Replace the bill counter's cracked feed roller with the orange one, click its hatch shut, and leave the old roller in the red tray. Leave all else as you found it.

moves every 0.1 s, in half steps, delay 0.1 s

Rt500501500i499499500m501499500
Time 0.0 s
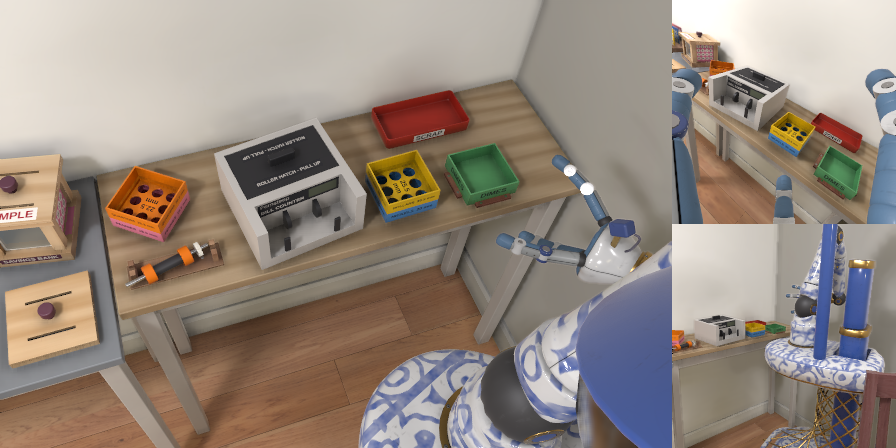C556 R574684380423507564563526573142t500418647i571541647m429541647e592606322

Ri496498501m504498501
Rt500519506i485491505m515491505
Rt500520506i485491505m515491505
Ri485491504m515491504
Rt500508501i484491502m516491502
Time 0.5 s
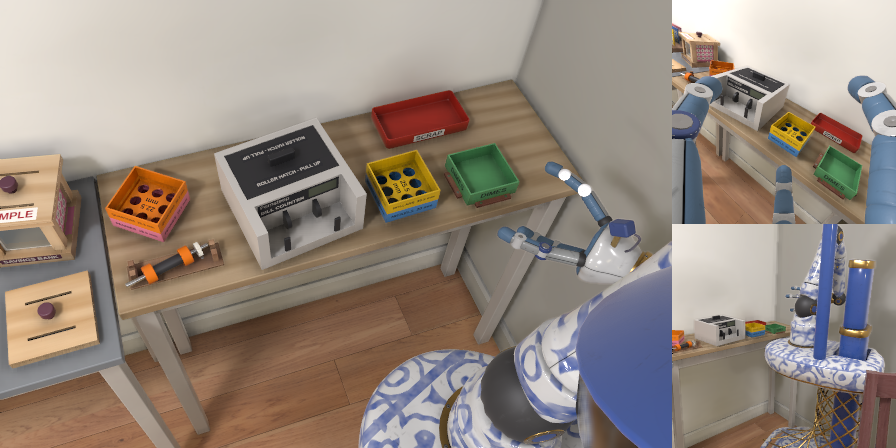C556 R574684380423507564563526573111t500437652i556532652m444532652e592606322

Rt500505500i484491501m516491501
Rt500505500i484491501m516491501
Rt500506499i485491499m515491499
Rt500507499i485491498m515491498
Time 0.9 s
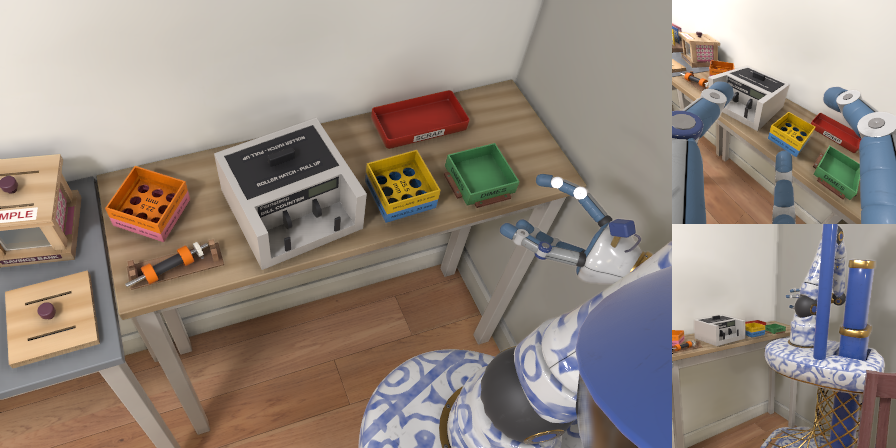C556 R574684380423507564563526573083t500443653i540523653m460523653e592606322

Rt500508499i485491498m515491498
Rt500509498i486492497m513493498
Rt500509498i487493497m512494498
Rt500509497i488493496m512494497
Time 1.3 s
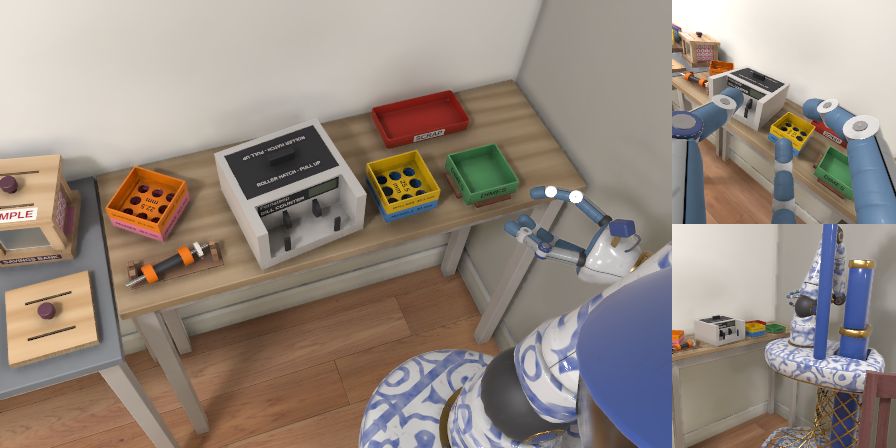C556 R574684380423507564563526573049t500454651i522512650m477513651e592606322

Rt500509496i490494497m511494497 B503496500
Rm509494497 B511485500
B520472500
Rm503498499 B526464500
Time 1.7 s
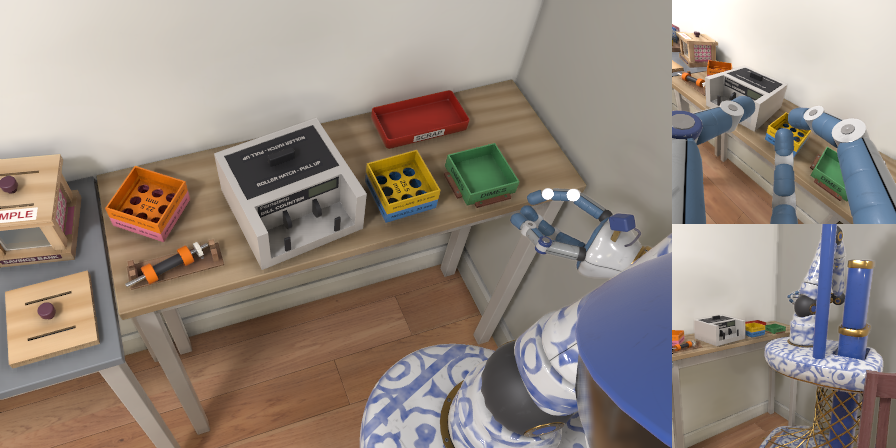C556 R575684384423507564563526573025t500464647i511506647m489506647e592606325

B526464500
B521471500
B511484500
hold
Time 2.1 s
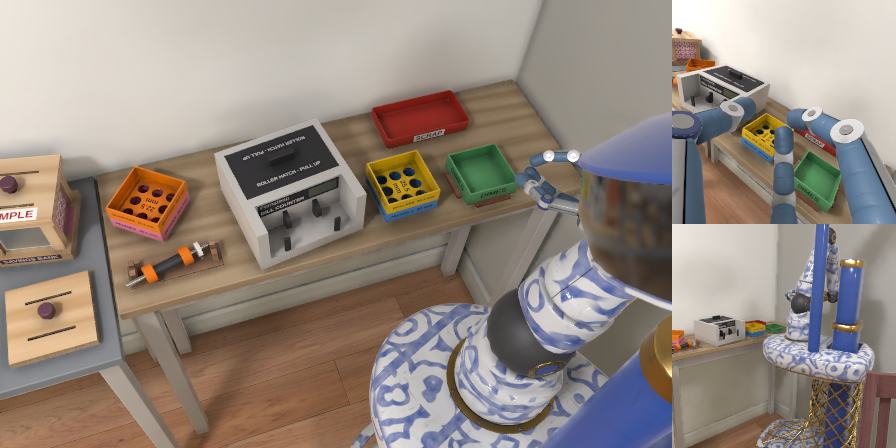C556 R579684402423507564563527573022t500464646i510506646m491505647e596606342

hold
hold
hold
hold
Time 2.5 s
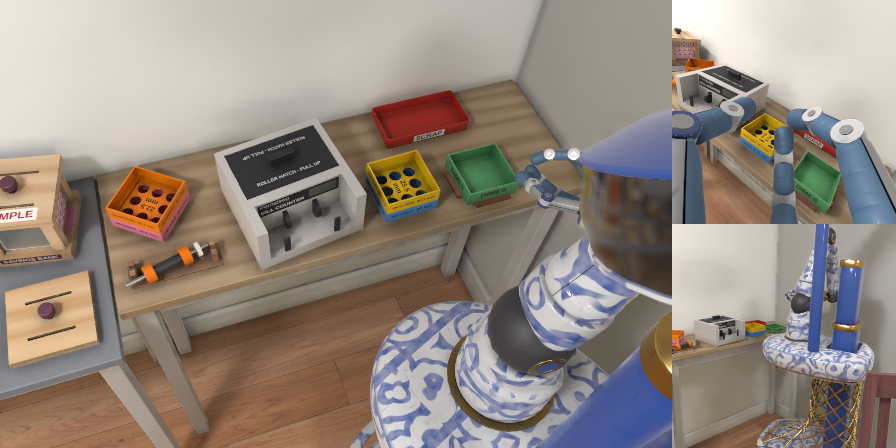C556 R579684401423507564563527573022t500464646i510506646m491505647e597606343

R488500511498496492500
R474500524494492485500
R459500537491488475500
R451502544490484471500
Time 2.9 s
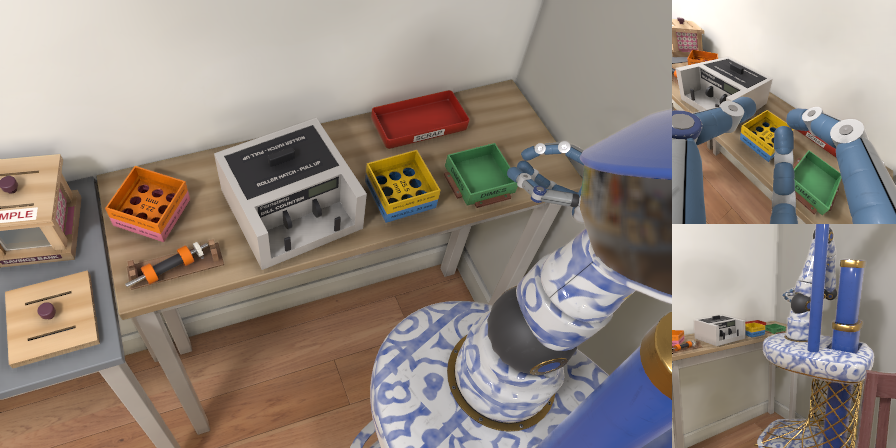C556 R574684406421518559561523575022t500464646i510506646m491505647e589604344

R444502548489480469500
R442502547489480469500
R439502546492478470500
R438504545491476473500
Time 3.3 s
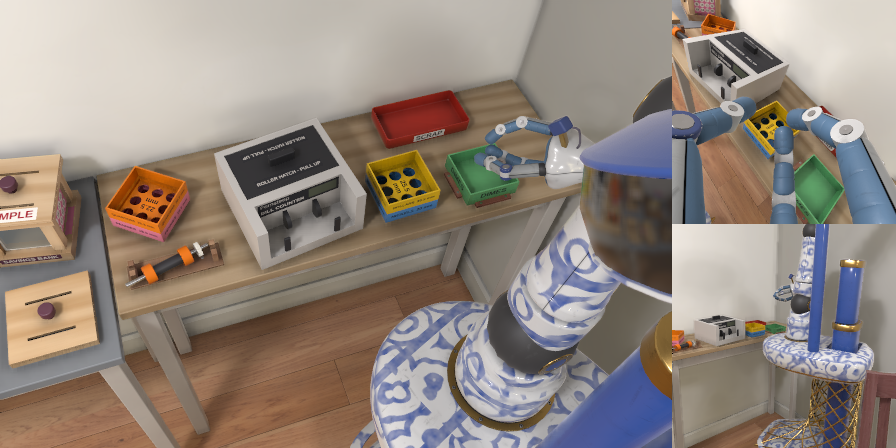C556 R562685415419539545553516583022t500464646i510506646m491505647e577601345

R436506546491474473500
R433506545492472474500
R430506542493470476500
R430508542494470478500
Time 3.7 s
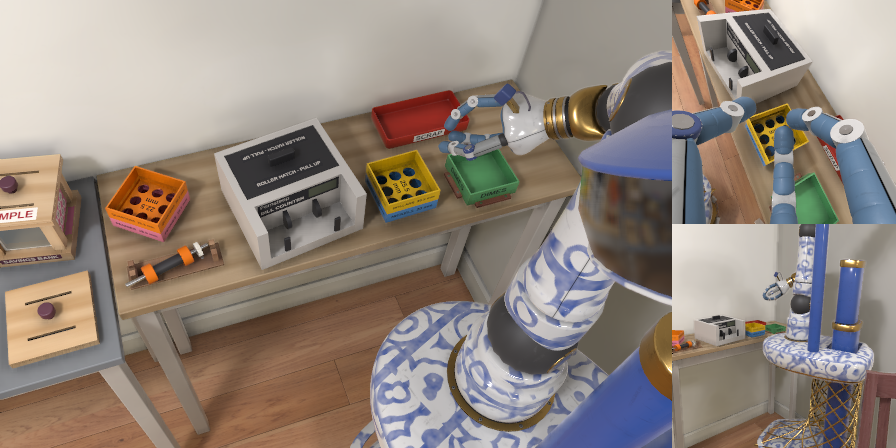C556 R549687423420554528540513591022t500464646i510506646m491505647e575601347

R424510541495468480500
R421510538496466481500e528516553
R417510536497466486500
R415510532498466488500
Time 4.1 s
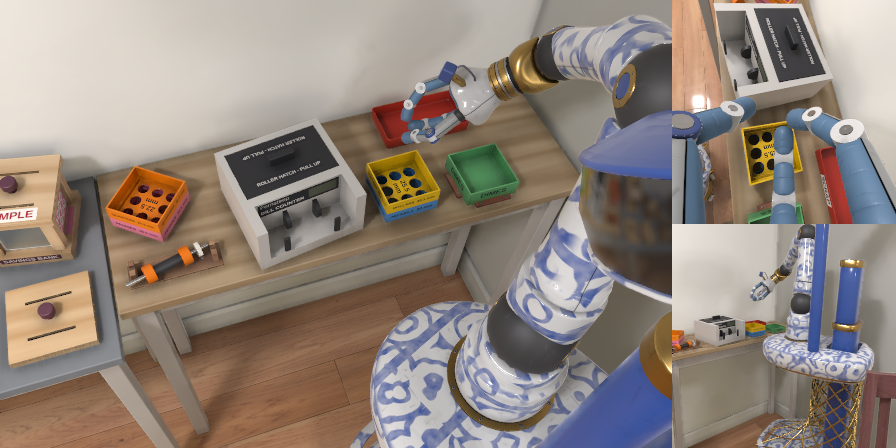C556 R533689431425566506519512598022t500464646i510506646m491505647e579603356

R409514531500464491500
R406516528501464493500
R404518525502462496500
R399518521505462497500
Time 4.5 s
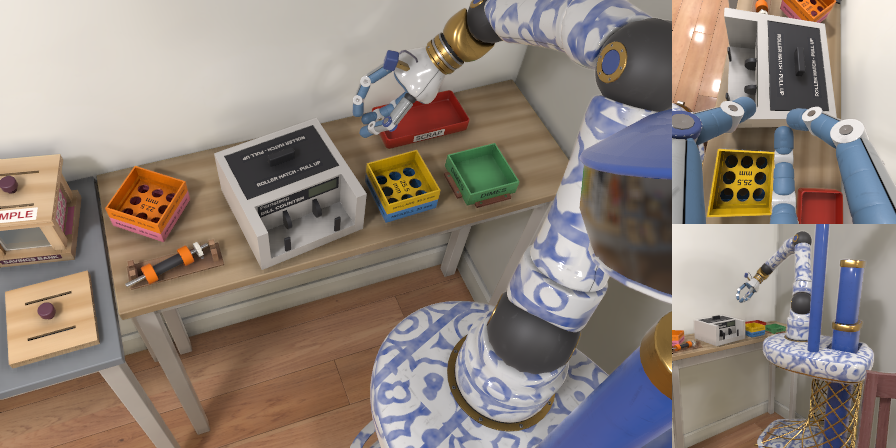C556 R511693437431571484489512599022t500464646i510506646m491505647e580613379

R395518518507464501500
R394520512509466504500
R403520507510470506500
R415518505513476506500
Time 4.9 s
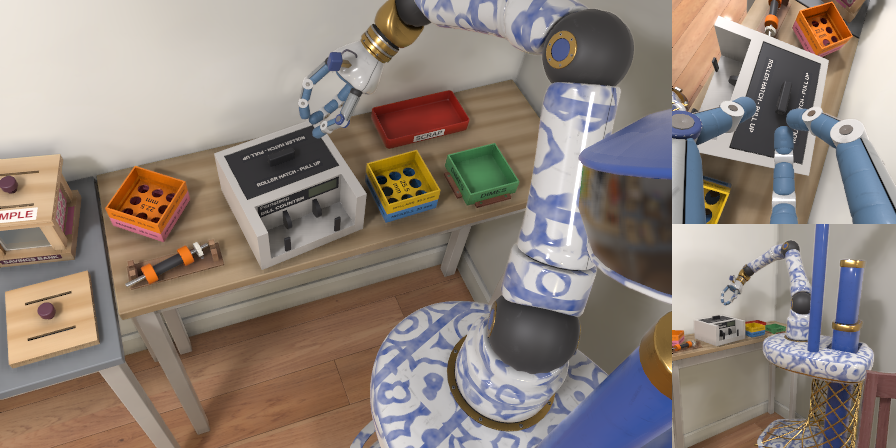C556 R492697439436571471467508594022t500464646i510506646m491505647e573621391

R436512502510482506500
R459506500507490505500
R481502499504496502500
R495500498
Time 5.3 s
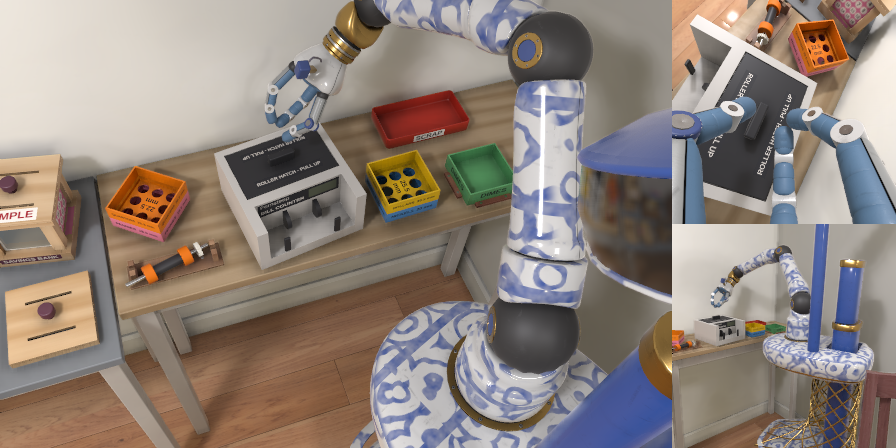C556 R479699439437571468455501590022t500464646i510506646m491505647e566627398

R500500500501500502500
hold
hold
R501512497
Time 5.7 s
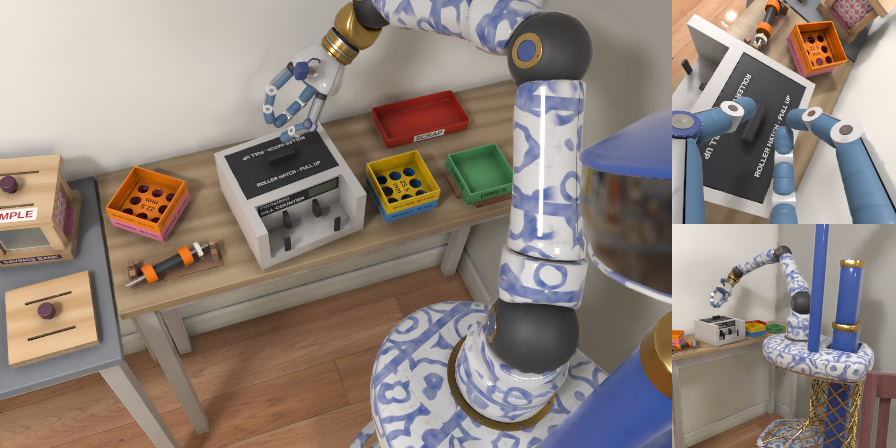C556 R479699439437571468455500590022t500464646i510506646m491505647e566627398

R502526496
R502538496501500502500
R502542495
R501542497
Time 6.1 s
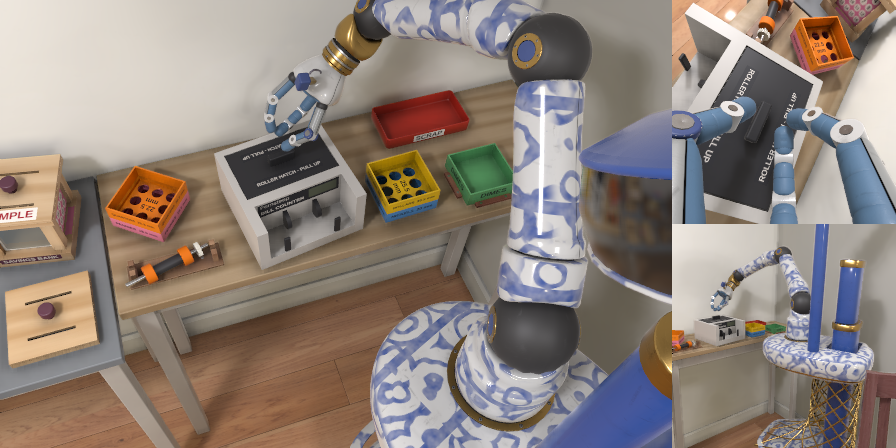C556 R479705439436570469455499589022t500464646i510506646m491505647e566629399

R499538498
R500532500
R500524500
R500514500
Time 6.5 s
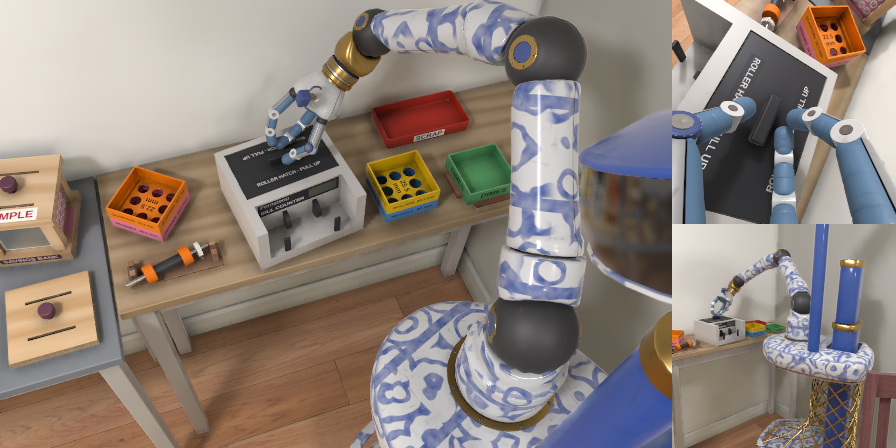C556 R479713438436570469455499590022t500464646i510506646m491505647e567632402

hold
hold
hold
R502502496t500504500i496498500m505498500
R504506491
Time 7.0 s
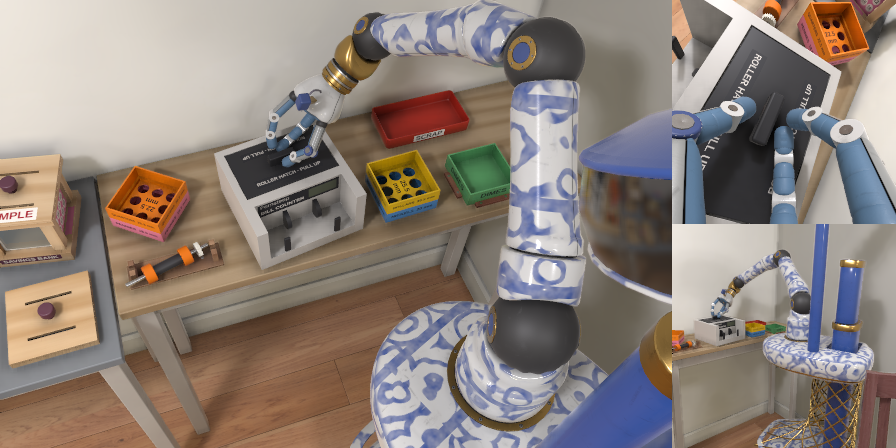C556 R479714438436570469455499590022t500464646i510506646m491505647e567633403

Rt500504500i496498500m505497500
Rt500504501i495498500
R502500499t500504500m501499499
Rt500505500
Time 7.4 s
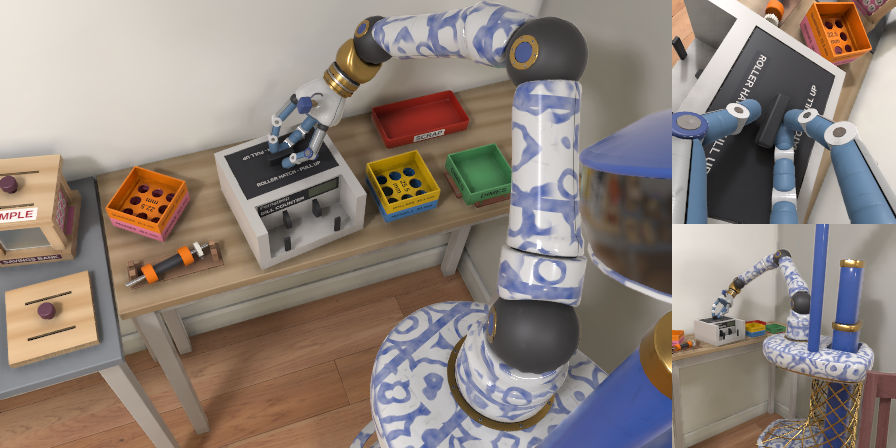C556 R480715437436570469456499590014t500470647i508504648m494503648e567632402

Rt500506500
Rt500505500
Rt500505500
Rt500505500
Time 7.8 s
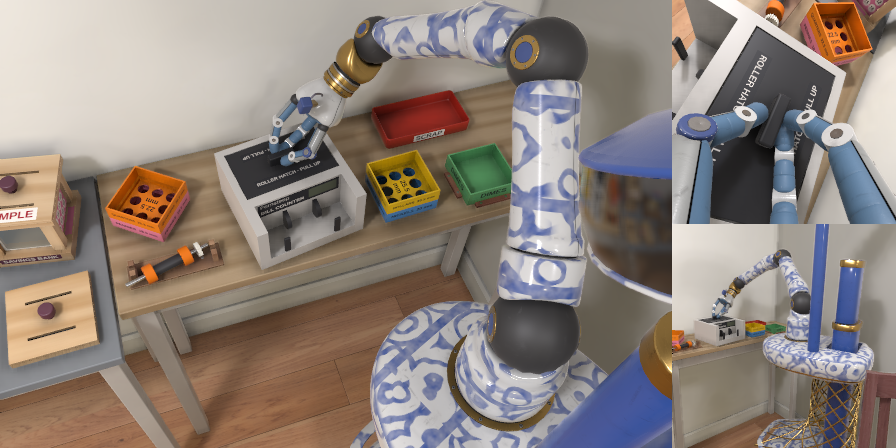C556 R480715437436570469456499590010t500476647i507504648m494504648e567632402

Rt500501500i496497498m502498499
Rt500509496i485491491m513492492
Rt500517491i475485481m523486482
Rt500523487i469482472m529483474
Ri470483473
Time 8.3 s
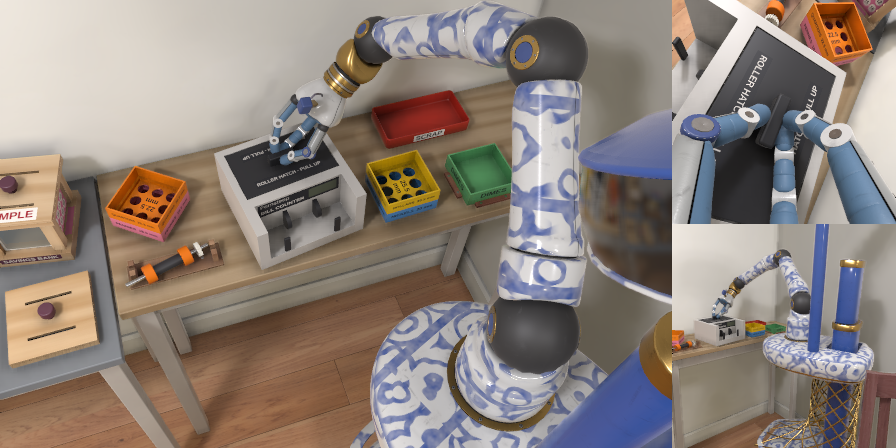C556 R480715437436570469456499590006t500479646i506503648m495503647e567632402

Ri470483473
R501496502t500522489i470483474m528484476
R501492502
R501488502
R503484501
R503480501
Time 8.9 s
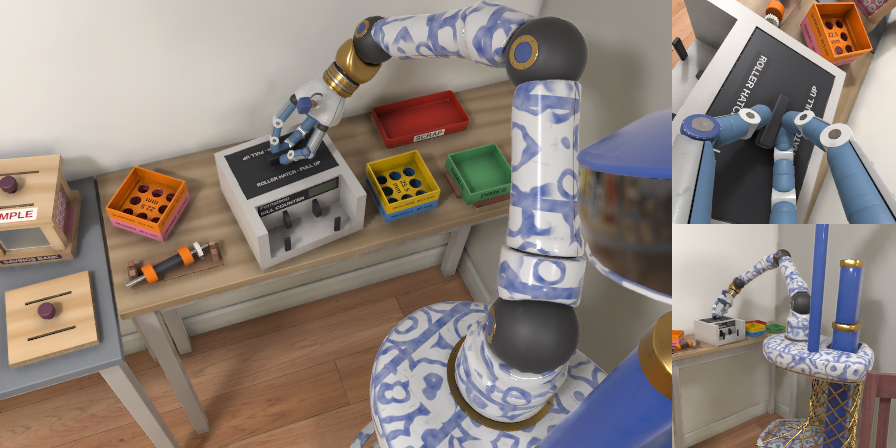C556 R480715437436571469455499590005t500479646i505502647m495502647e567632402

R500486500
R500486500497500499500
R500486500
R500490500
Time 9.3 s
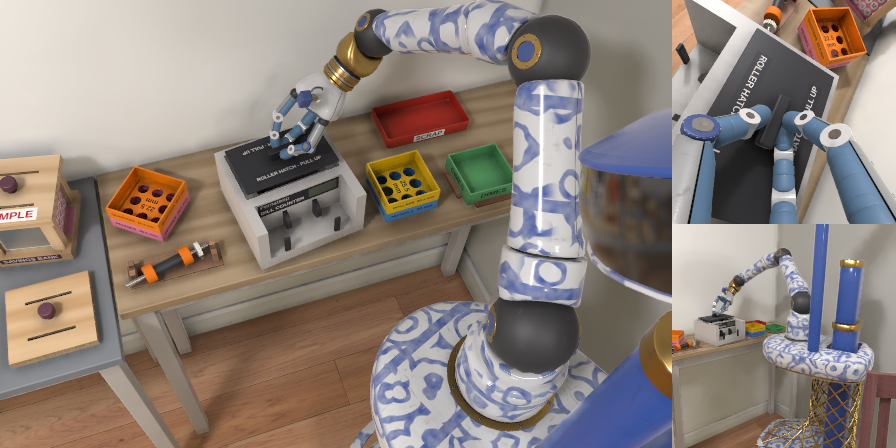C556 R480711437436570468456500590005t500479646i505503647m495502646e567631401

hold
hold
hold
R507500484
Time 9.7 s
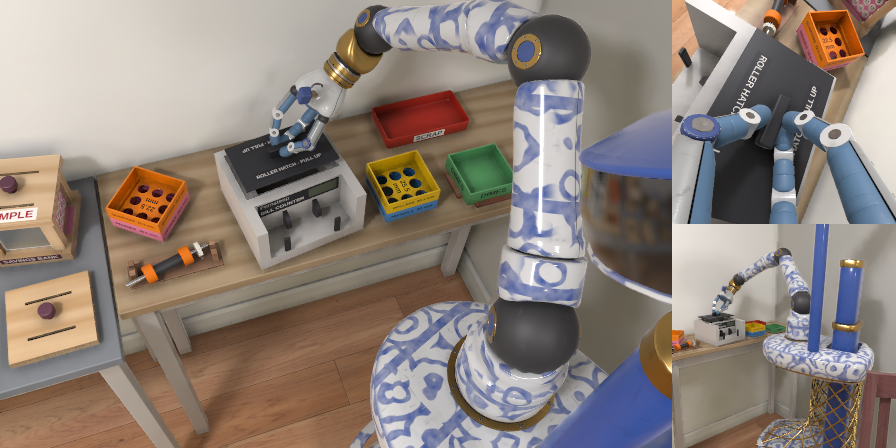C556 R480710437436570468456500590005t500479646i505503647m495502646e567630401

R514498469
R526498448503500501500e532470471
R532498431
R538498421
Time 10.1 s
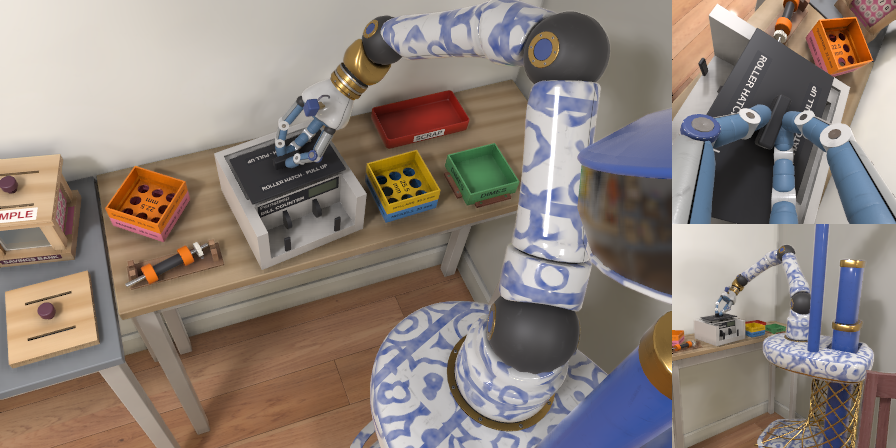C556 R484710429436570469456499590005t500479646i505503647m495502646e570626397

R538498421501498502500
R532504436
R523510455
R511516475
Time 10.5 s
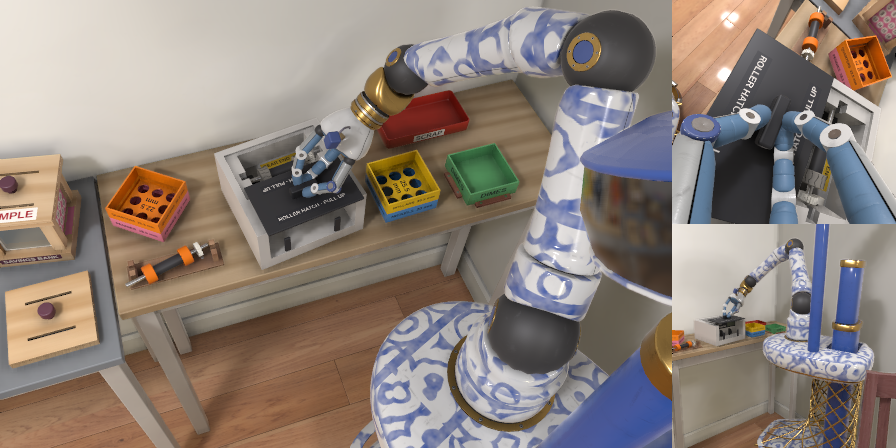C556 R491711415435570470456498590005t500479646i505503647m495502646e577618387

R505518488
R502512496
hold
hold
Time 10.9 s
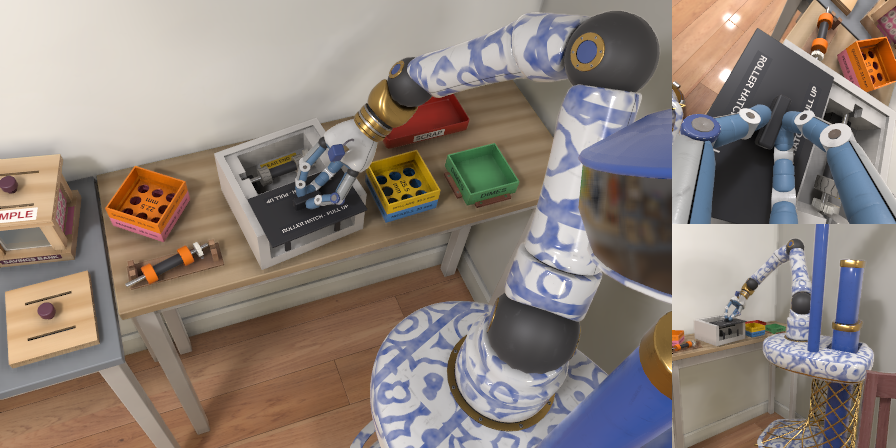C556 R492714412436570469455498589005t500479646i505503647m495502646e578618387

hold
Rt500504497i485492489m513493491
Rt500489499i504502499m496502500
Rt500492497
Rt500492497i503503500
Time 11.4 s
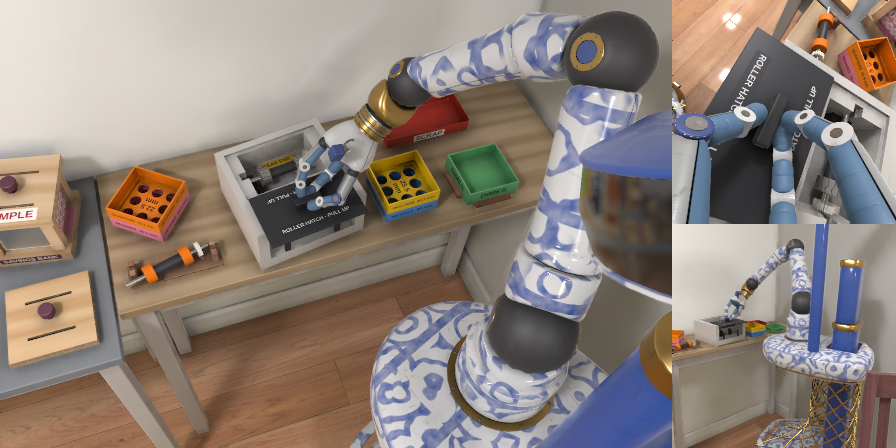C556 R492714412436570469455498589011t500473645i507502646m493502646e578619387

Rt500490500
Rt500494502
Rt500497503m500501500
hold
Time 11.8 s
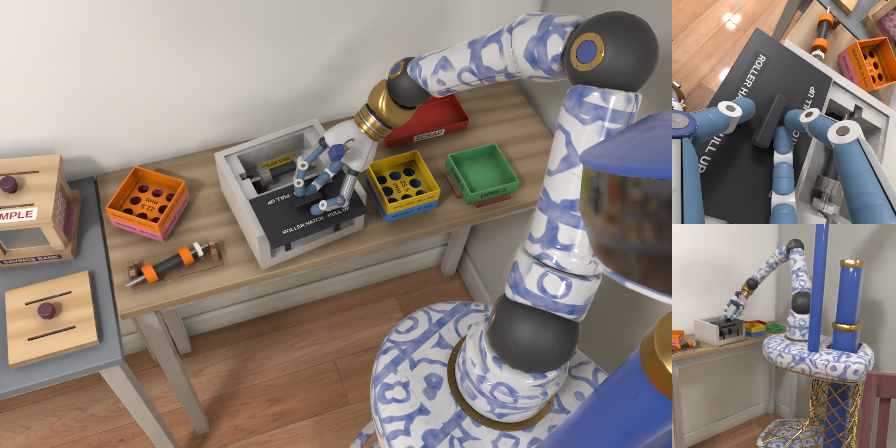C556 R492714412436570469455498589021t500464645i509505647m491504646e578618387

hold
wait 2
R498486501
R498472504
R496464509503500494500
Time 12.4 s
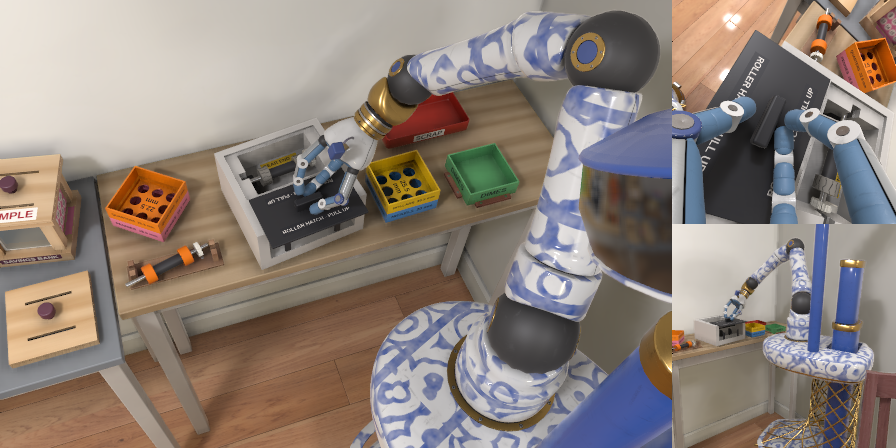C556 R492712412436570469455498589021t500464646i509505647m491505646e578618387

R491468517505500485500
R481478527509500476500
R474486540511500471500
R468492553513500467500
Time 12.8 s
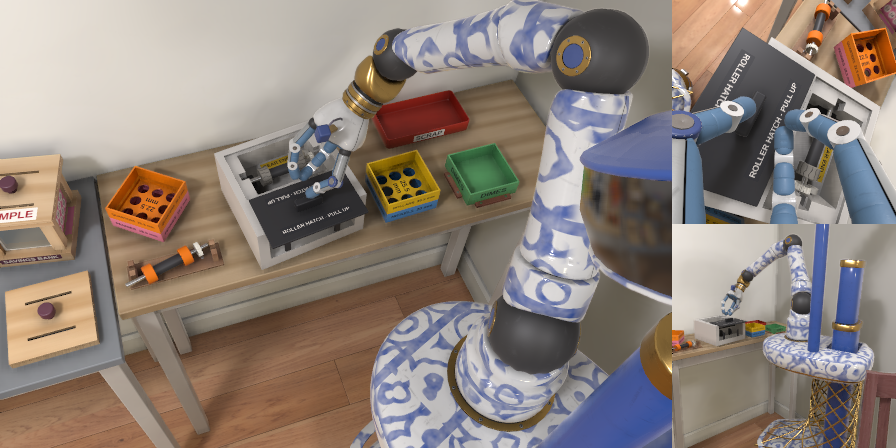C556 R489706417445579473455499589021t500464646i509505647m491505646e572614382

R464496562515500466500
R464500562515500466500
R467504555515500466500
R471508546514500464500
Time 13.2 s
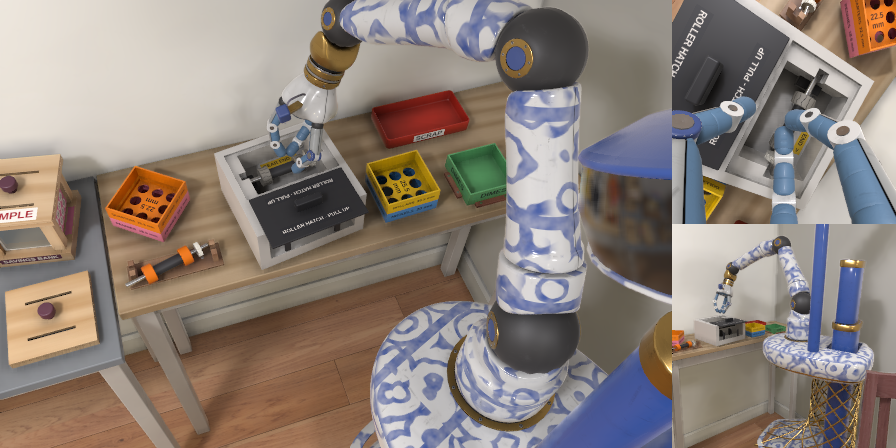C556 R483706429466592481455502589021t500464646i509505647m491505646e558617386

R475512537514500464500
R482516529515500466500
R486520520514500469500
R492520509512500472500
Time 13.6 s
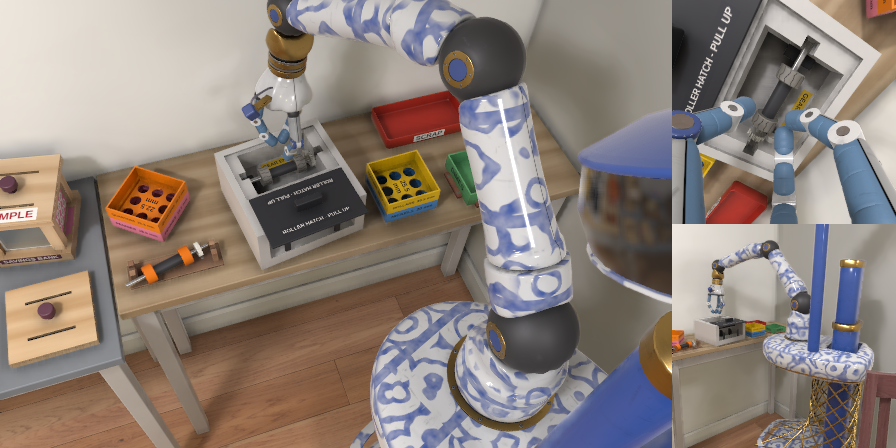C556 R479709437490599490455505589021t500464646i509505647m491505646e544623389

R496516505509500479500
R498508501506500490500
hold
hold
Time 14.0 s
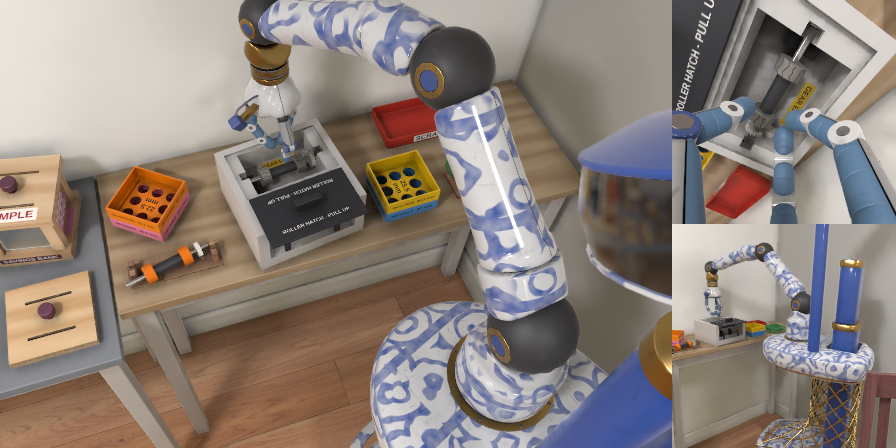C556 R478712438502600495456505590021t500464646i509505647m491505646e536626389

hold
R500512500
R501524497
R501532497
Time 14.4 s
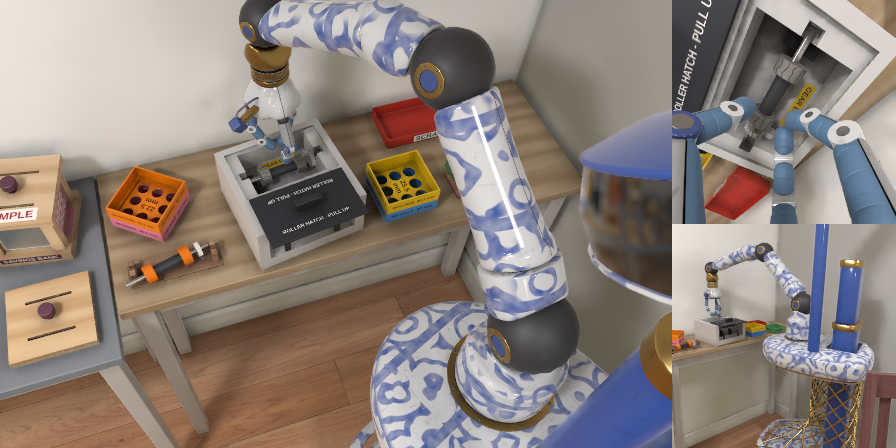C556 R478713438502600495456505590021t500464646i509505647m491505646e536626389

R499532498
R497534499
R500534500
R500530500
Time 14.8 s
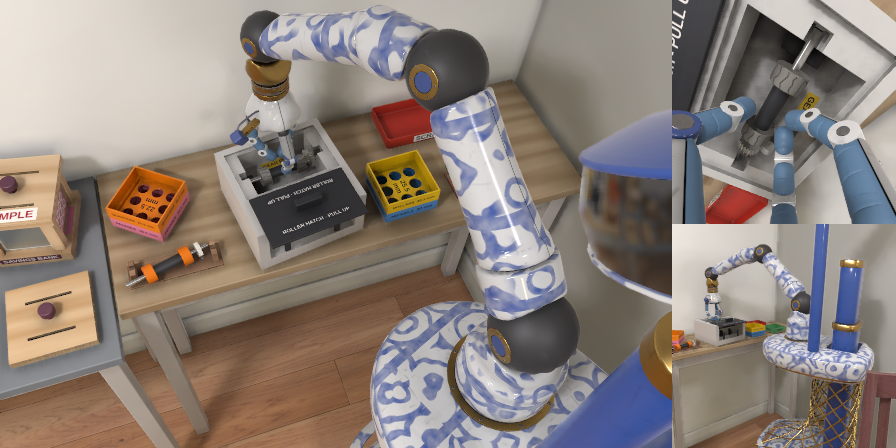C556 R478721437502600495456505589021t500464646i509505647m491505646e534629391

R500522500
R500512500
R500504500
hold
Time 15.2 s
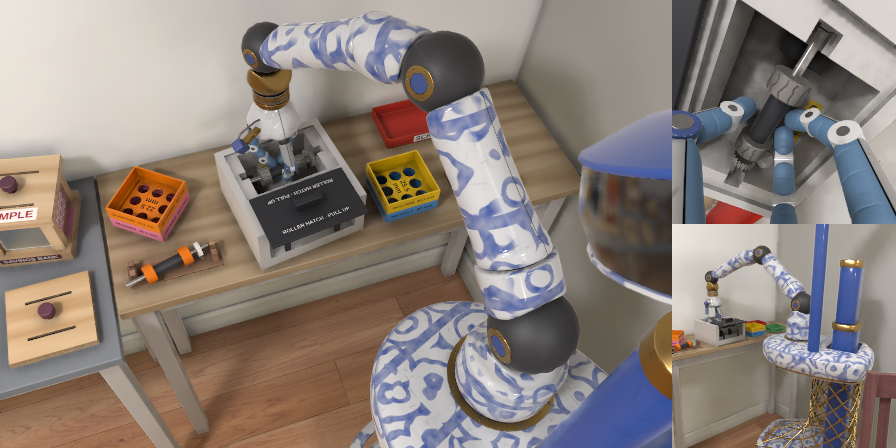C556 R478725437502600495456505590021t500464646i509505647m491505646e534630392

hold
R501500497t500504500i496498500m504498500
R502500496
R502498496t500504500i495498500m504498500
Rt500504500m504498499
Rt500504500i498499499m503498499
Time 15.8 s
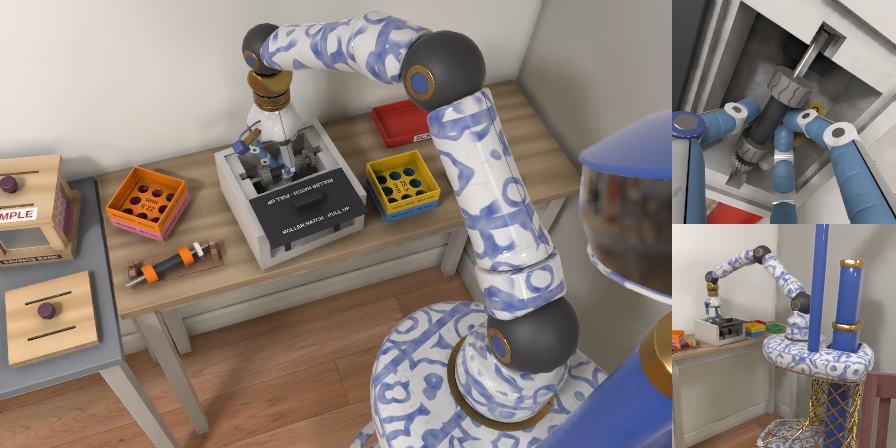C556 R478725437502600495456505590016t500468646i507504648m493504647e534629391

Rt500504500
Rt500504500
Rt500507498i488493493m511494493
R500500500t500515494i478488485m521488485
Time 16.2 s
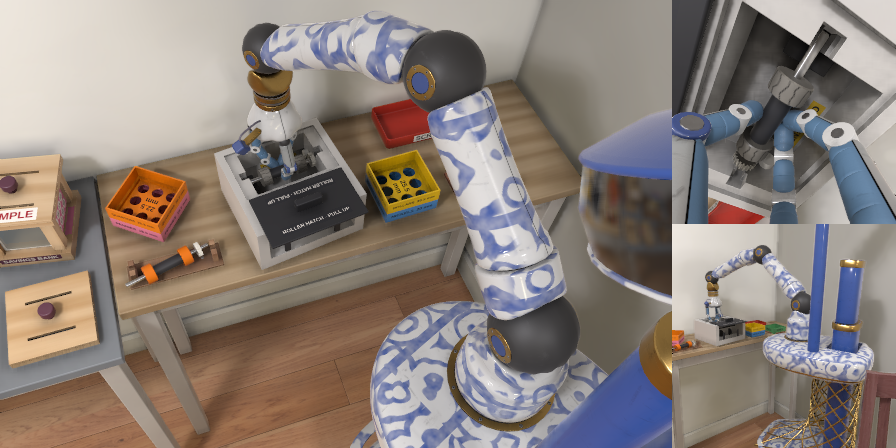C556 R478725437502600495456505590013t500471647i507504648m493504648e534629391

Rt500521490i471484476m528484477
R500496500i472485477m527485478
R500484500i472485477
R500468500t500520491
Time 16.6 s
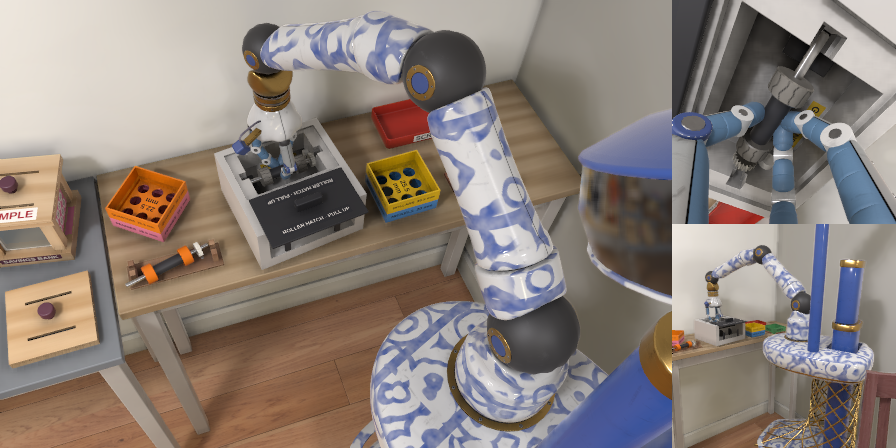C556 R478725437502600495456505590009t500473646i505502647m495502646e534629391

R503456501
R504452500502500503500
R509450504510502513500e538462478
R518450508518502524500
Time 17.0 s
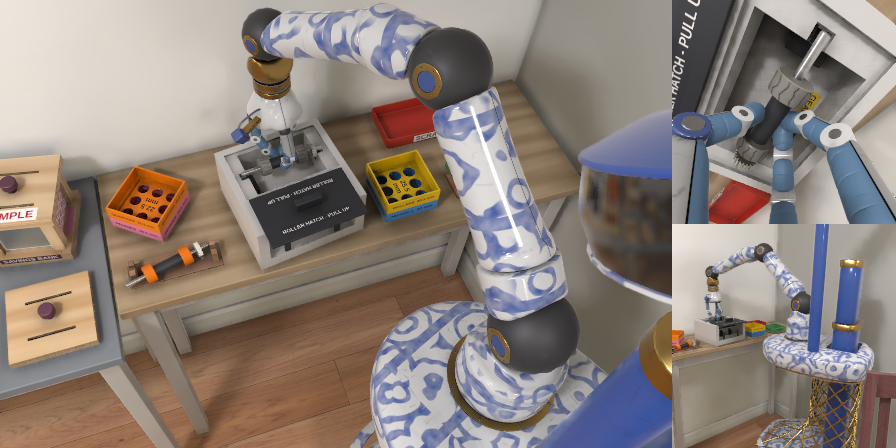C556 R479717437501600496456504590009t500473646i505502647m495502646e536626389

R532454516524504530500
R541458523526504529500
R550466531527504528500
R559472540528504525500
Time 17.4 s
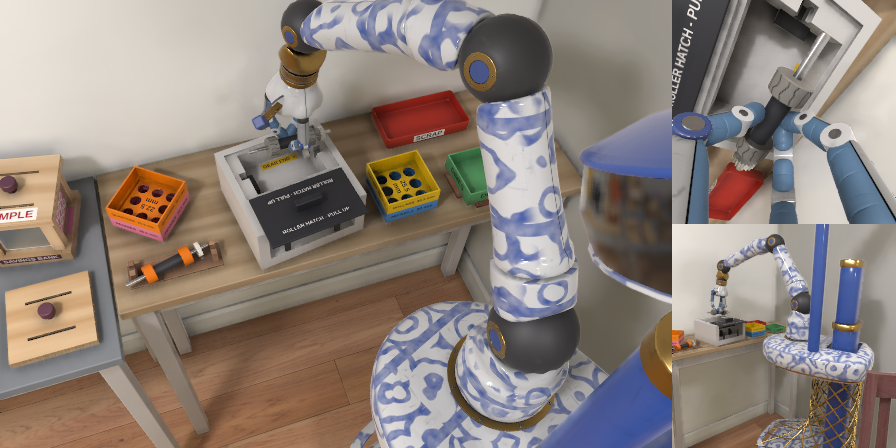C556 R485706442479597515460478589009t500473646i505502647m495502647e552612378

R571476547530504524500
R578482552532504521500
R586488559533506518500
R588494562532506516500
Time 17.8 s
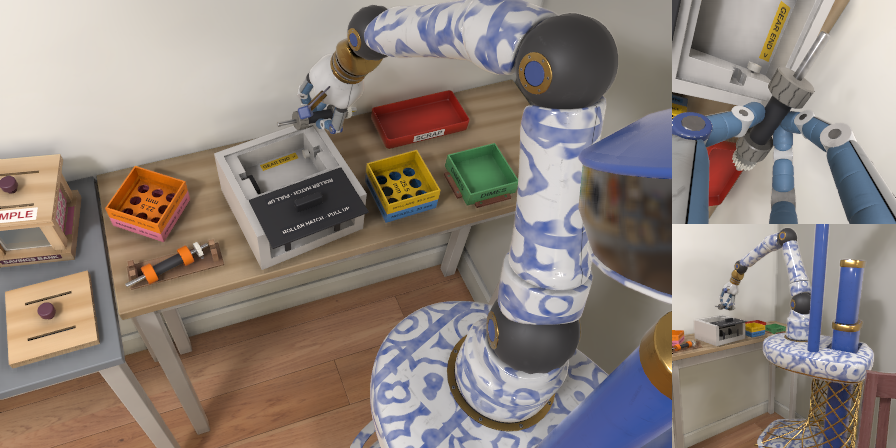C556 R497702451466588534468455583009t500473646i505502647m495502647e561608372

R586500562533506513500
R585502560532508512500
R586504562532508507500
R589508564527508503500
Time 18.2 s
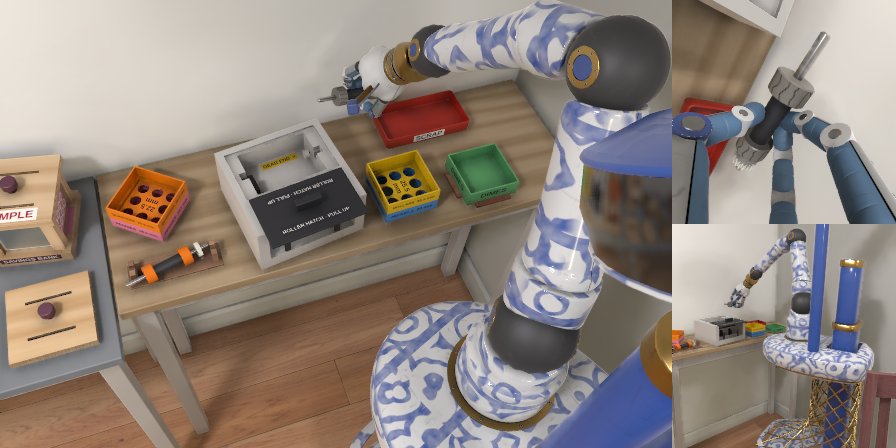C556 R516701465460573555477434572009t500473646i505502647m495502647e574608372

R584514563512508493500
R580520560496510484500
R567528554483510478500
R559534547475510475500
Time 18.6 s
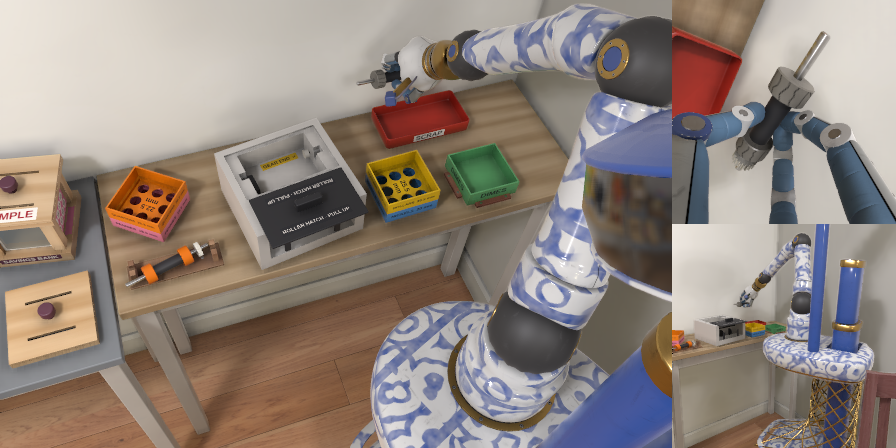C556 R534704478466569564478428566009t500473646i505502647m495502647e581613378

R548540540469508478500
R539546533466506480500
R530556524462506482500e474548563
R519560517464506486500
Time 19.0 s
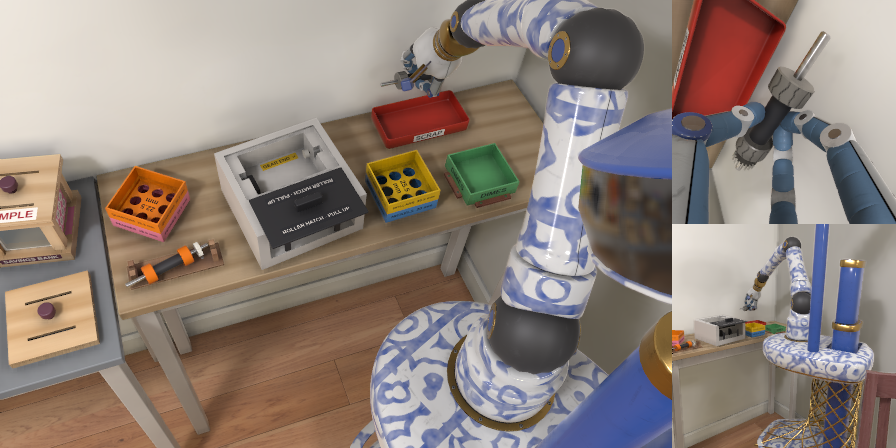C556 R545713487480585549472447580009t500473646i505502647m495502647e572618388

R510552510472504488500
R503538505482502492500
R498518501491502496500
R500504500
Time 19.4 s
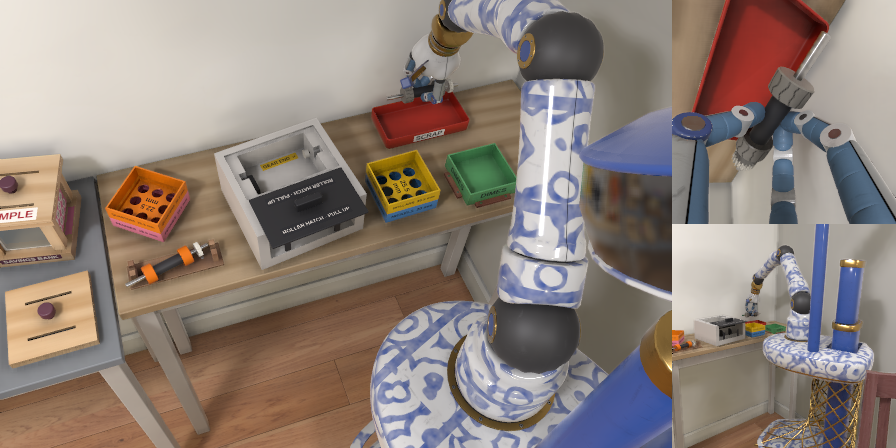C556 R548725489489595530471468590009t500473646i505502647m495502647e568628399

hold
hold
R500512500
R500526500500498500500
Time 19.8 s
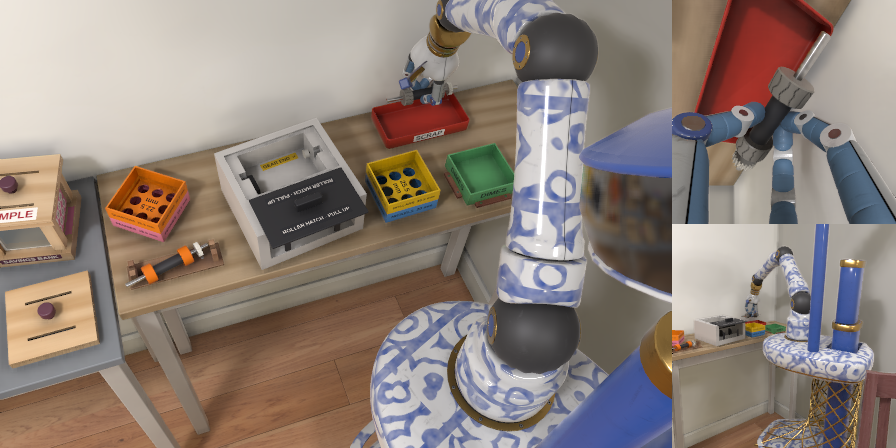C556 R548725489489595529471469590009t500473646i505502647m495502647e568628399

R501542502
R500548500
R500546500
R500536500
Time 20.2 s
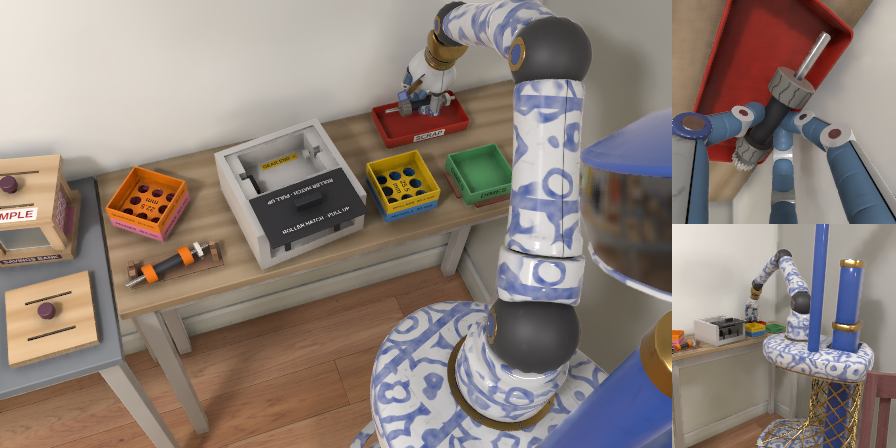C556 R548734489489595529470469590009t500473646i505502647m495502647e568632402

R500528500
R499520498
R499510498
hold
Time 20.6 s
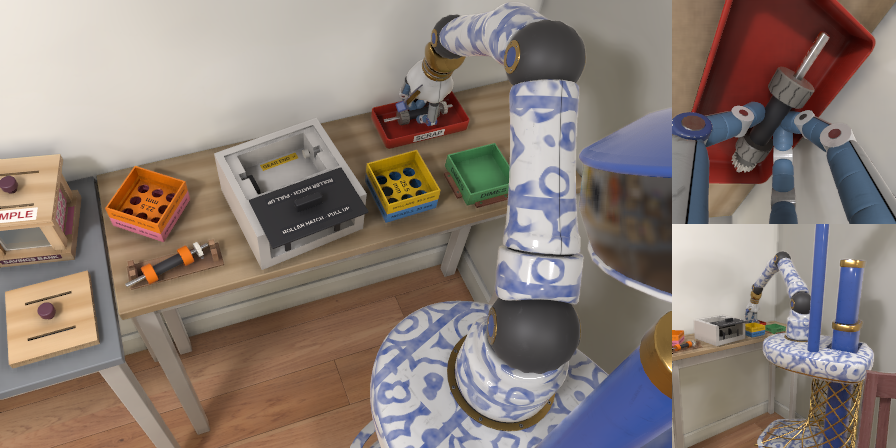C556 R548740489489595529470469590009t500473646i505502647m495502647e568635404

hold
R502502499t500501499i488494492m511494492
Rt500488499i505504500m495504500
Rt500489499i505504500
Rt500489498
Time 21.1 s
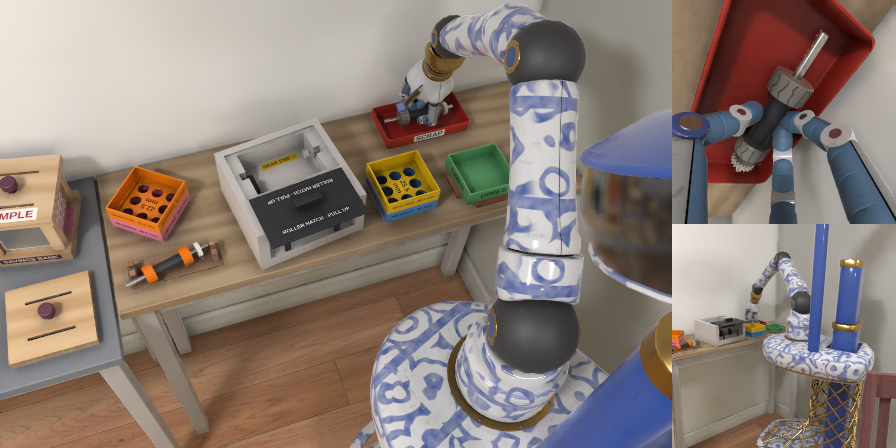C556 R548740489489595529470469590012t500470646i506502646m494502646e568635404

Rt500497501
Rt500502501
Rt500504502
hold
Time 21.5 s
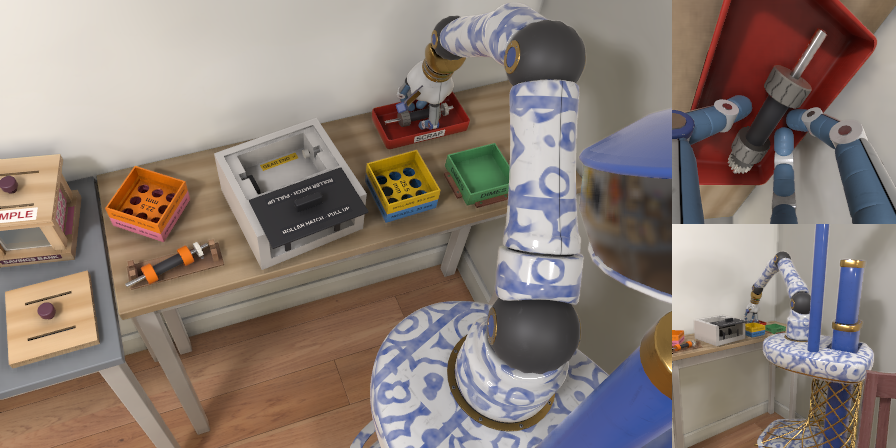C556 R548740489489595529470469590025t500461645i510506647m490506646e568635405

hold
hold
hold
hold
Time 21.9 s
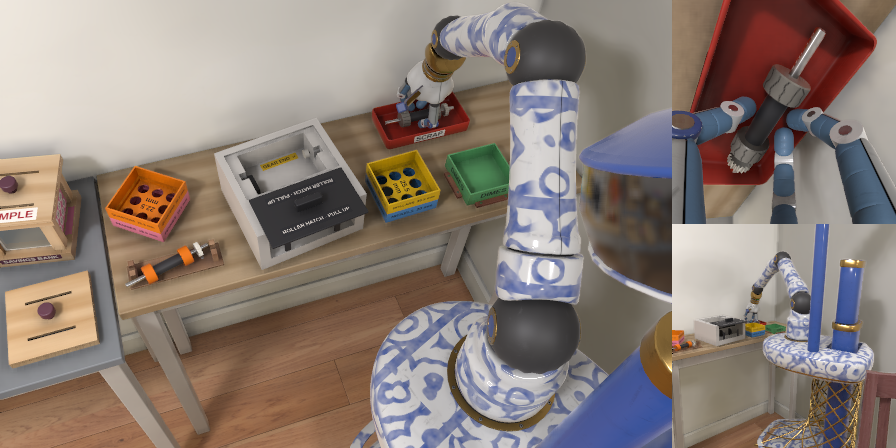C556 R548740489489595529470469590023t500464646i510506647m490506647e568635404

hold
hold
R499484498
R501466497
R502450495502500499500
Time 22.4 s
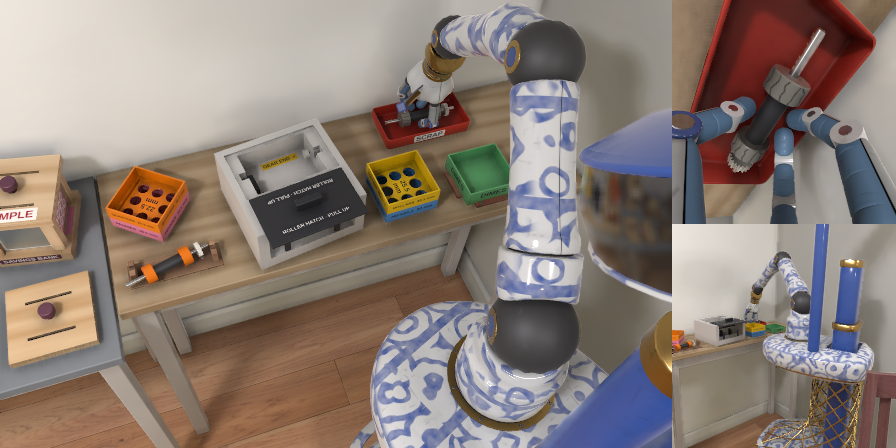C556 R548738489489595529470469590023t500464646i510506647m490506647e568633403

R499438494504498500500
R491420489515498498500
R483406482524498498500
R468402468531496498500
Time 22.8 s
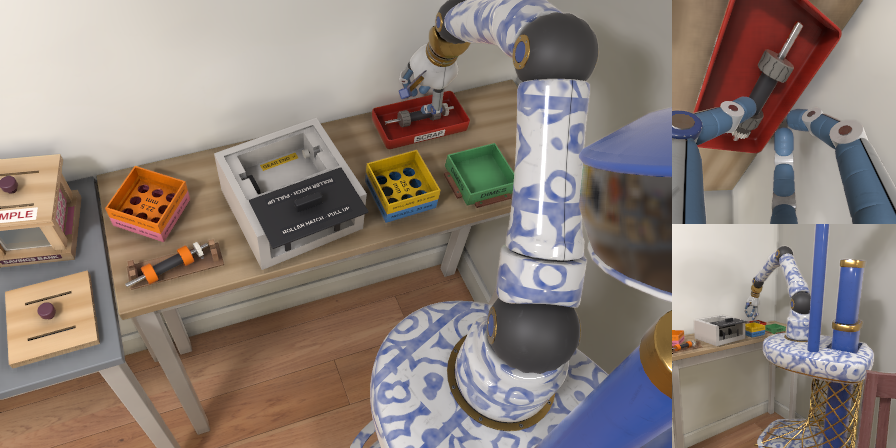C556 R547726488489593534470464588023t500464646i510506647m490506647e568626397

R455412457534496499500
R441428444534496504500
R429444437533494509500
R422462432526494513500
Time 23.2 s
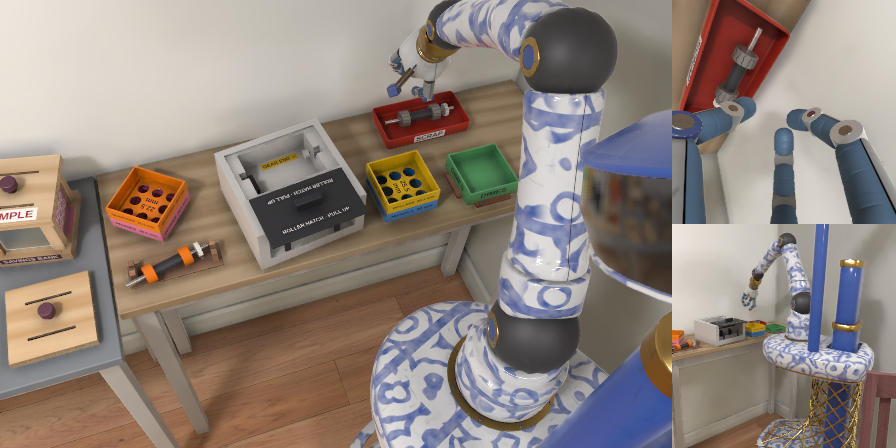C556 R536706478487581558468442574023t500464646i510506647m490506647e561609374

R418476429520492514500
R416488428511492515500
R417494427503490514500
R416498428496490514500
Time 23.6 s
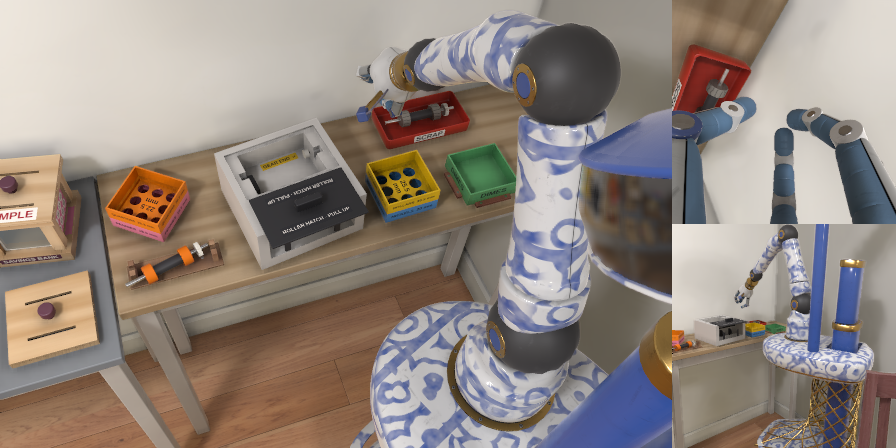C556 R521701465477571566470430565023t500464646i510506647m490506647e556605363

R416500428494490513500
R415502427493490511500
R415502427491490512500
R413500428492490514500
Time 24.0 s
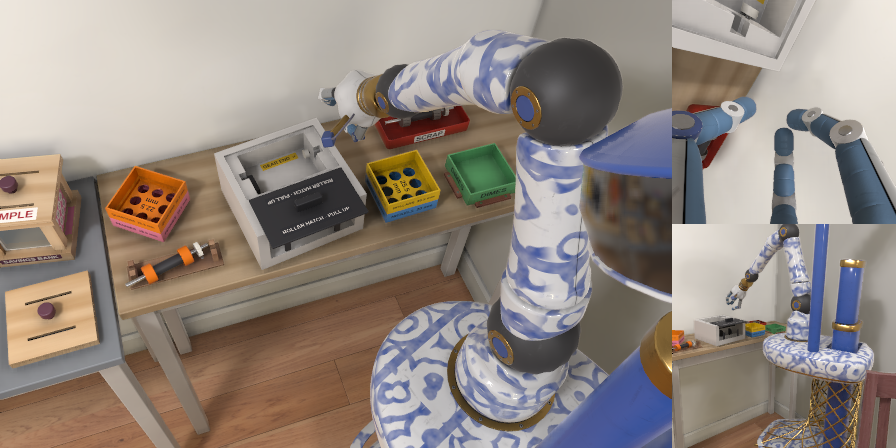C556 R503701450466571562472429565023t500464646i510506647m490506647e554603356

R413500428491490512500
R412500426491488512500
R415500427491488512500
R416500428489488513500
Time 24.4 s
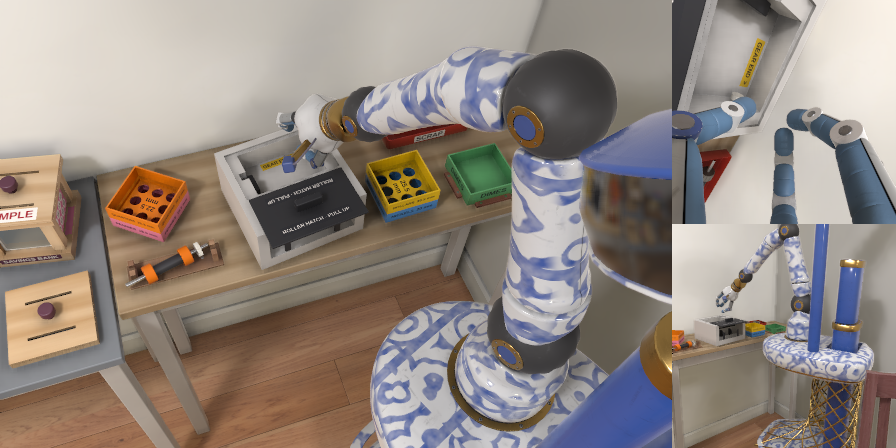C556 R483701432454571554474431568023t500464646i510506647m490506647e551603351

R412500426488490511500
R413500428489490509500
R412500426490490506500
R416504428488492502500
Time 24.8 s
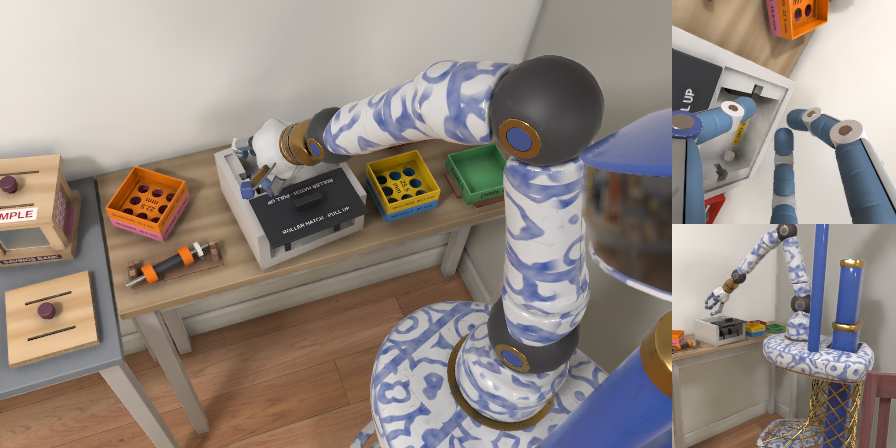C556 R467701419446571546474434571023t500464646i510506647m490506647e548603350

R413510428487492498500
R414520429489494488500
R418530432490496478500
R423546438495498471500e405542455
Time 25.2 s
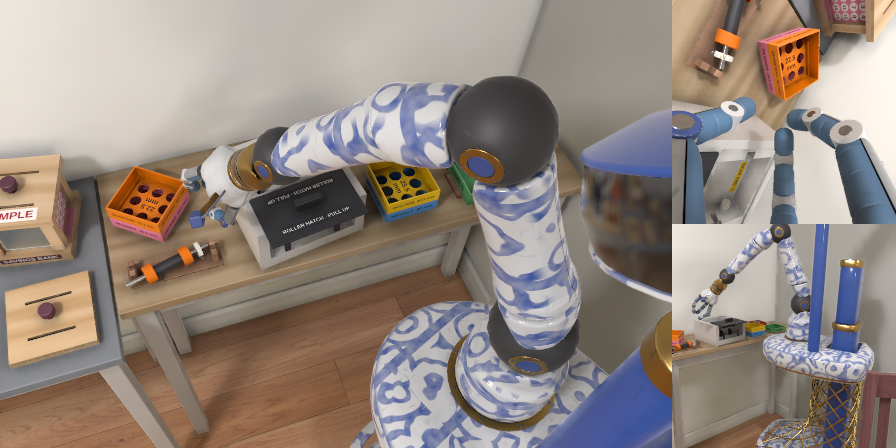C556 R449703403446576536468442575023t500464646i510506647m490506647e536606345

R433562446499500466500
R450572461502502467500
R467574475505502472500
R484560488504502479500
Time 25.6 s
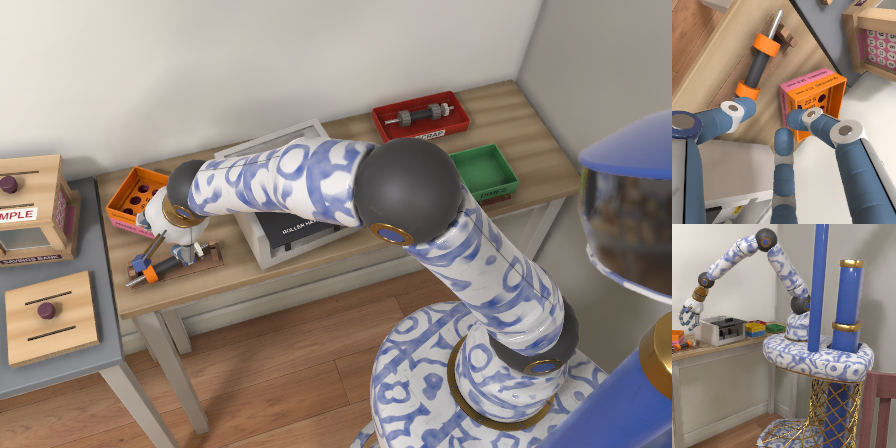C556 R434718391468588535455453576023t500464646i510506647m490506647e512619334

R494542494502500487500
R499520498502500495500
hold
hold
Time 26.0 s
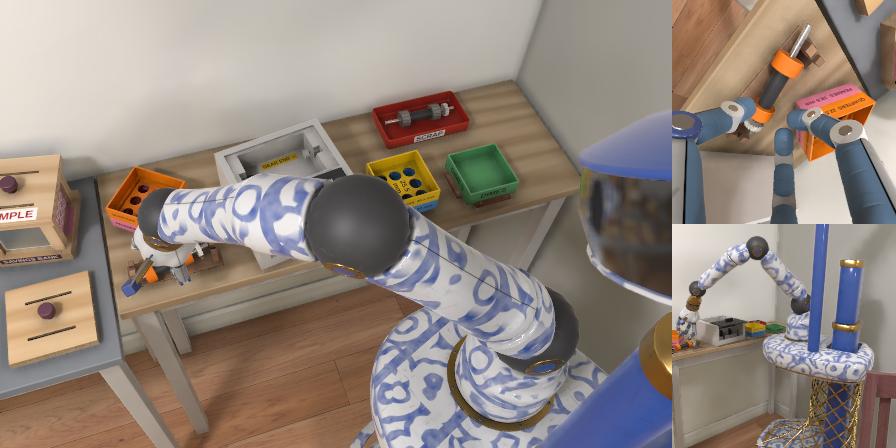C556 R433726390475590537451456575023t500464646i510506647m490506647e507624333

hold
R498512504
R493524508
R490534510500498500500
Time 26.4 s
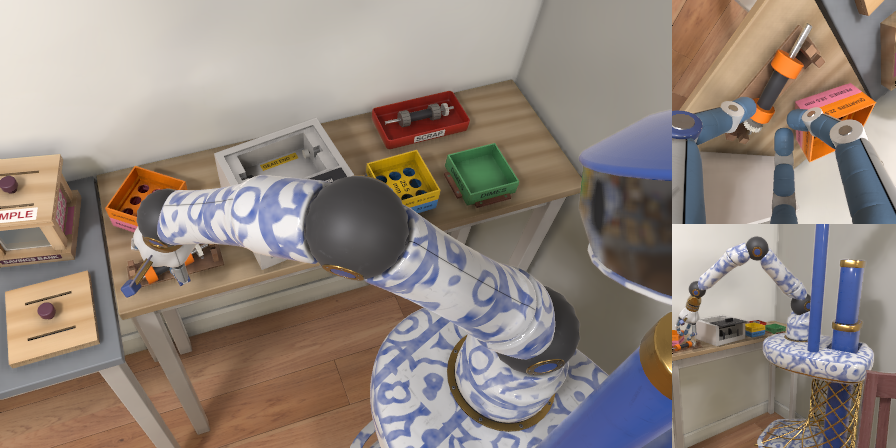C556 R433727390475590537451455575023t500464646i510506647m490506647e506624333

R488538511
R489538513
R490534515
R493528511
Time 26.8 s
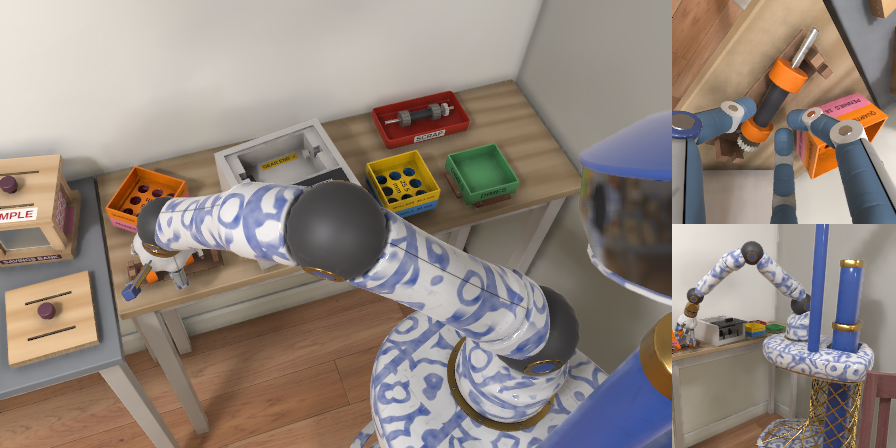C556 R430734393475590537451456575023t500464646i510506647m490506647e502629335

R494522510
R496512505
hold
hold
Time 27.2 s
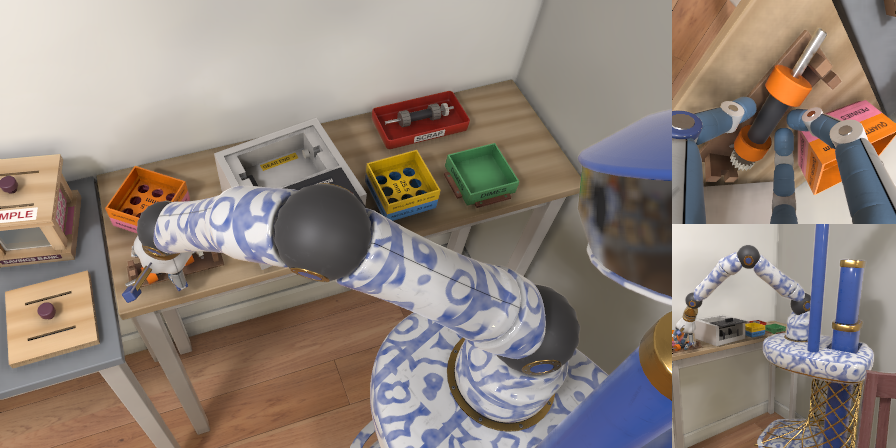C556 R429739395475590537451456575023t500464646i510506647m490506647e499633337

hold
R503500498t500502500i497498500m502499500
R505500497t500504500i495497500m504498500
Rt500504500
Rt500504500i495497499m504497500
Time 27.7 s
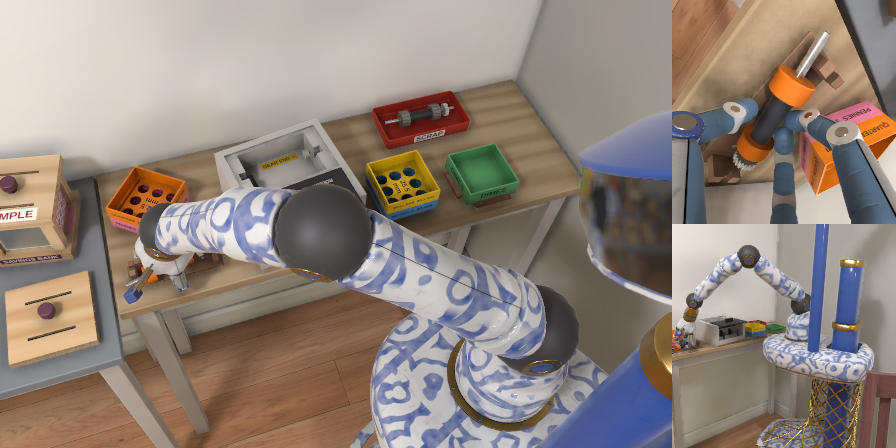C556 R430739394475590537451455575018t500467646i507504647m492505647e499632337

Rt500504500m504497500
Rt500504500i497498499
Rt500500501i498499499m503499499
Rt500507497i488494492m512494492
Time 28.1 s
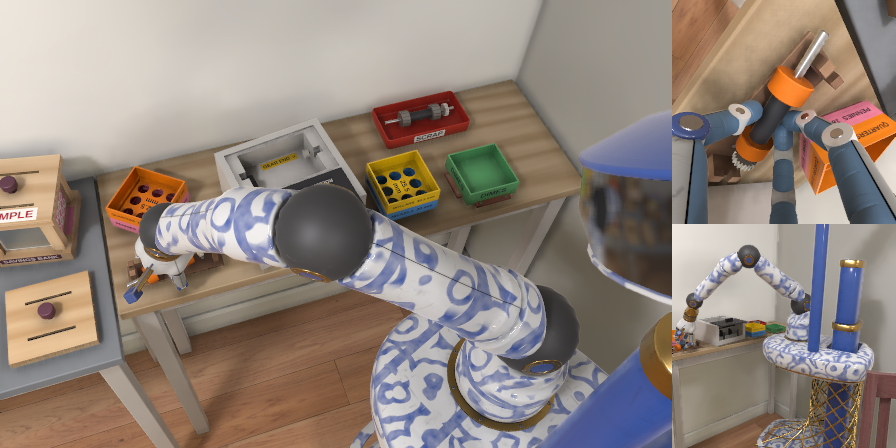C556 R430739394475590537451455575013t500470647i506503648m493503648e499632337

Rt500516494i478488484m521488484
Rt500522490i472485477m527485477
R500498500i473486478
R500486500
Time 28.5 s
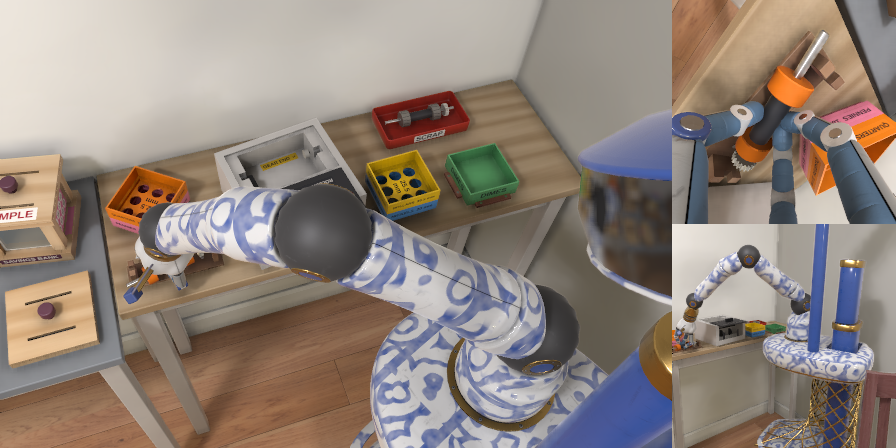C556 R430739394475590537451456575009t500472646i505501646m494501646e499632337

R500470500
R503456501
R504444502501500502500
R507428505510500510500
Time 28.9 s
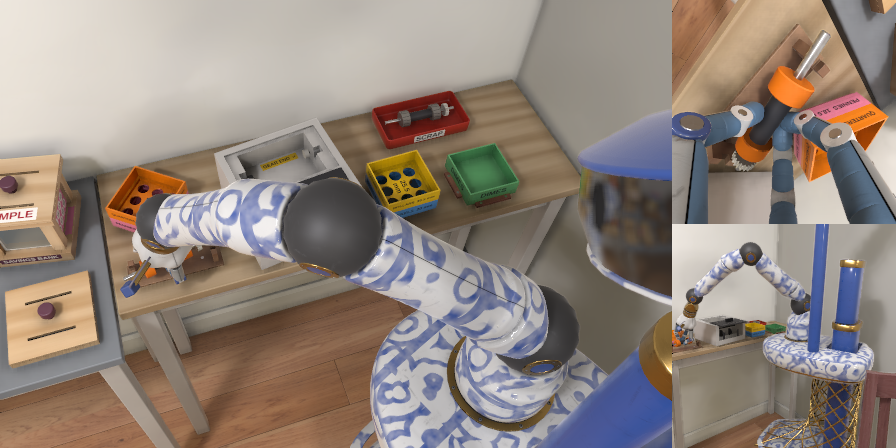C556 R430733394475589537451455575009t500472646i505502646m494502646e501630337

R514416508520502519500
R524412514525502523500
R531418522525504523500
R542428534521504520500
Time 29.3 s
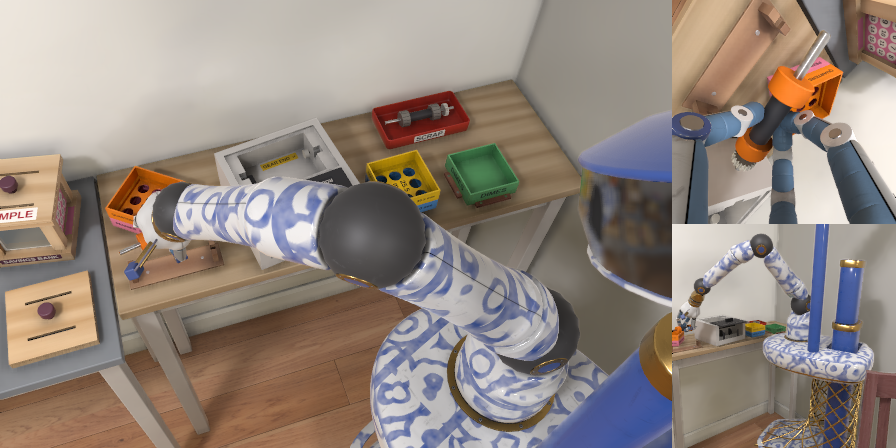C556 R433715397463579548458440568009t500472646i505502646m494502646e510621329

R552438542515504514500
R557452548496504500500
R557464552479504487500
R559474559471502482500
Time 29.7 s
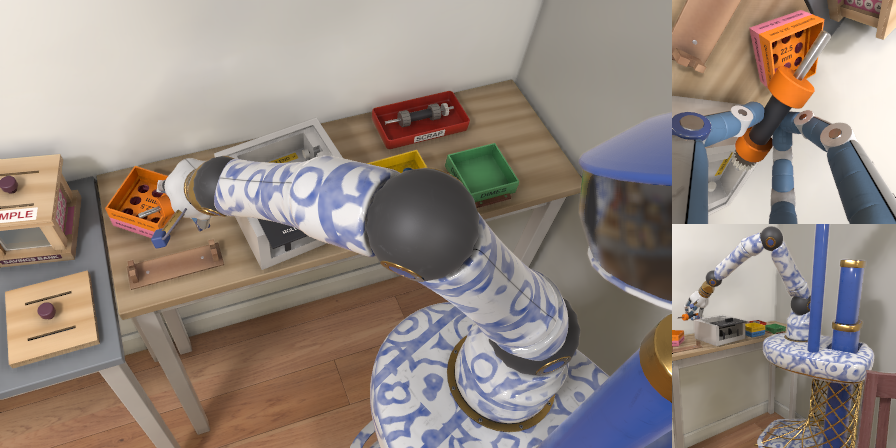C556 R444703406460576552464435567009t500472646i505502646m494502646e520614327

R563482558470502480500
R570490562471502482500
R574496569471502482500
R575504570471502482500
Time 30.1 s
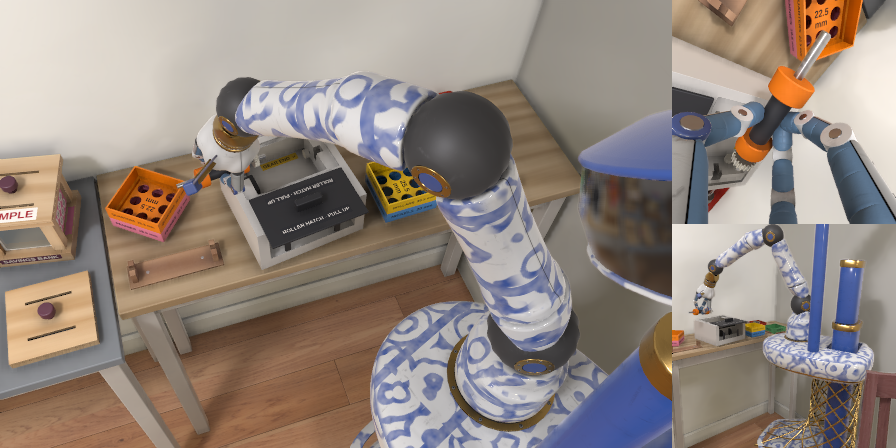C556 R458701419472589536458455579009t500472646i505502646m494502646e529609345

R573510567471502482500
R564516560470504480500
R555522552469504478500
R540532542469504478500
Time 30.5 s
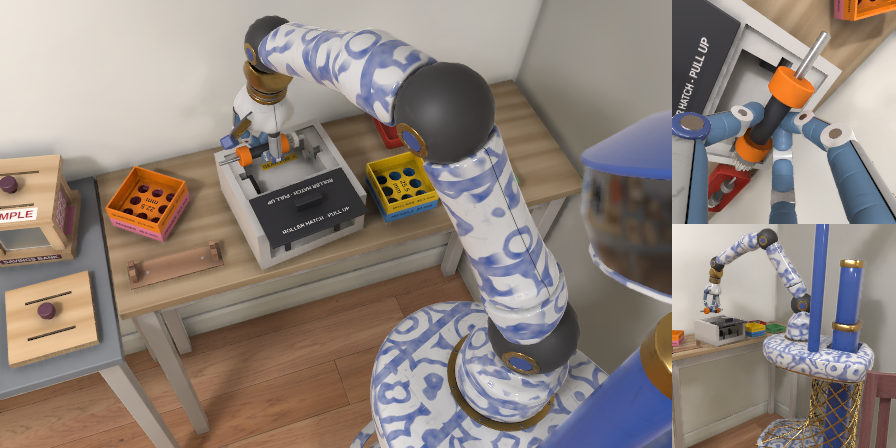C556 R473704432486598516455479587009t500473646i505502646m494502646e528612359

R528534530472504479500
R514532517477502483500
R507524508484502488500
R502512503
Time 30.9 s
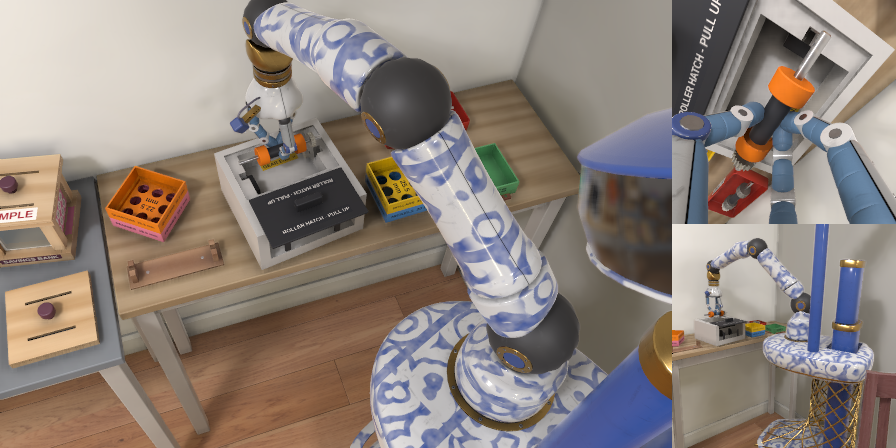C556 R478711437500600497455502589009t500473645i505502646m494502646e521623372

R500504500499500498500
hold
R500498500500500500500
hold
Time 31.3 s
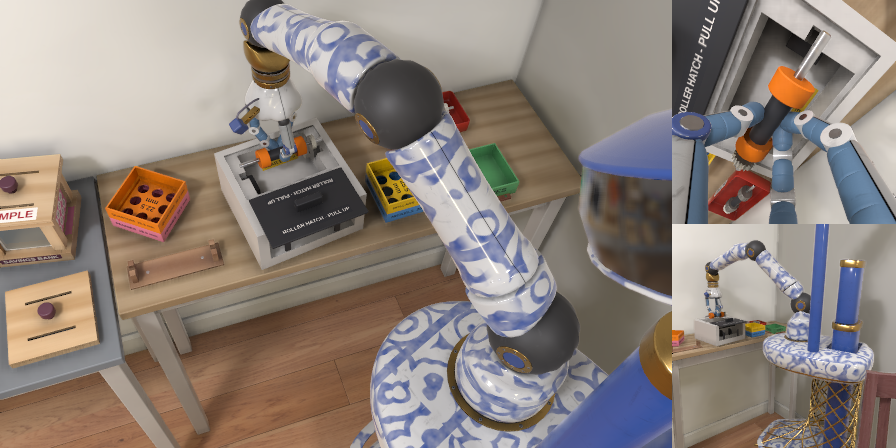C556 R478712437501600495455505589009t500473645i505502646m494502646e519625374

R500500500
R500510500
R498518501501498497500
R498522501501496497500
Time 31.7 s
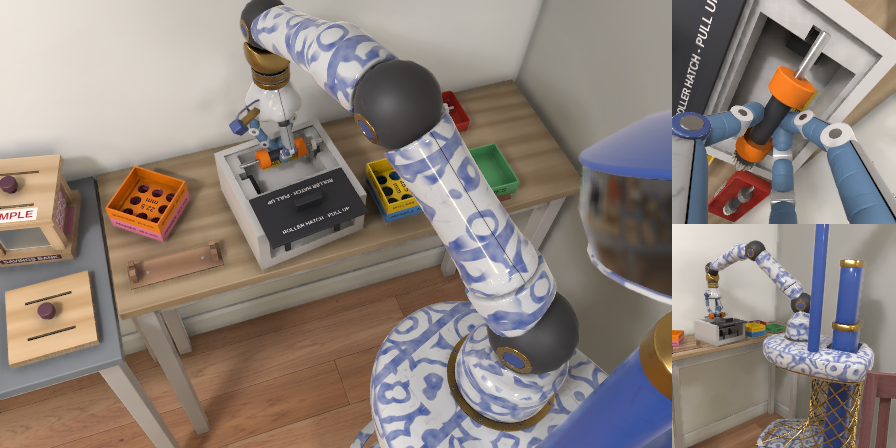C556 R478713437501600495455505589009t500473645i505502646m494502646e519625374

R497522499
R500520500
R500518500e490508499
R500518500
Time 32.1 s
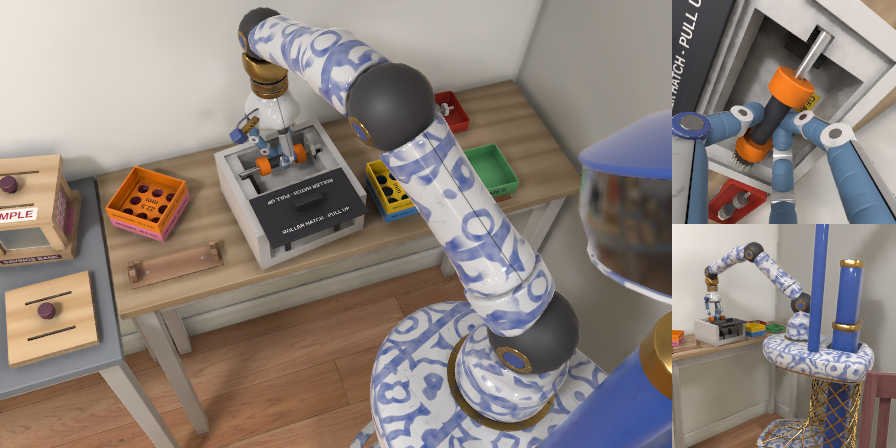C556 R478718437503600496454505589009t500473645i505502646m494502646e518627375

R499518498
R500518500
R500516500
R500516500
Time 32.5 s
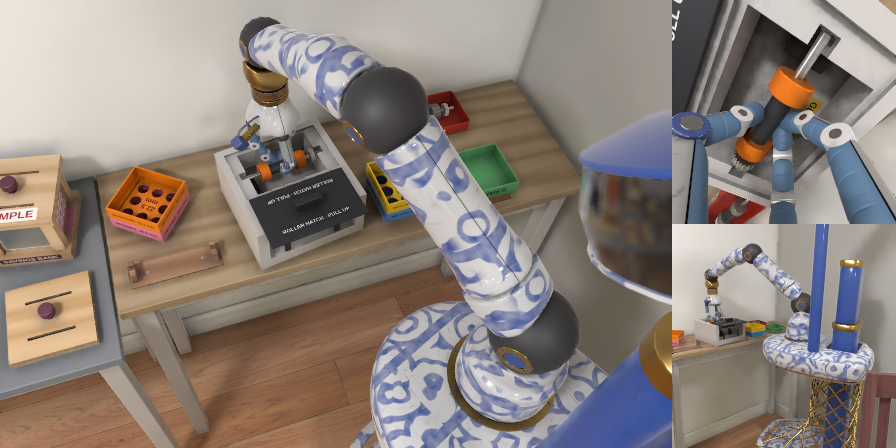C556 R478722437503600496454505589009t500473645i505502646m494502646e516629375

R500514500
hold
hold
hold
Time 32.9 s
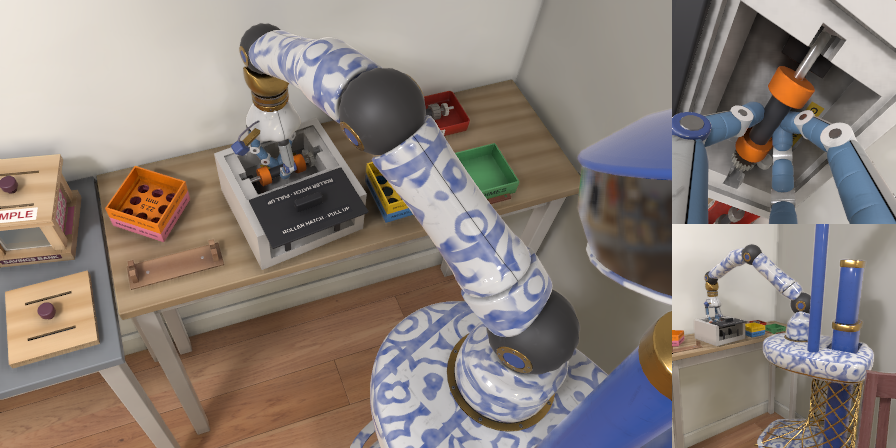C556 R478725437503600496454505589009t500473645i505502646m494502646e515630376

R502500499t500494500i504503500m497503500
Rt500490500
Rt500488500
Rt500493500
Rt500500501
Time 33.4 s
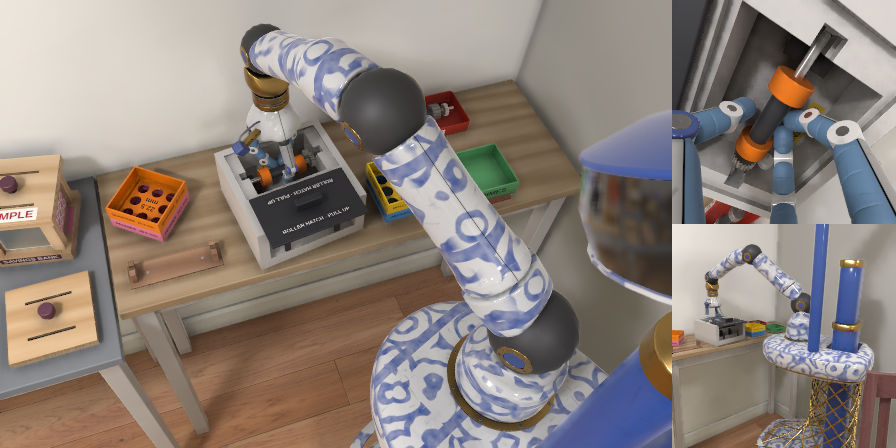C556 R478725437503600496454505589021t500462646i508504646m492504646e515630376

Rt500503501
hold
hold
hold
R498484501
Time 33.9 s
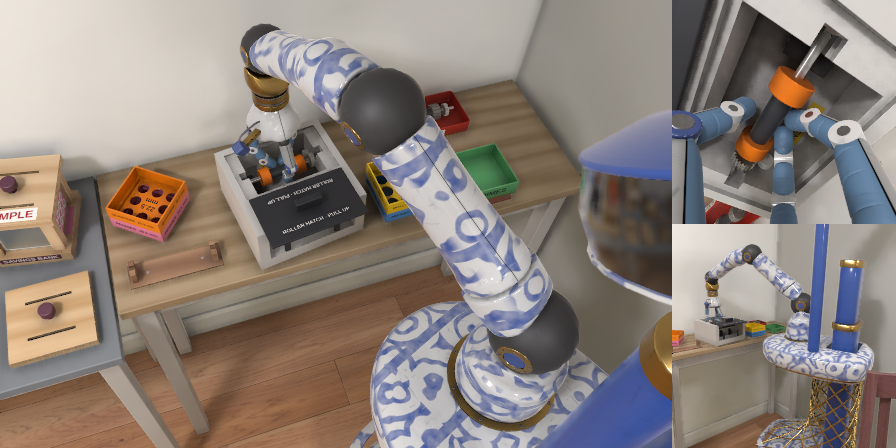C556 R478725437503600496454505589020t500464646i509505646m492504646e515630376

R498466504
R499450503499500503500
R501444502496500509500
R506452494491502521500
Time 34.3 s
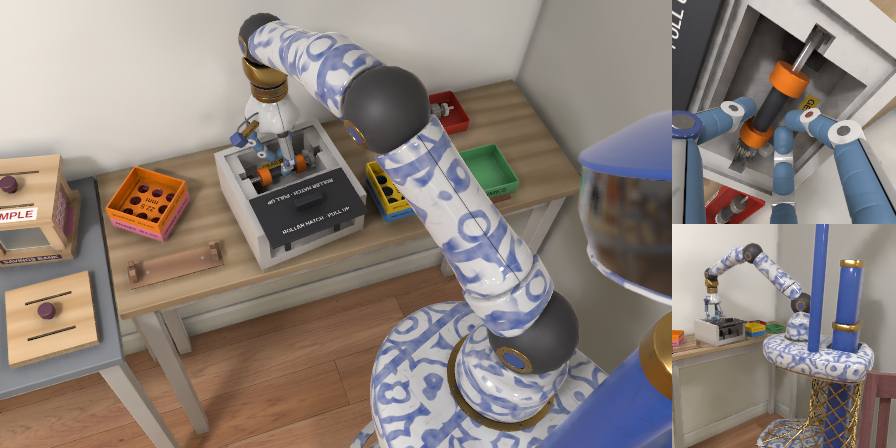C556 R477719437502600496454505589020t500464646i509505646m492504646e517628375

R512462489487502530500
R517470481485502534500
R520474475484502537500
R522478467484502537500
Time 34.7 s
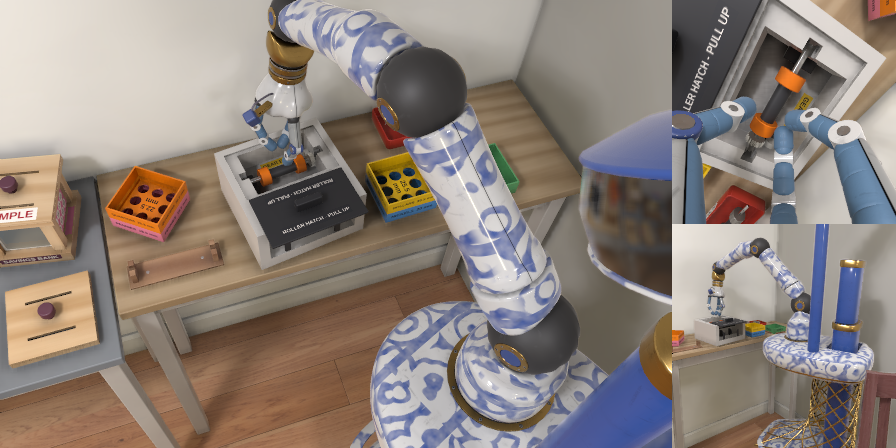C556 R479710435483598488454503589020t500464646i509505646m492504646e527621375

R527482462484502537500
R530486455483500535500
R532490452483500535500
R536492445483502535500
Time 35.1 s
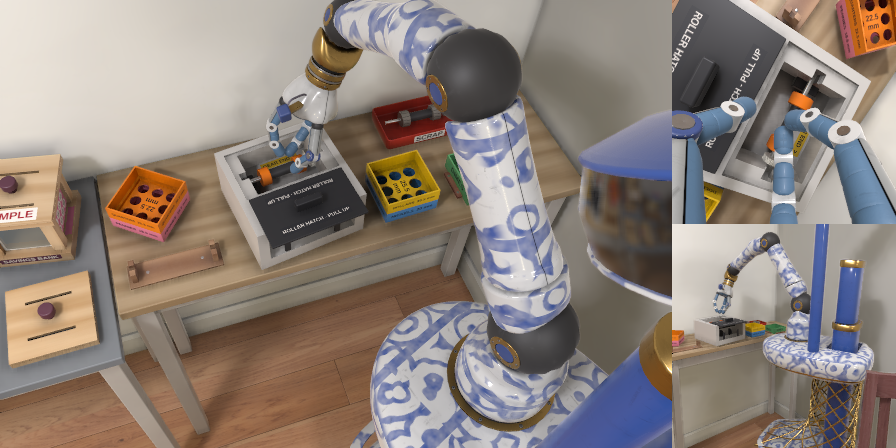C556 R484706427458588478455501589020t500464646i509505646m492505646e539614374

R536496443485502534500
R531498453487500526500
R520500466489500518500
R511502482494500510500
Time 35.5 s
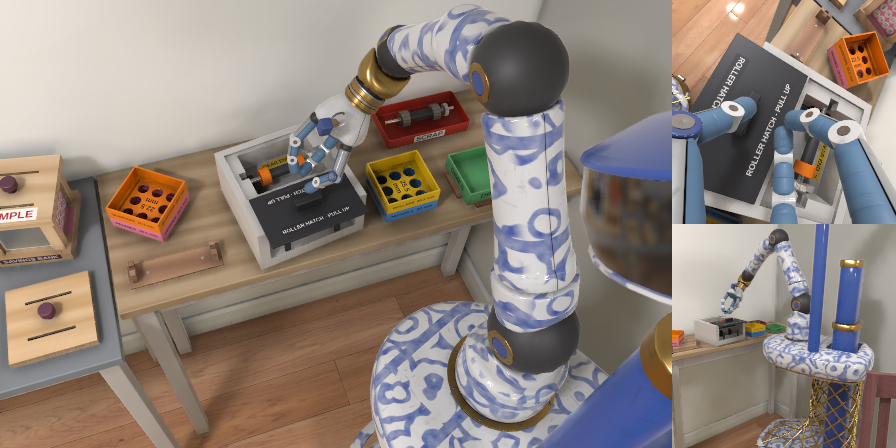C556 R491704416439574471456499590020t500464646i509505646m492505646e548610371

hold
hold
hold
R501510497499502498500
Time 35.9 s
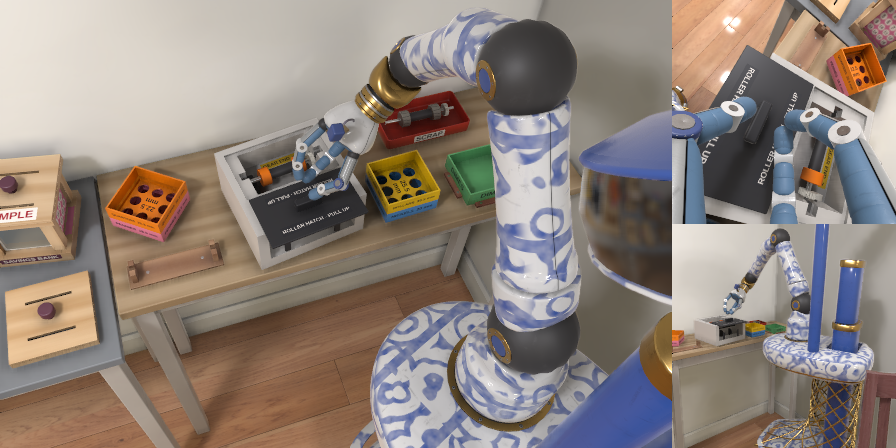C556 R492705413436570469456500590020t500464646i509505646m492505646e549610372

R504520495
R504528495
R502532499
R500530500
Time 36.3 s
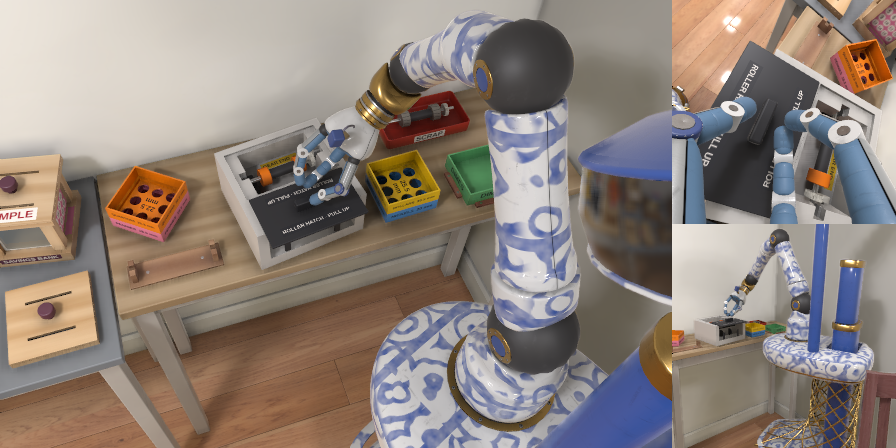C556 R492709413436570469457500590020t500464646i509505646m492505646e548611374

R500522500
hold
R500504500
hold
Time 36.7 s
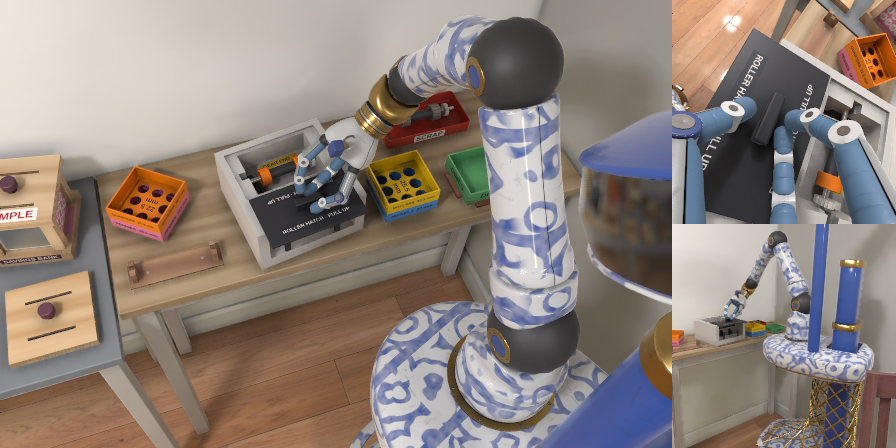C556 R492713413436570469457500590020t500464646i509505646m492505646e548612376

hold
R501502497t500503500i498499500m502499500
R502504495t500505500i496498500m504498500
hold
Rt500505500i496498500m504498500
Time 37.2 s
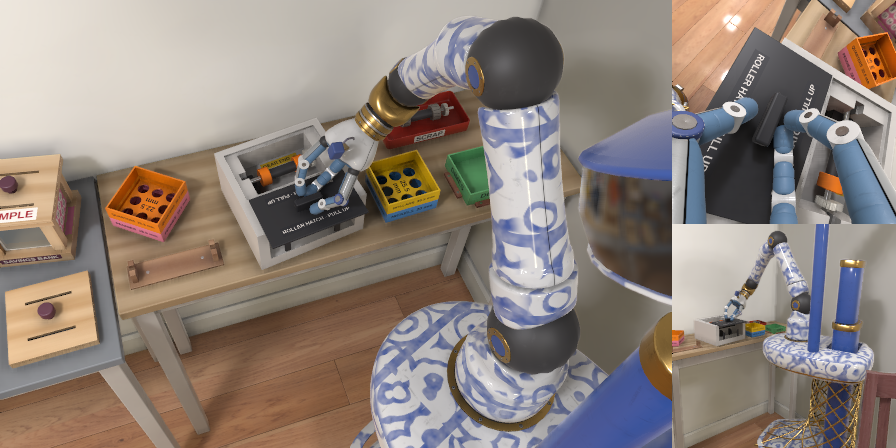C556 R492714412436571469457500590017t500467646i507504646m493504647e548612376

Rt500505500
Rt500505500
Rt500505500
Rt500505500
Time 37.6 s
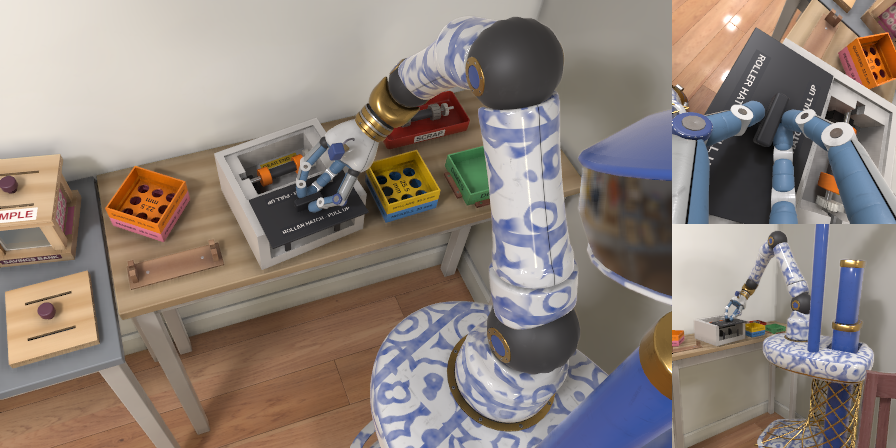C556 R493714412436571469457500590011t500473646i507503648m493503648e548612376

Rt500501500
Rt500508497i486493492m514493492
Rt500517492i476487482m524487482
Rt500523488i470483473m531483473
R500498500i470484474m530484474
R499488503t500522489m530484474
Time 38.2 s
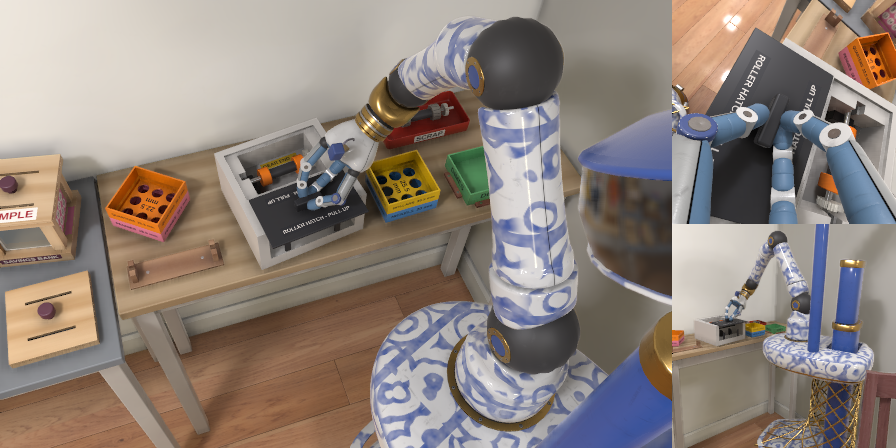C556 R492714412436571469457500590006t500477646i505501647m495501647e548612376

R496478509
R487478526
R477482545
R466490565
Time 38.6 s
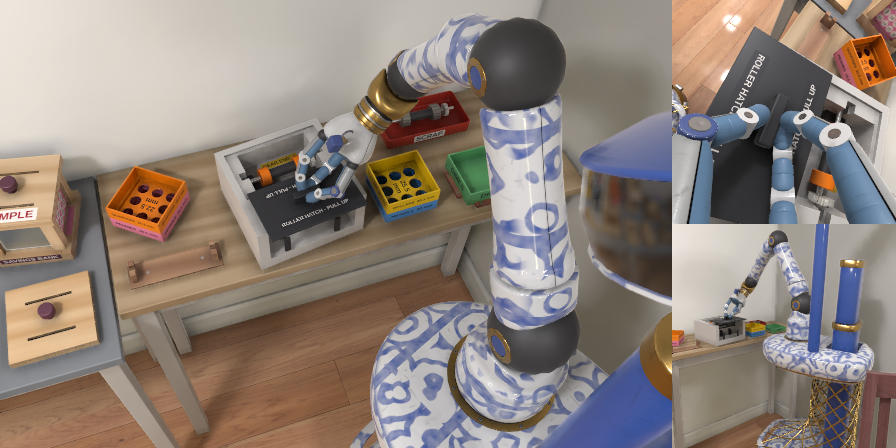C556 R491711414436571469457500590006t500477645i505501647m495501647e548612375

R461496577500498500500e468538548
R463500576e468542548
R467502567501500502500
R476504551
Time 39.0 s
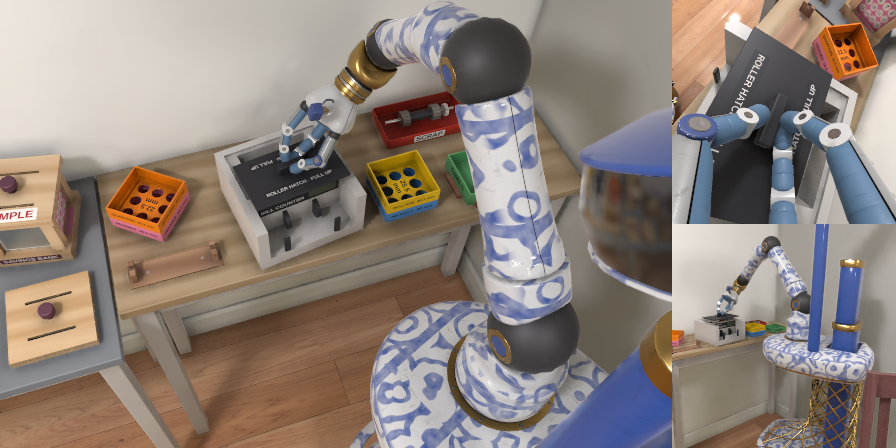C556 R484709429437571468455501589006t500477645i505501647m495501647e542619384

R483510535501500502500
R491512517
R497512506
hold
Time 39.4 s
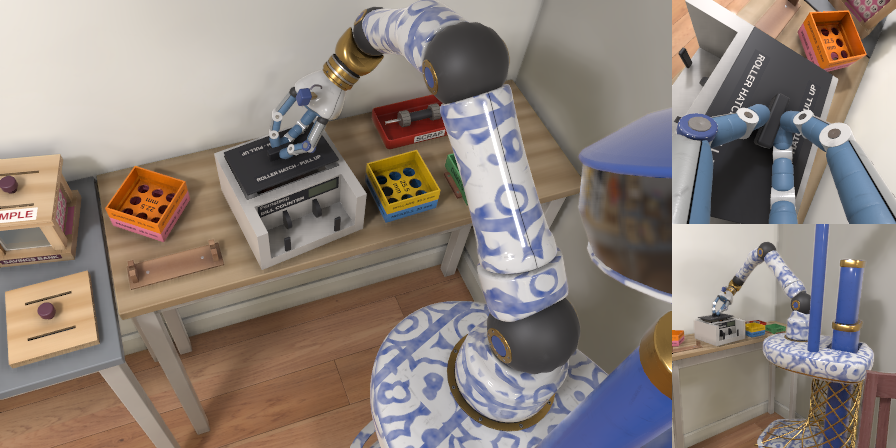C556 R480711437437570468455501589006t500477645i505501647m495501647e539625390

hold
hold
R502502499503502501500
R503506501504504500500
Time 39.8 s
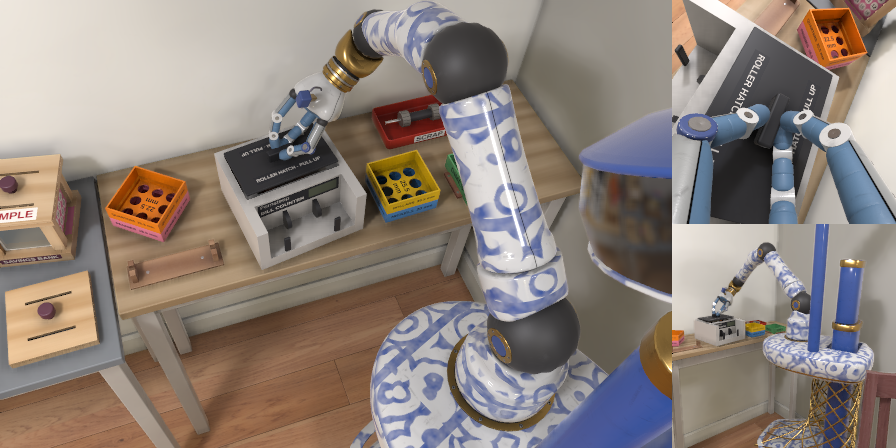C556 R480712437436570468455500589006t500477645i505501647m495501647e539625390

hold
R500504500
R500506500
R500508500
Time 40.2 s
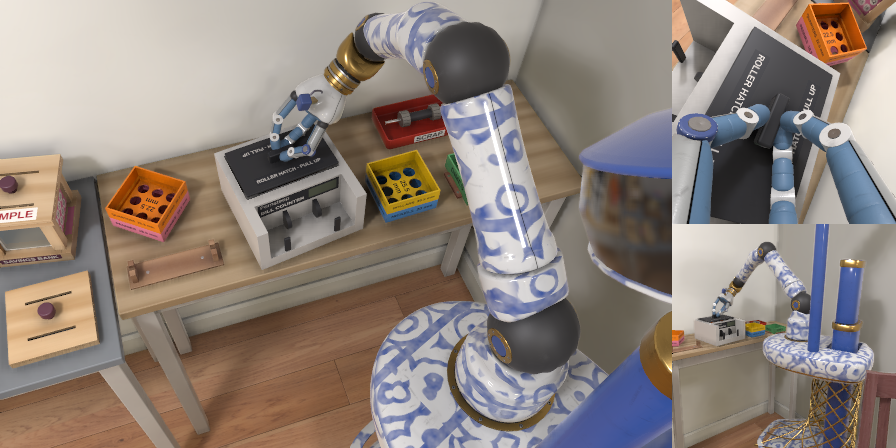C556 R480713437436571471457498590006t500477645i505501647m495501647e539625390

R500510500
R500510500
R500510500
R500514500
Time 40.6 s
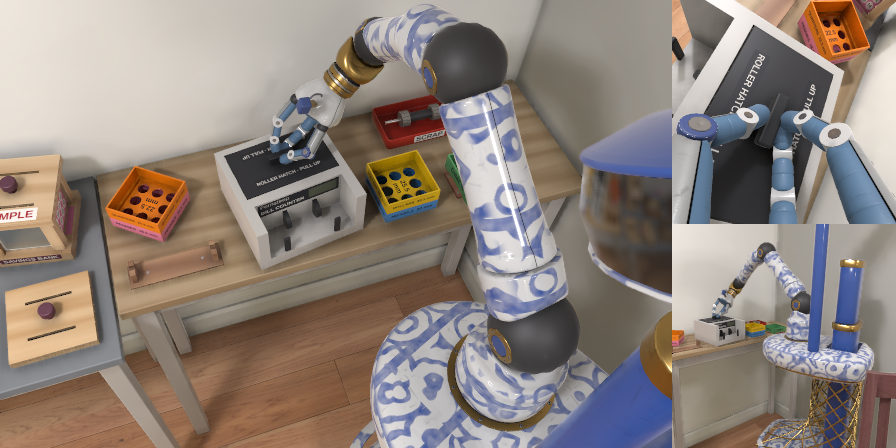C556 R480715437436571470457498590005t500478645i505501647m495501647e539625391

R500518500500500500500
R500520500
hold
hold
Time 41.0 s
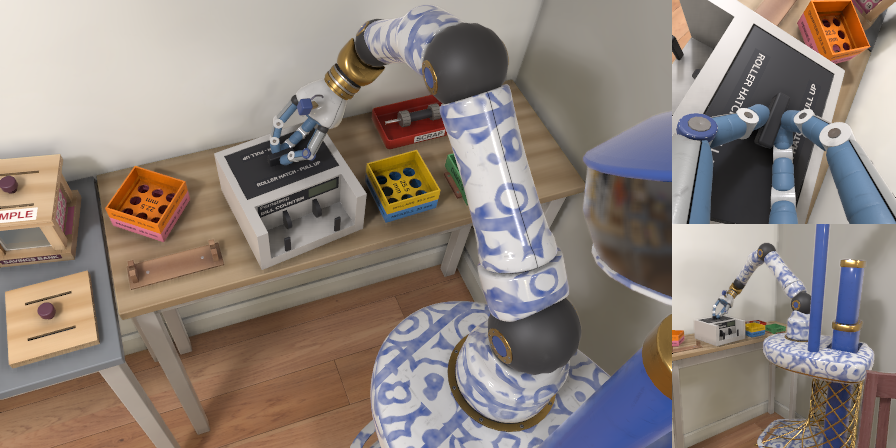C556 R480716437435570470457498590005t500478645i506501647m496501647e539626391

R500512500
R500508500
R500502500
R500498500
R500496500
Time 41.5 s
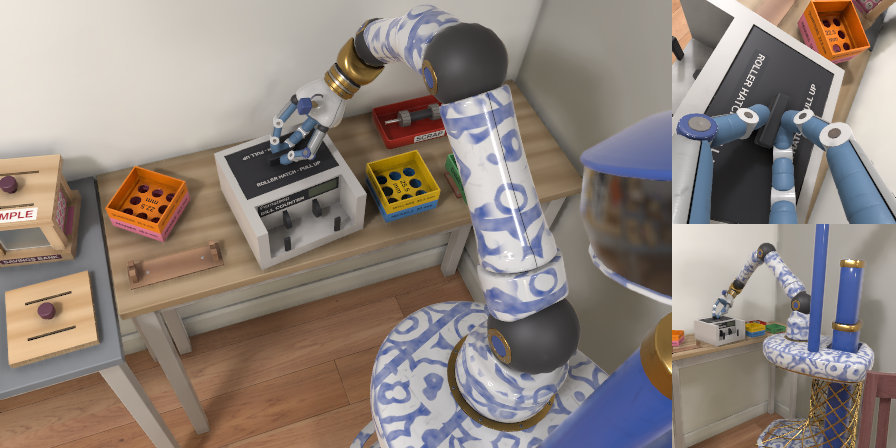C556 R480715437436570470457499590005t500478645i505501647m496501647e539626391

R500496500
R500496500
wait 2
Rt500488500i503504500m496504500
Rt500490499
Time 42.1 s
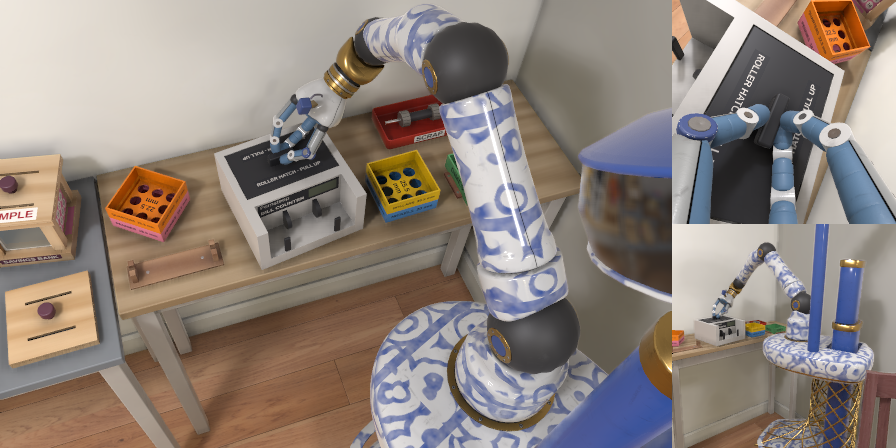C556 R480715437436571471457498590006t500477645i505501647m495501647e539625391

Rt500491498
Rt500490500i502502500
Rt500495501
Rt500498502
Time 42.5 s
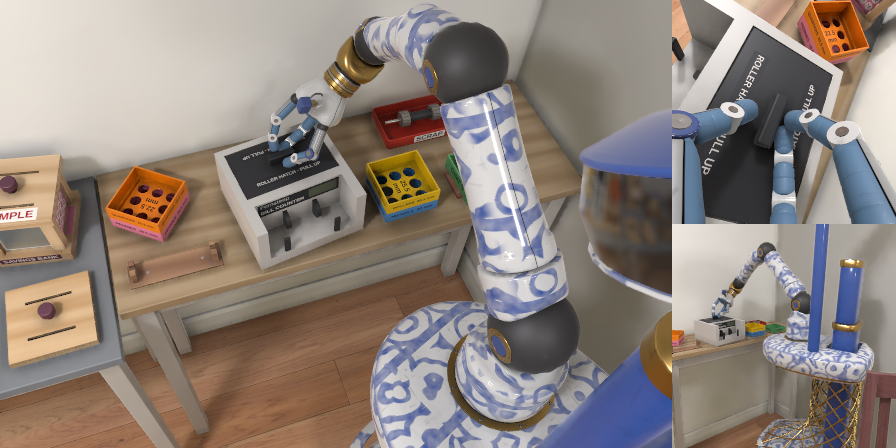C556 R480715437436571471457498590020t500464644i508505647m491505647e539625390

hold
Rt500501501
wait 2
R500486500t500507500i517509500m484510500
R499470503t500501500i521512500m479512500
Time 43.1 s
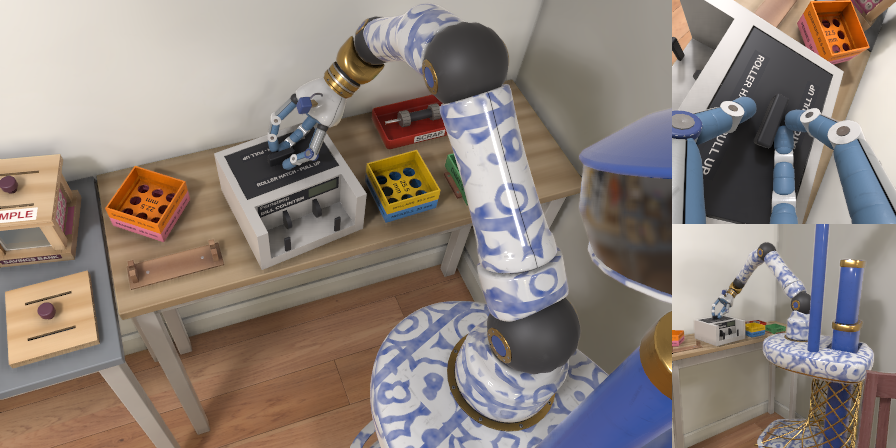C556 R480715437436571470457498590021t500464646i509505647m491505647e539625390

R500450500t500494500i524514500m476514500
R504438495t500486500i520512500m479512500
R513424483t500483500i518511500m482510500
R523418471t500487500i513508500m487507499
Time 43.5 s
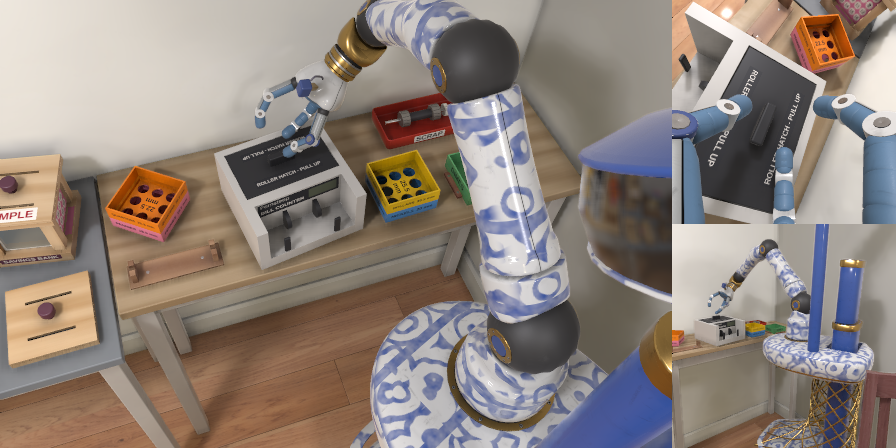C556 R480703437436571471457498590066t500458646i535520647m465520647e541622387

R530426464
R530442464
R524464470
R518478478m499501500
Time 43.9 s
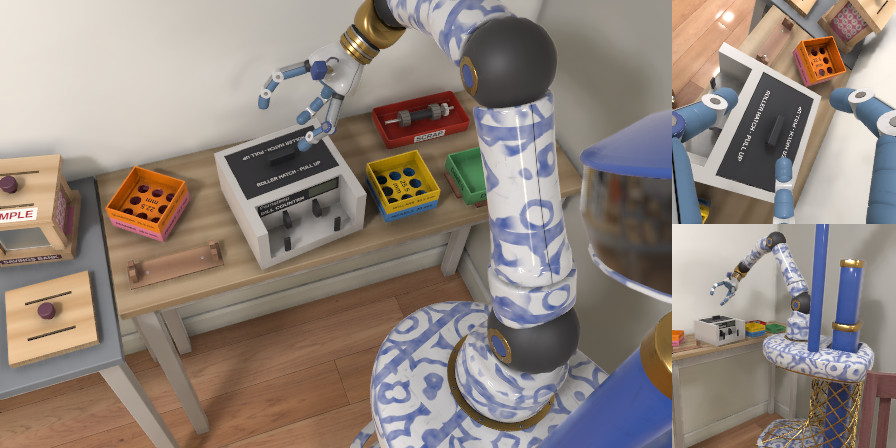C556 R486689430435571471457498590088t500448646i545526647m455526646e547613377

R508490491
hold
R500500500
hold
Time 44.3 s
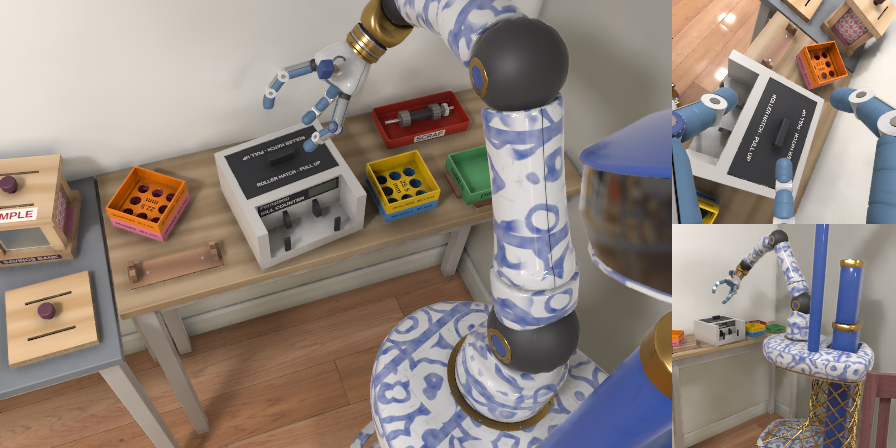C556 R488687428436571471457498590088t500448646i545526647m455526646e548611374

hold
hold
hold
hold
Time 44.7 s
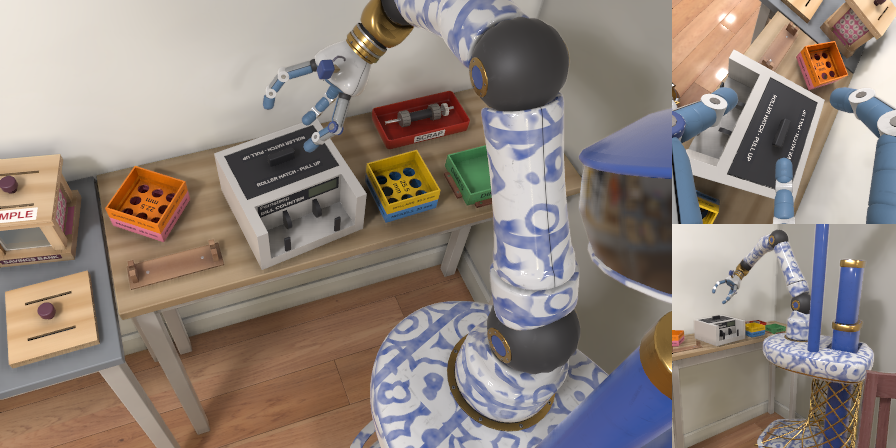C556 R488687428436571470457498590088t500448646i545526647m455526646e548611374

hold
hold
hold
hold
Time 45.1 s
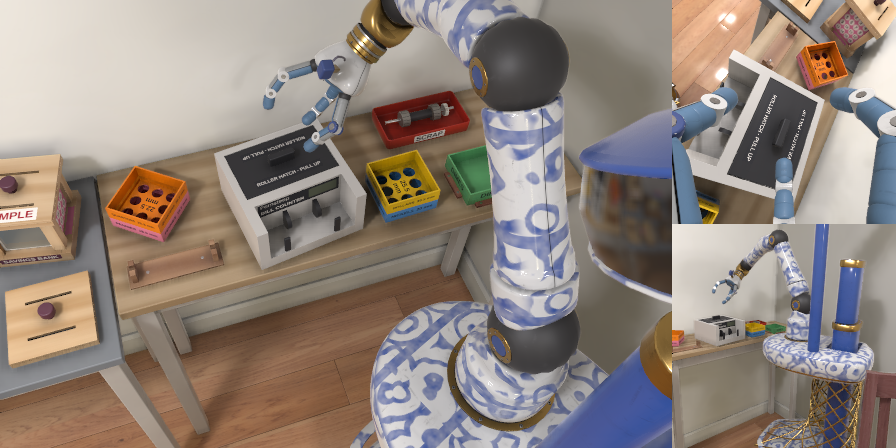C556 R488687428436571470457498590088t500448646i545526647m455526646e548611374

done
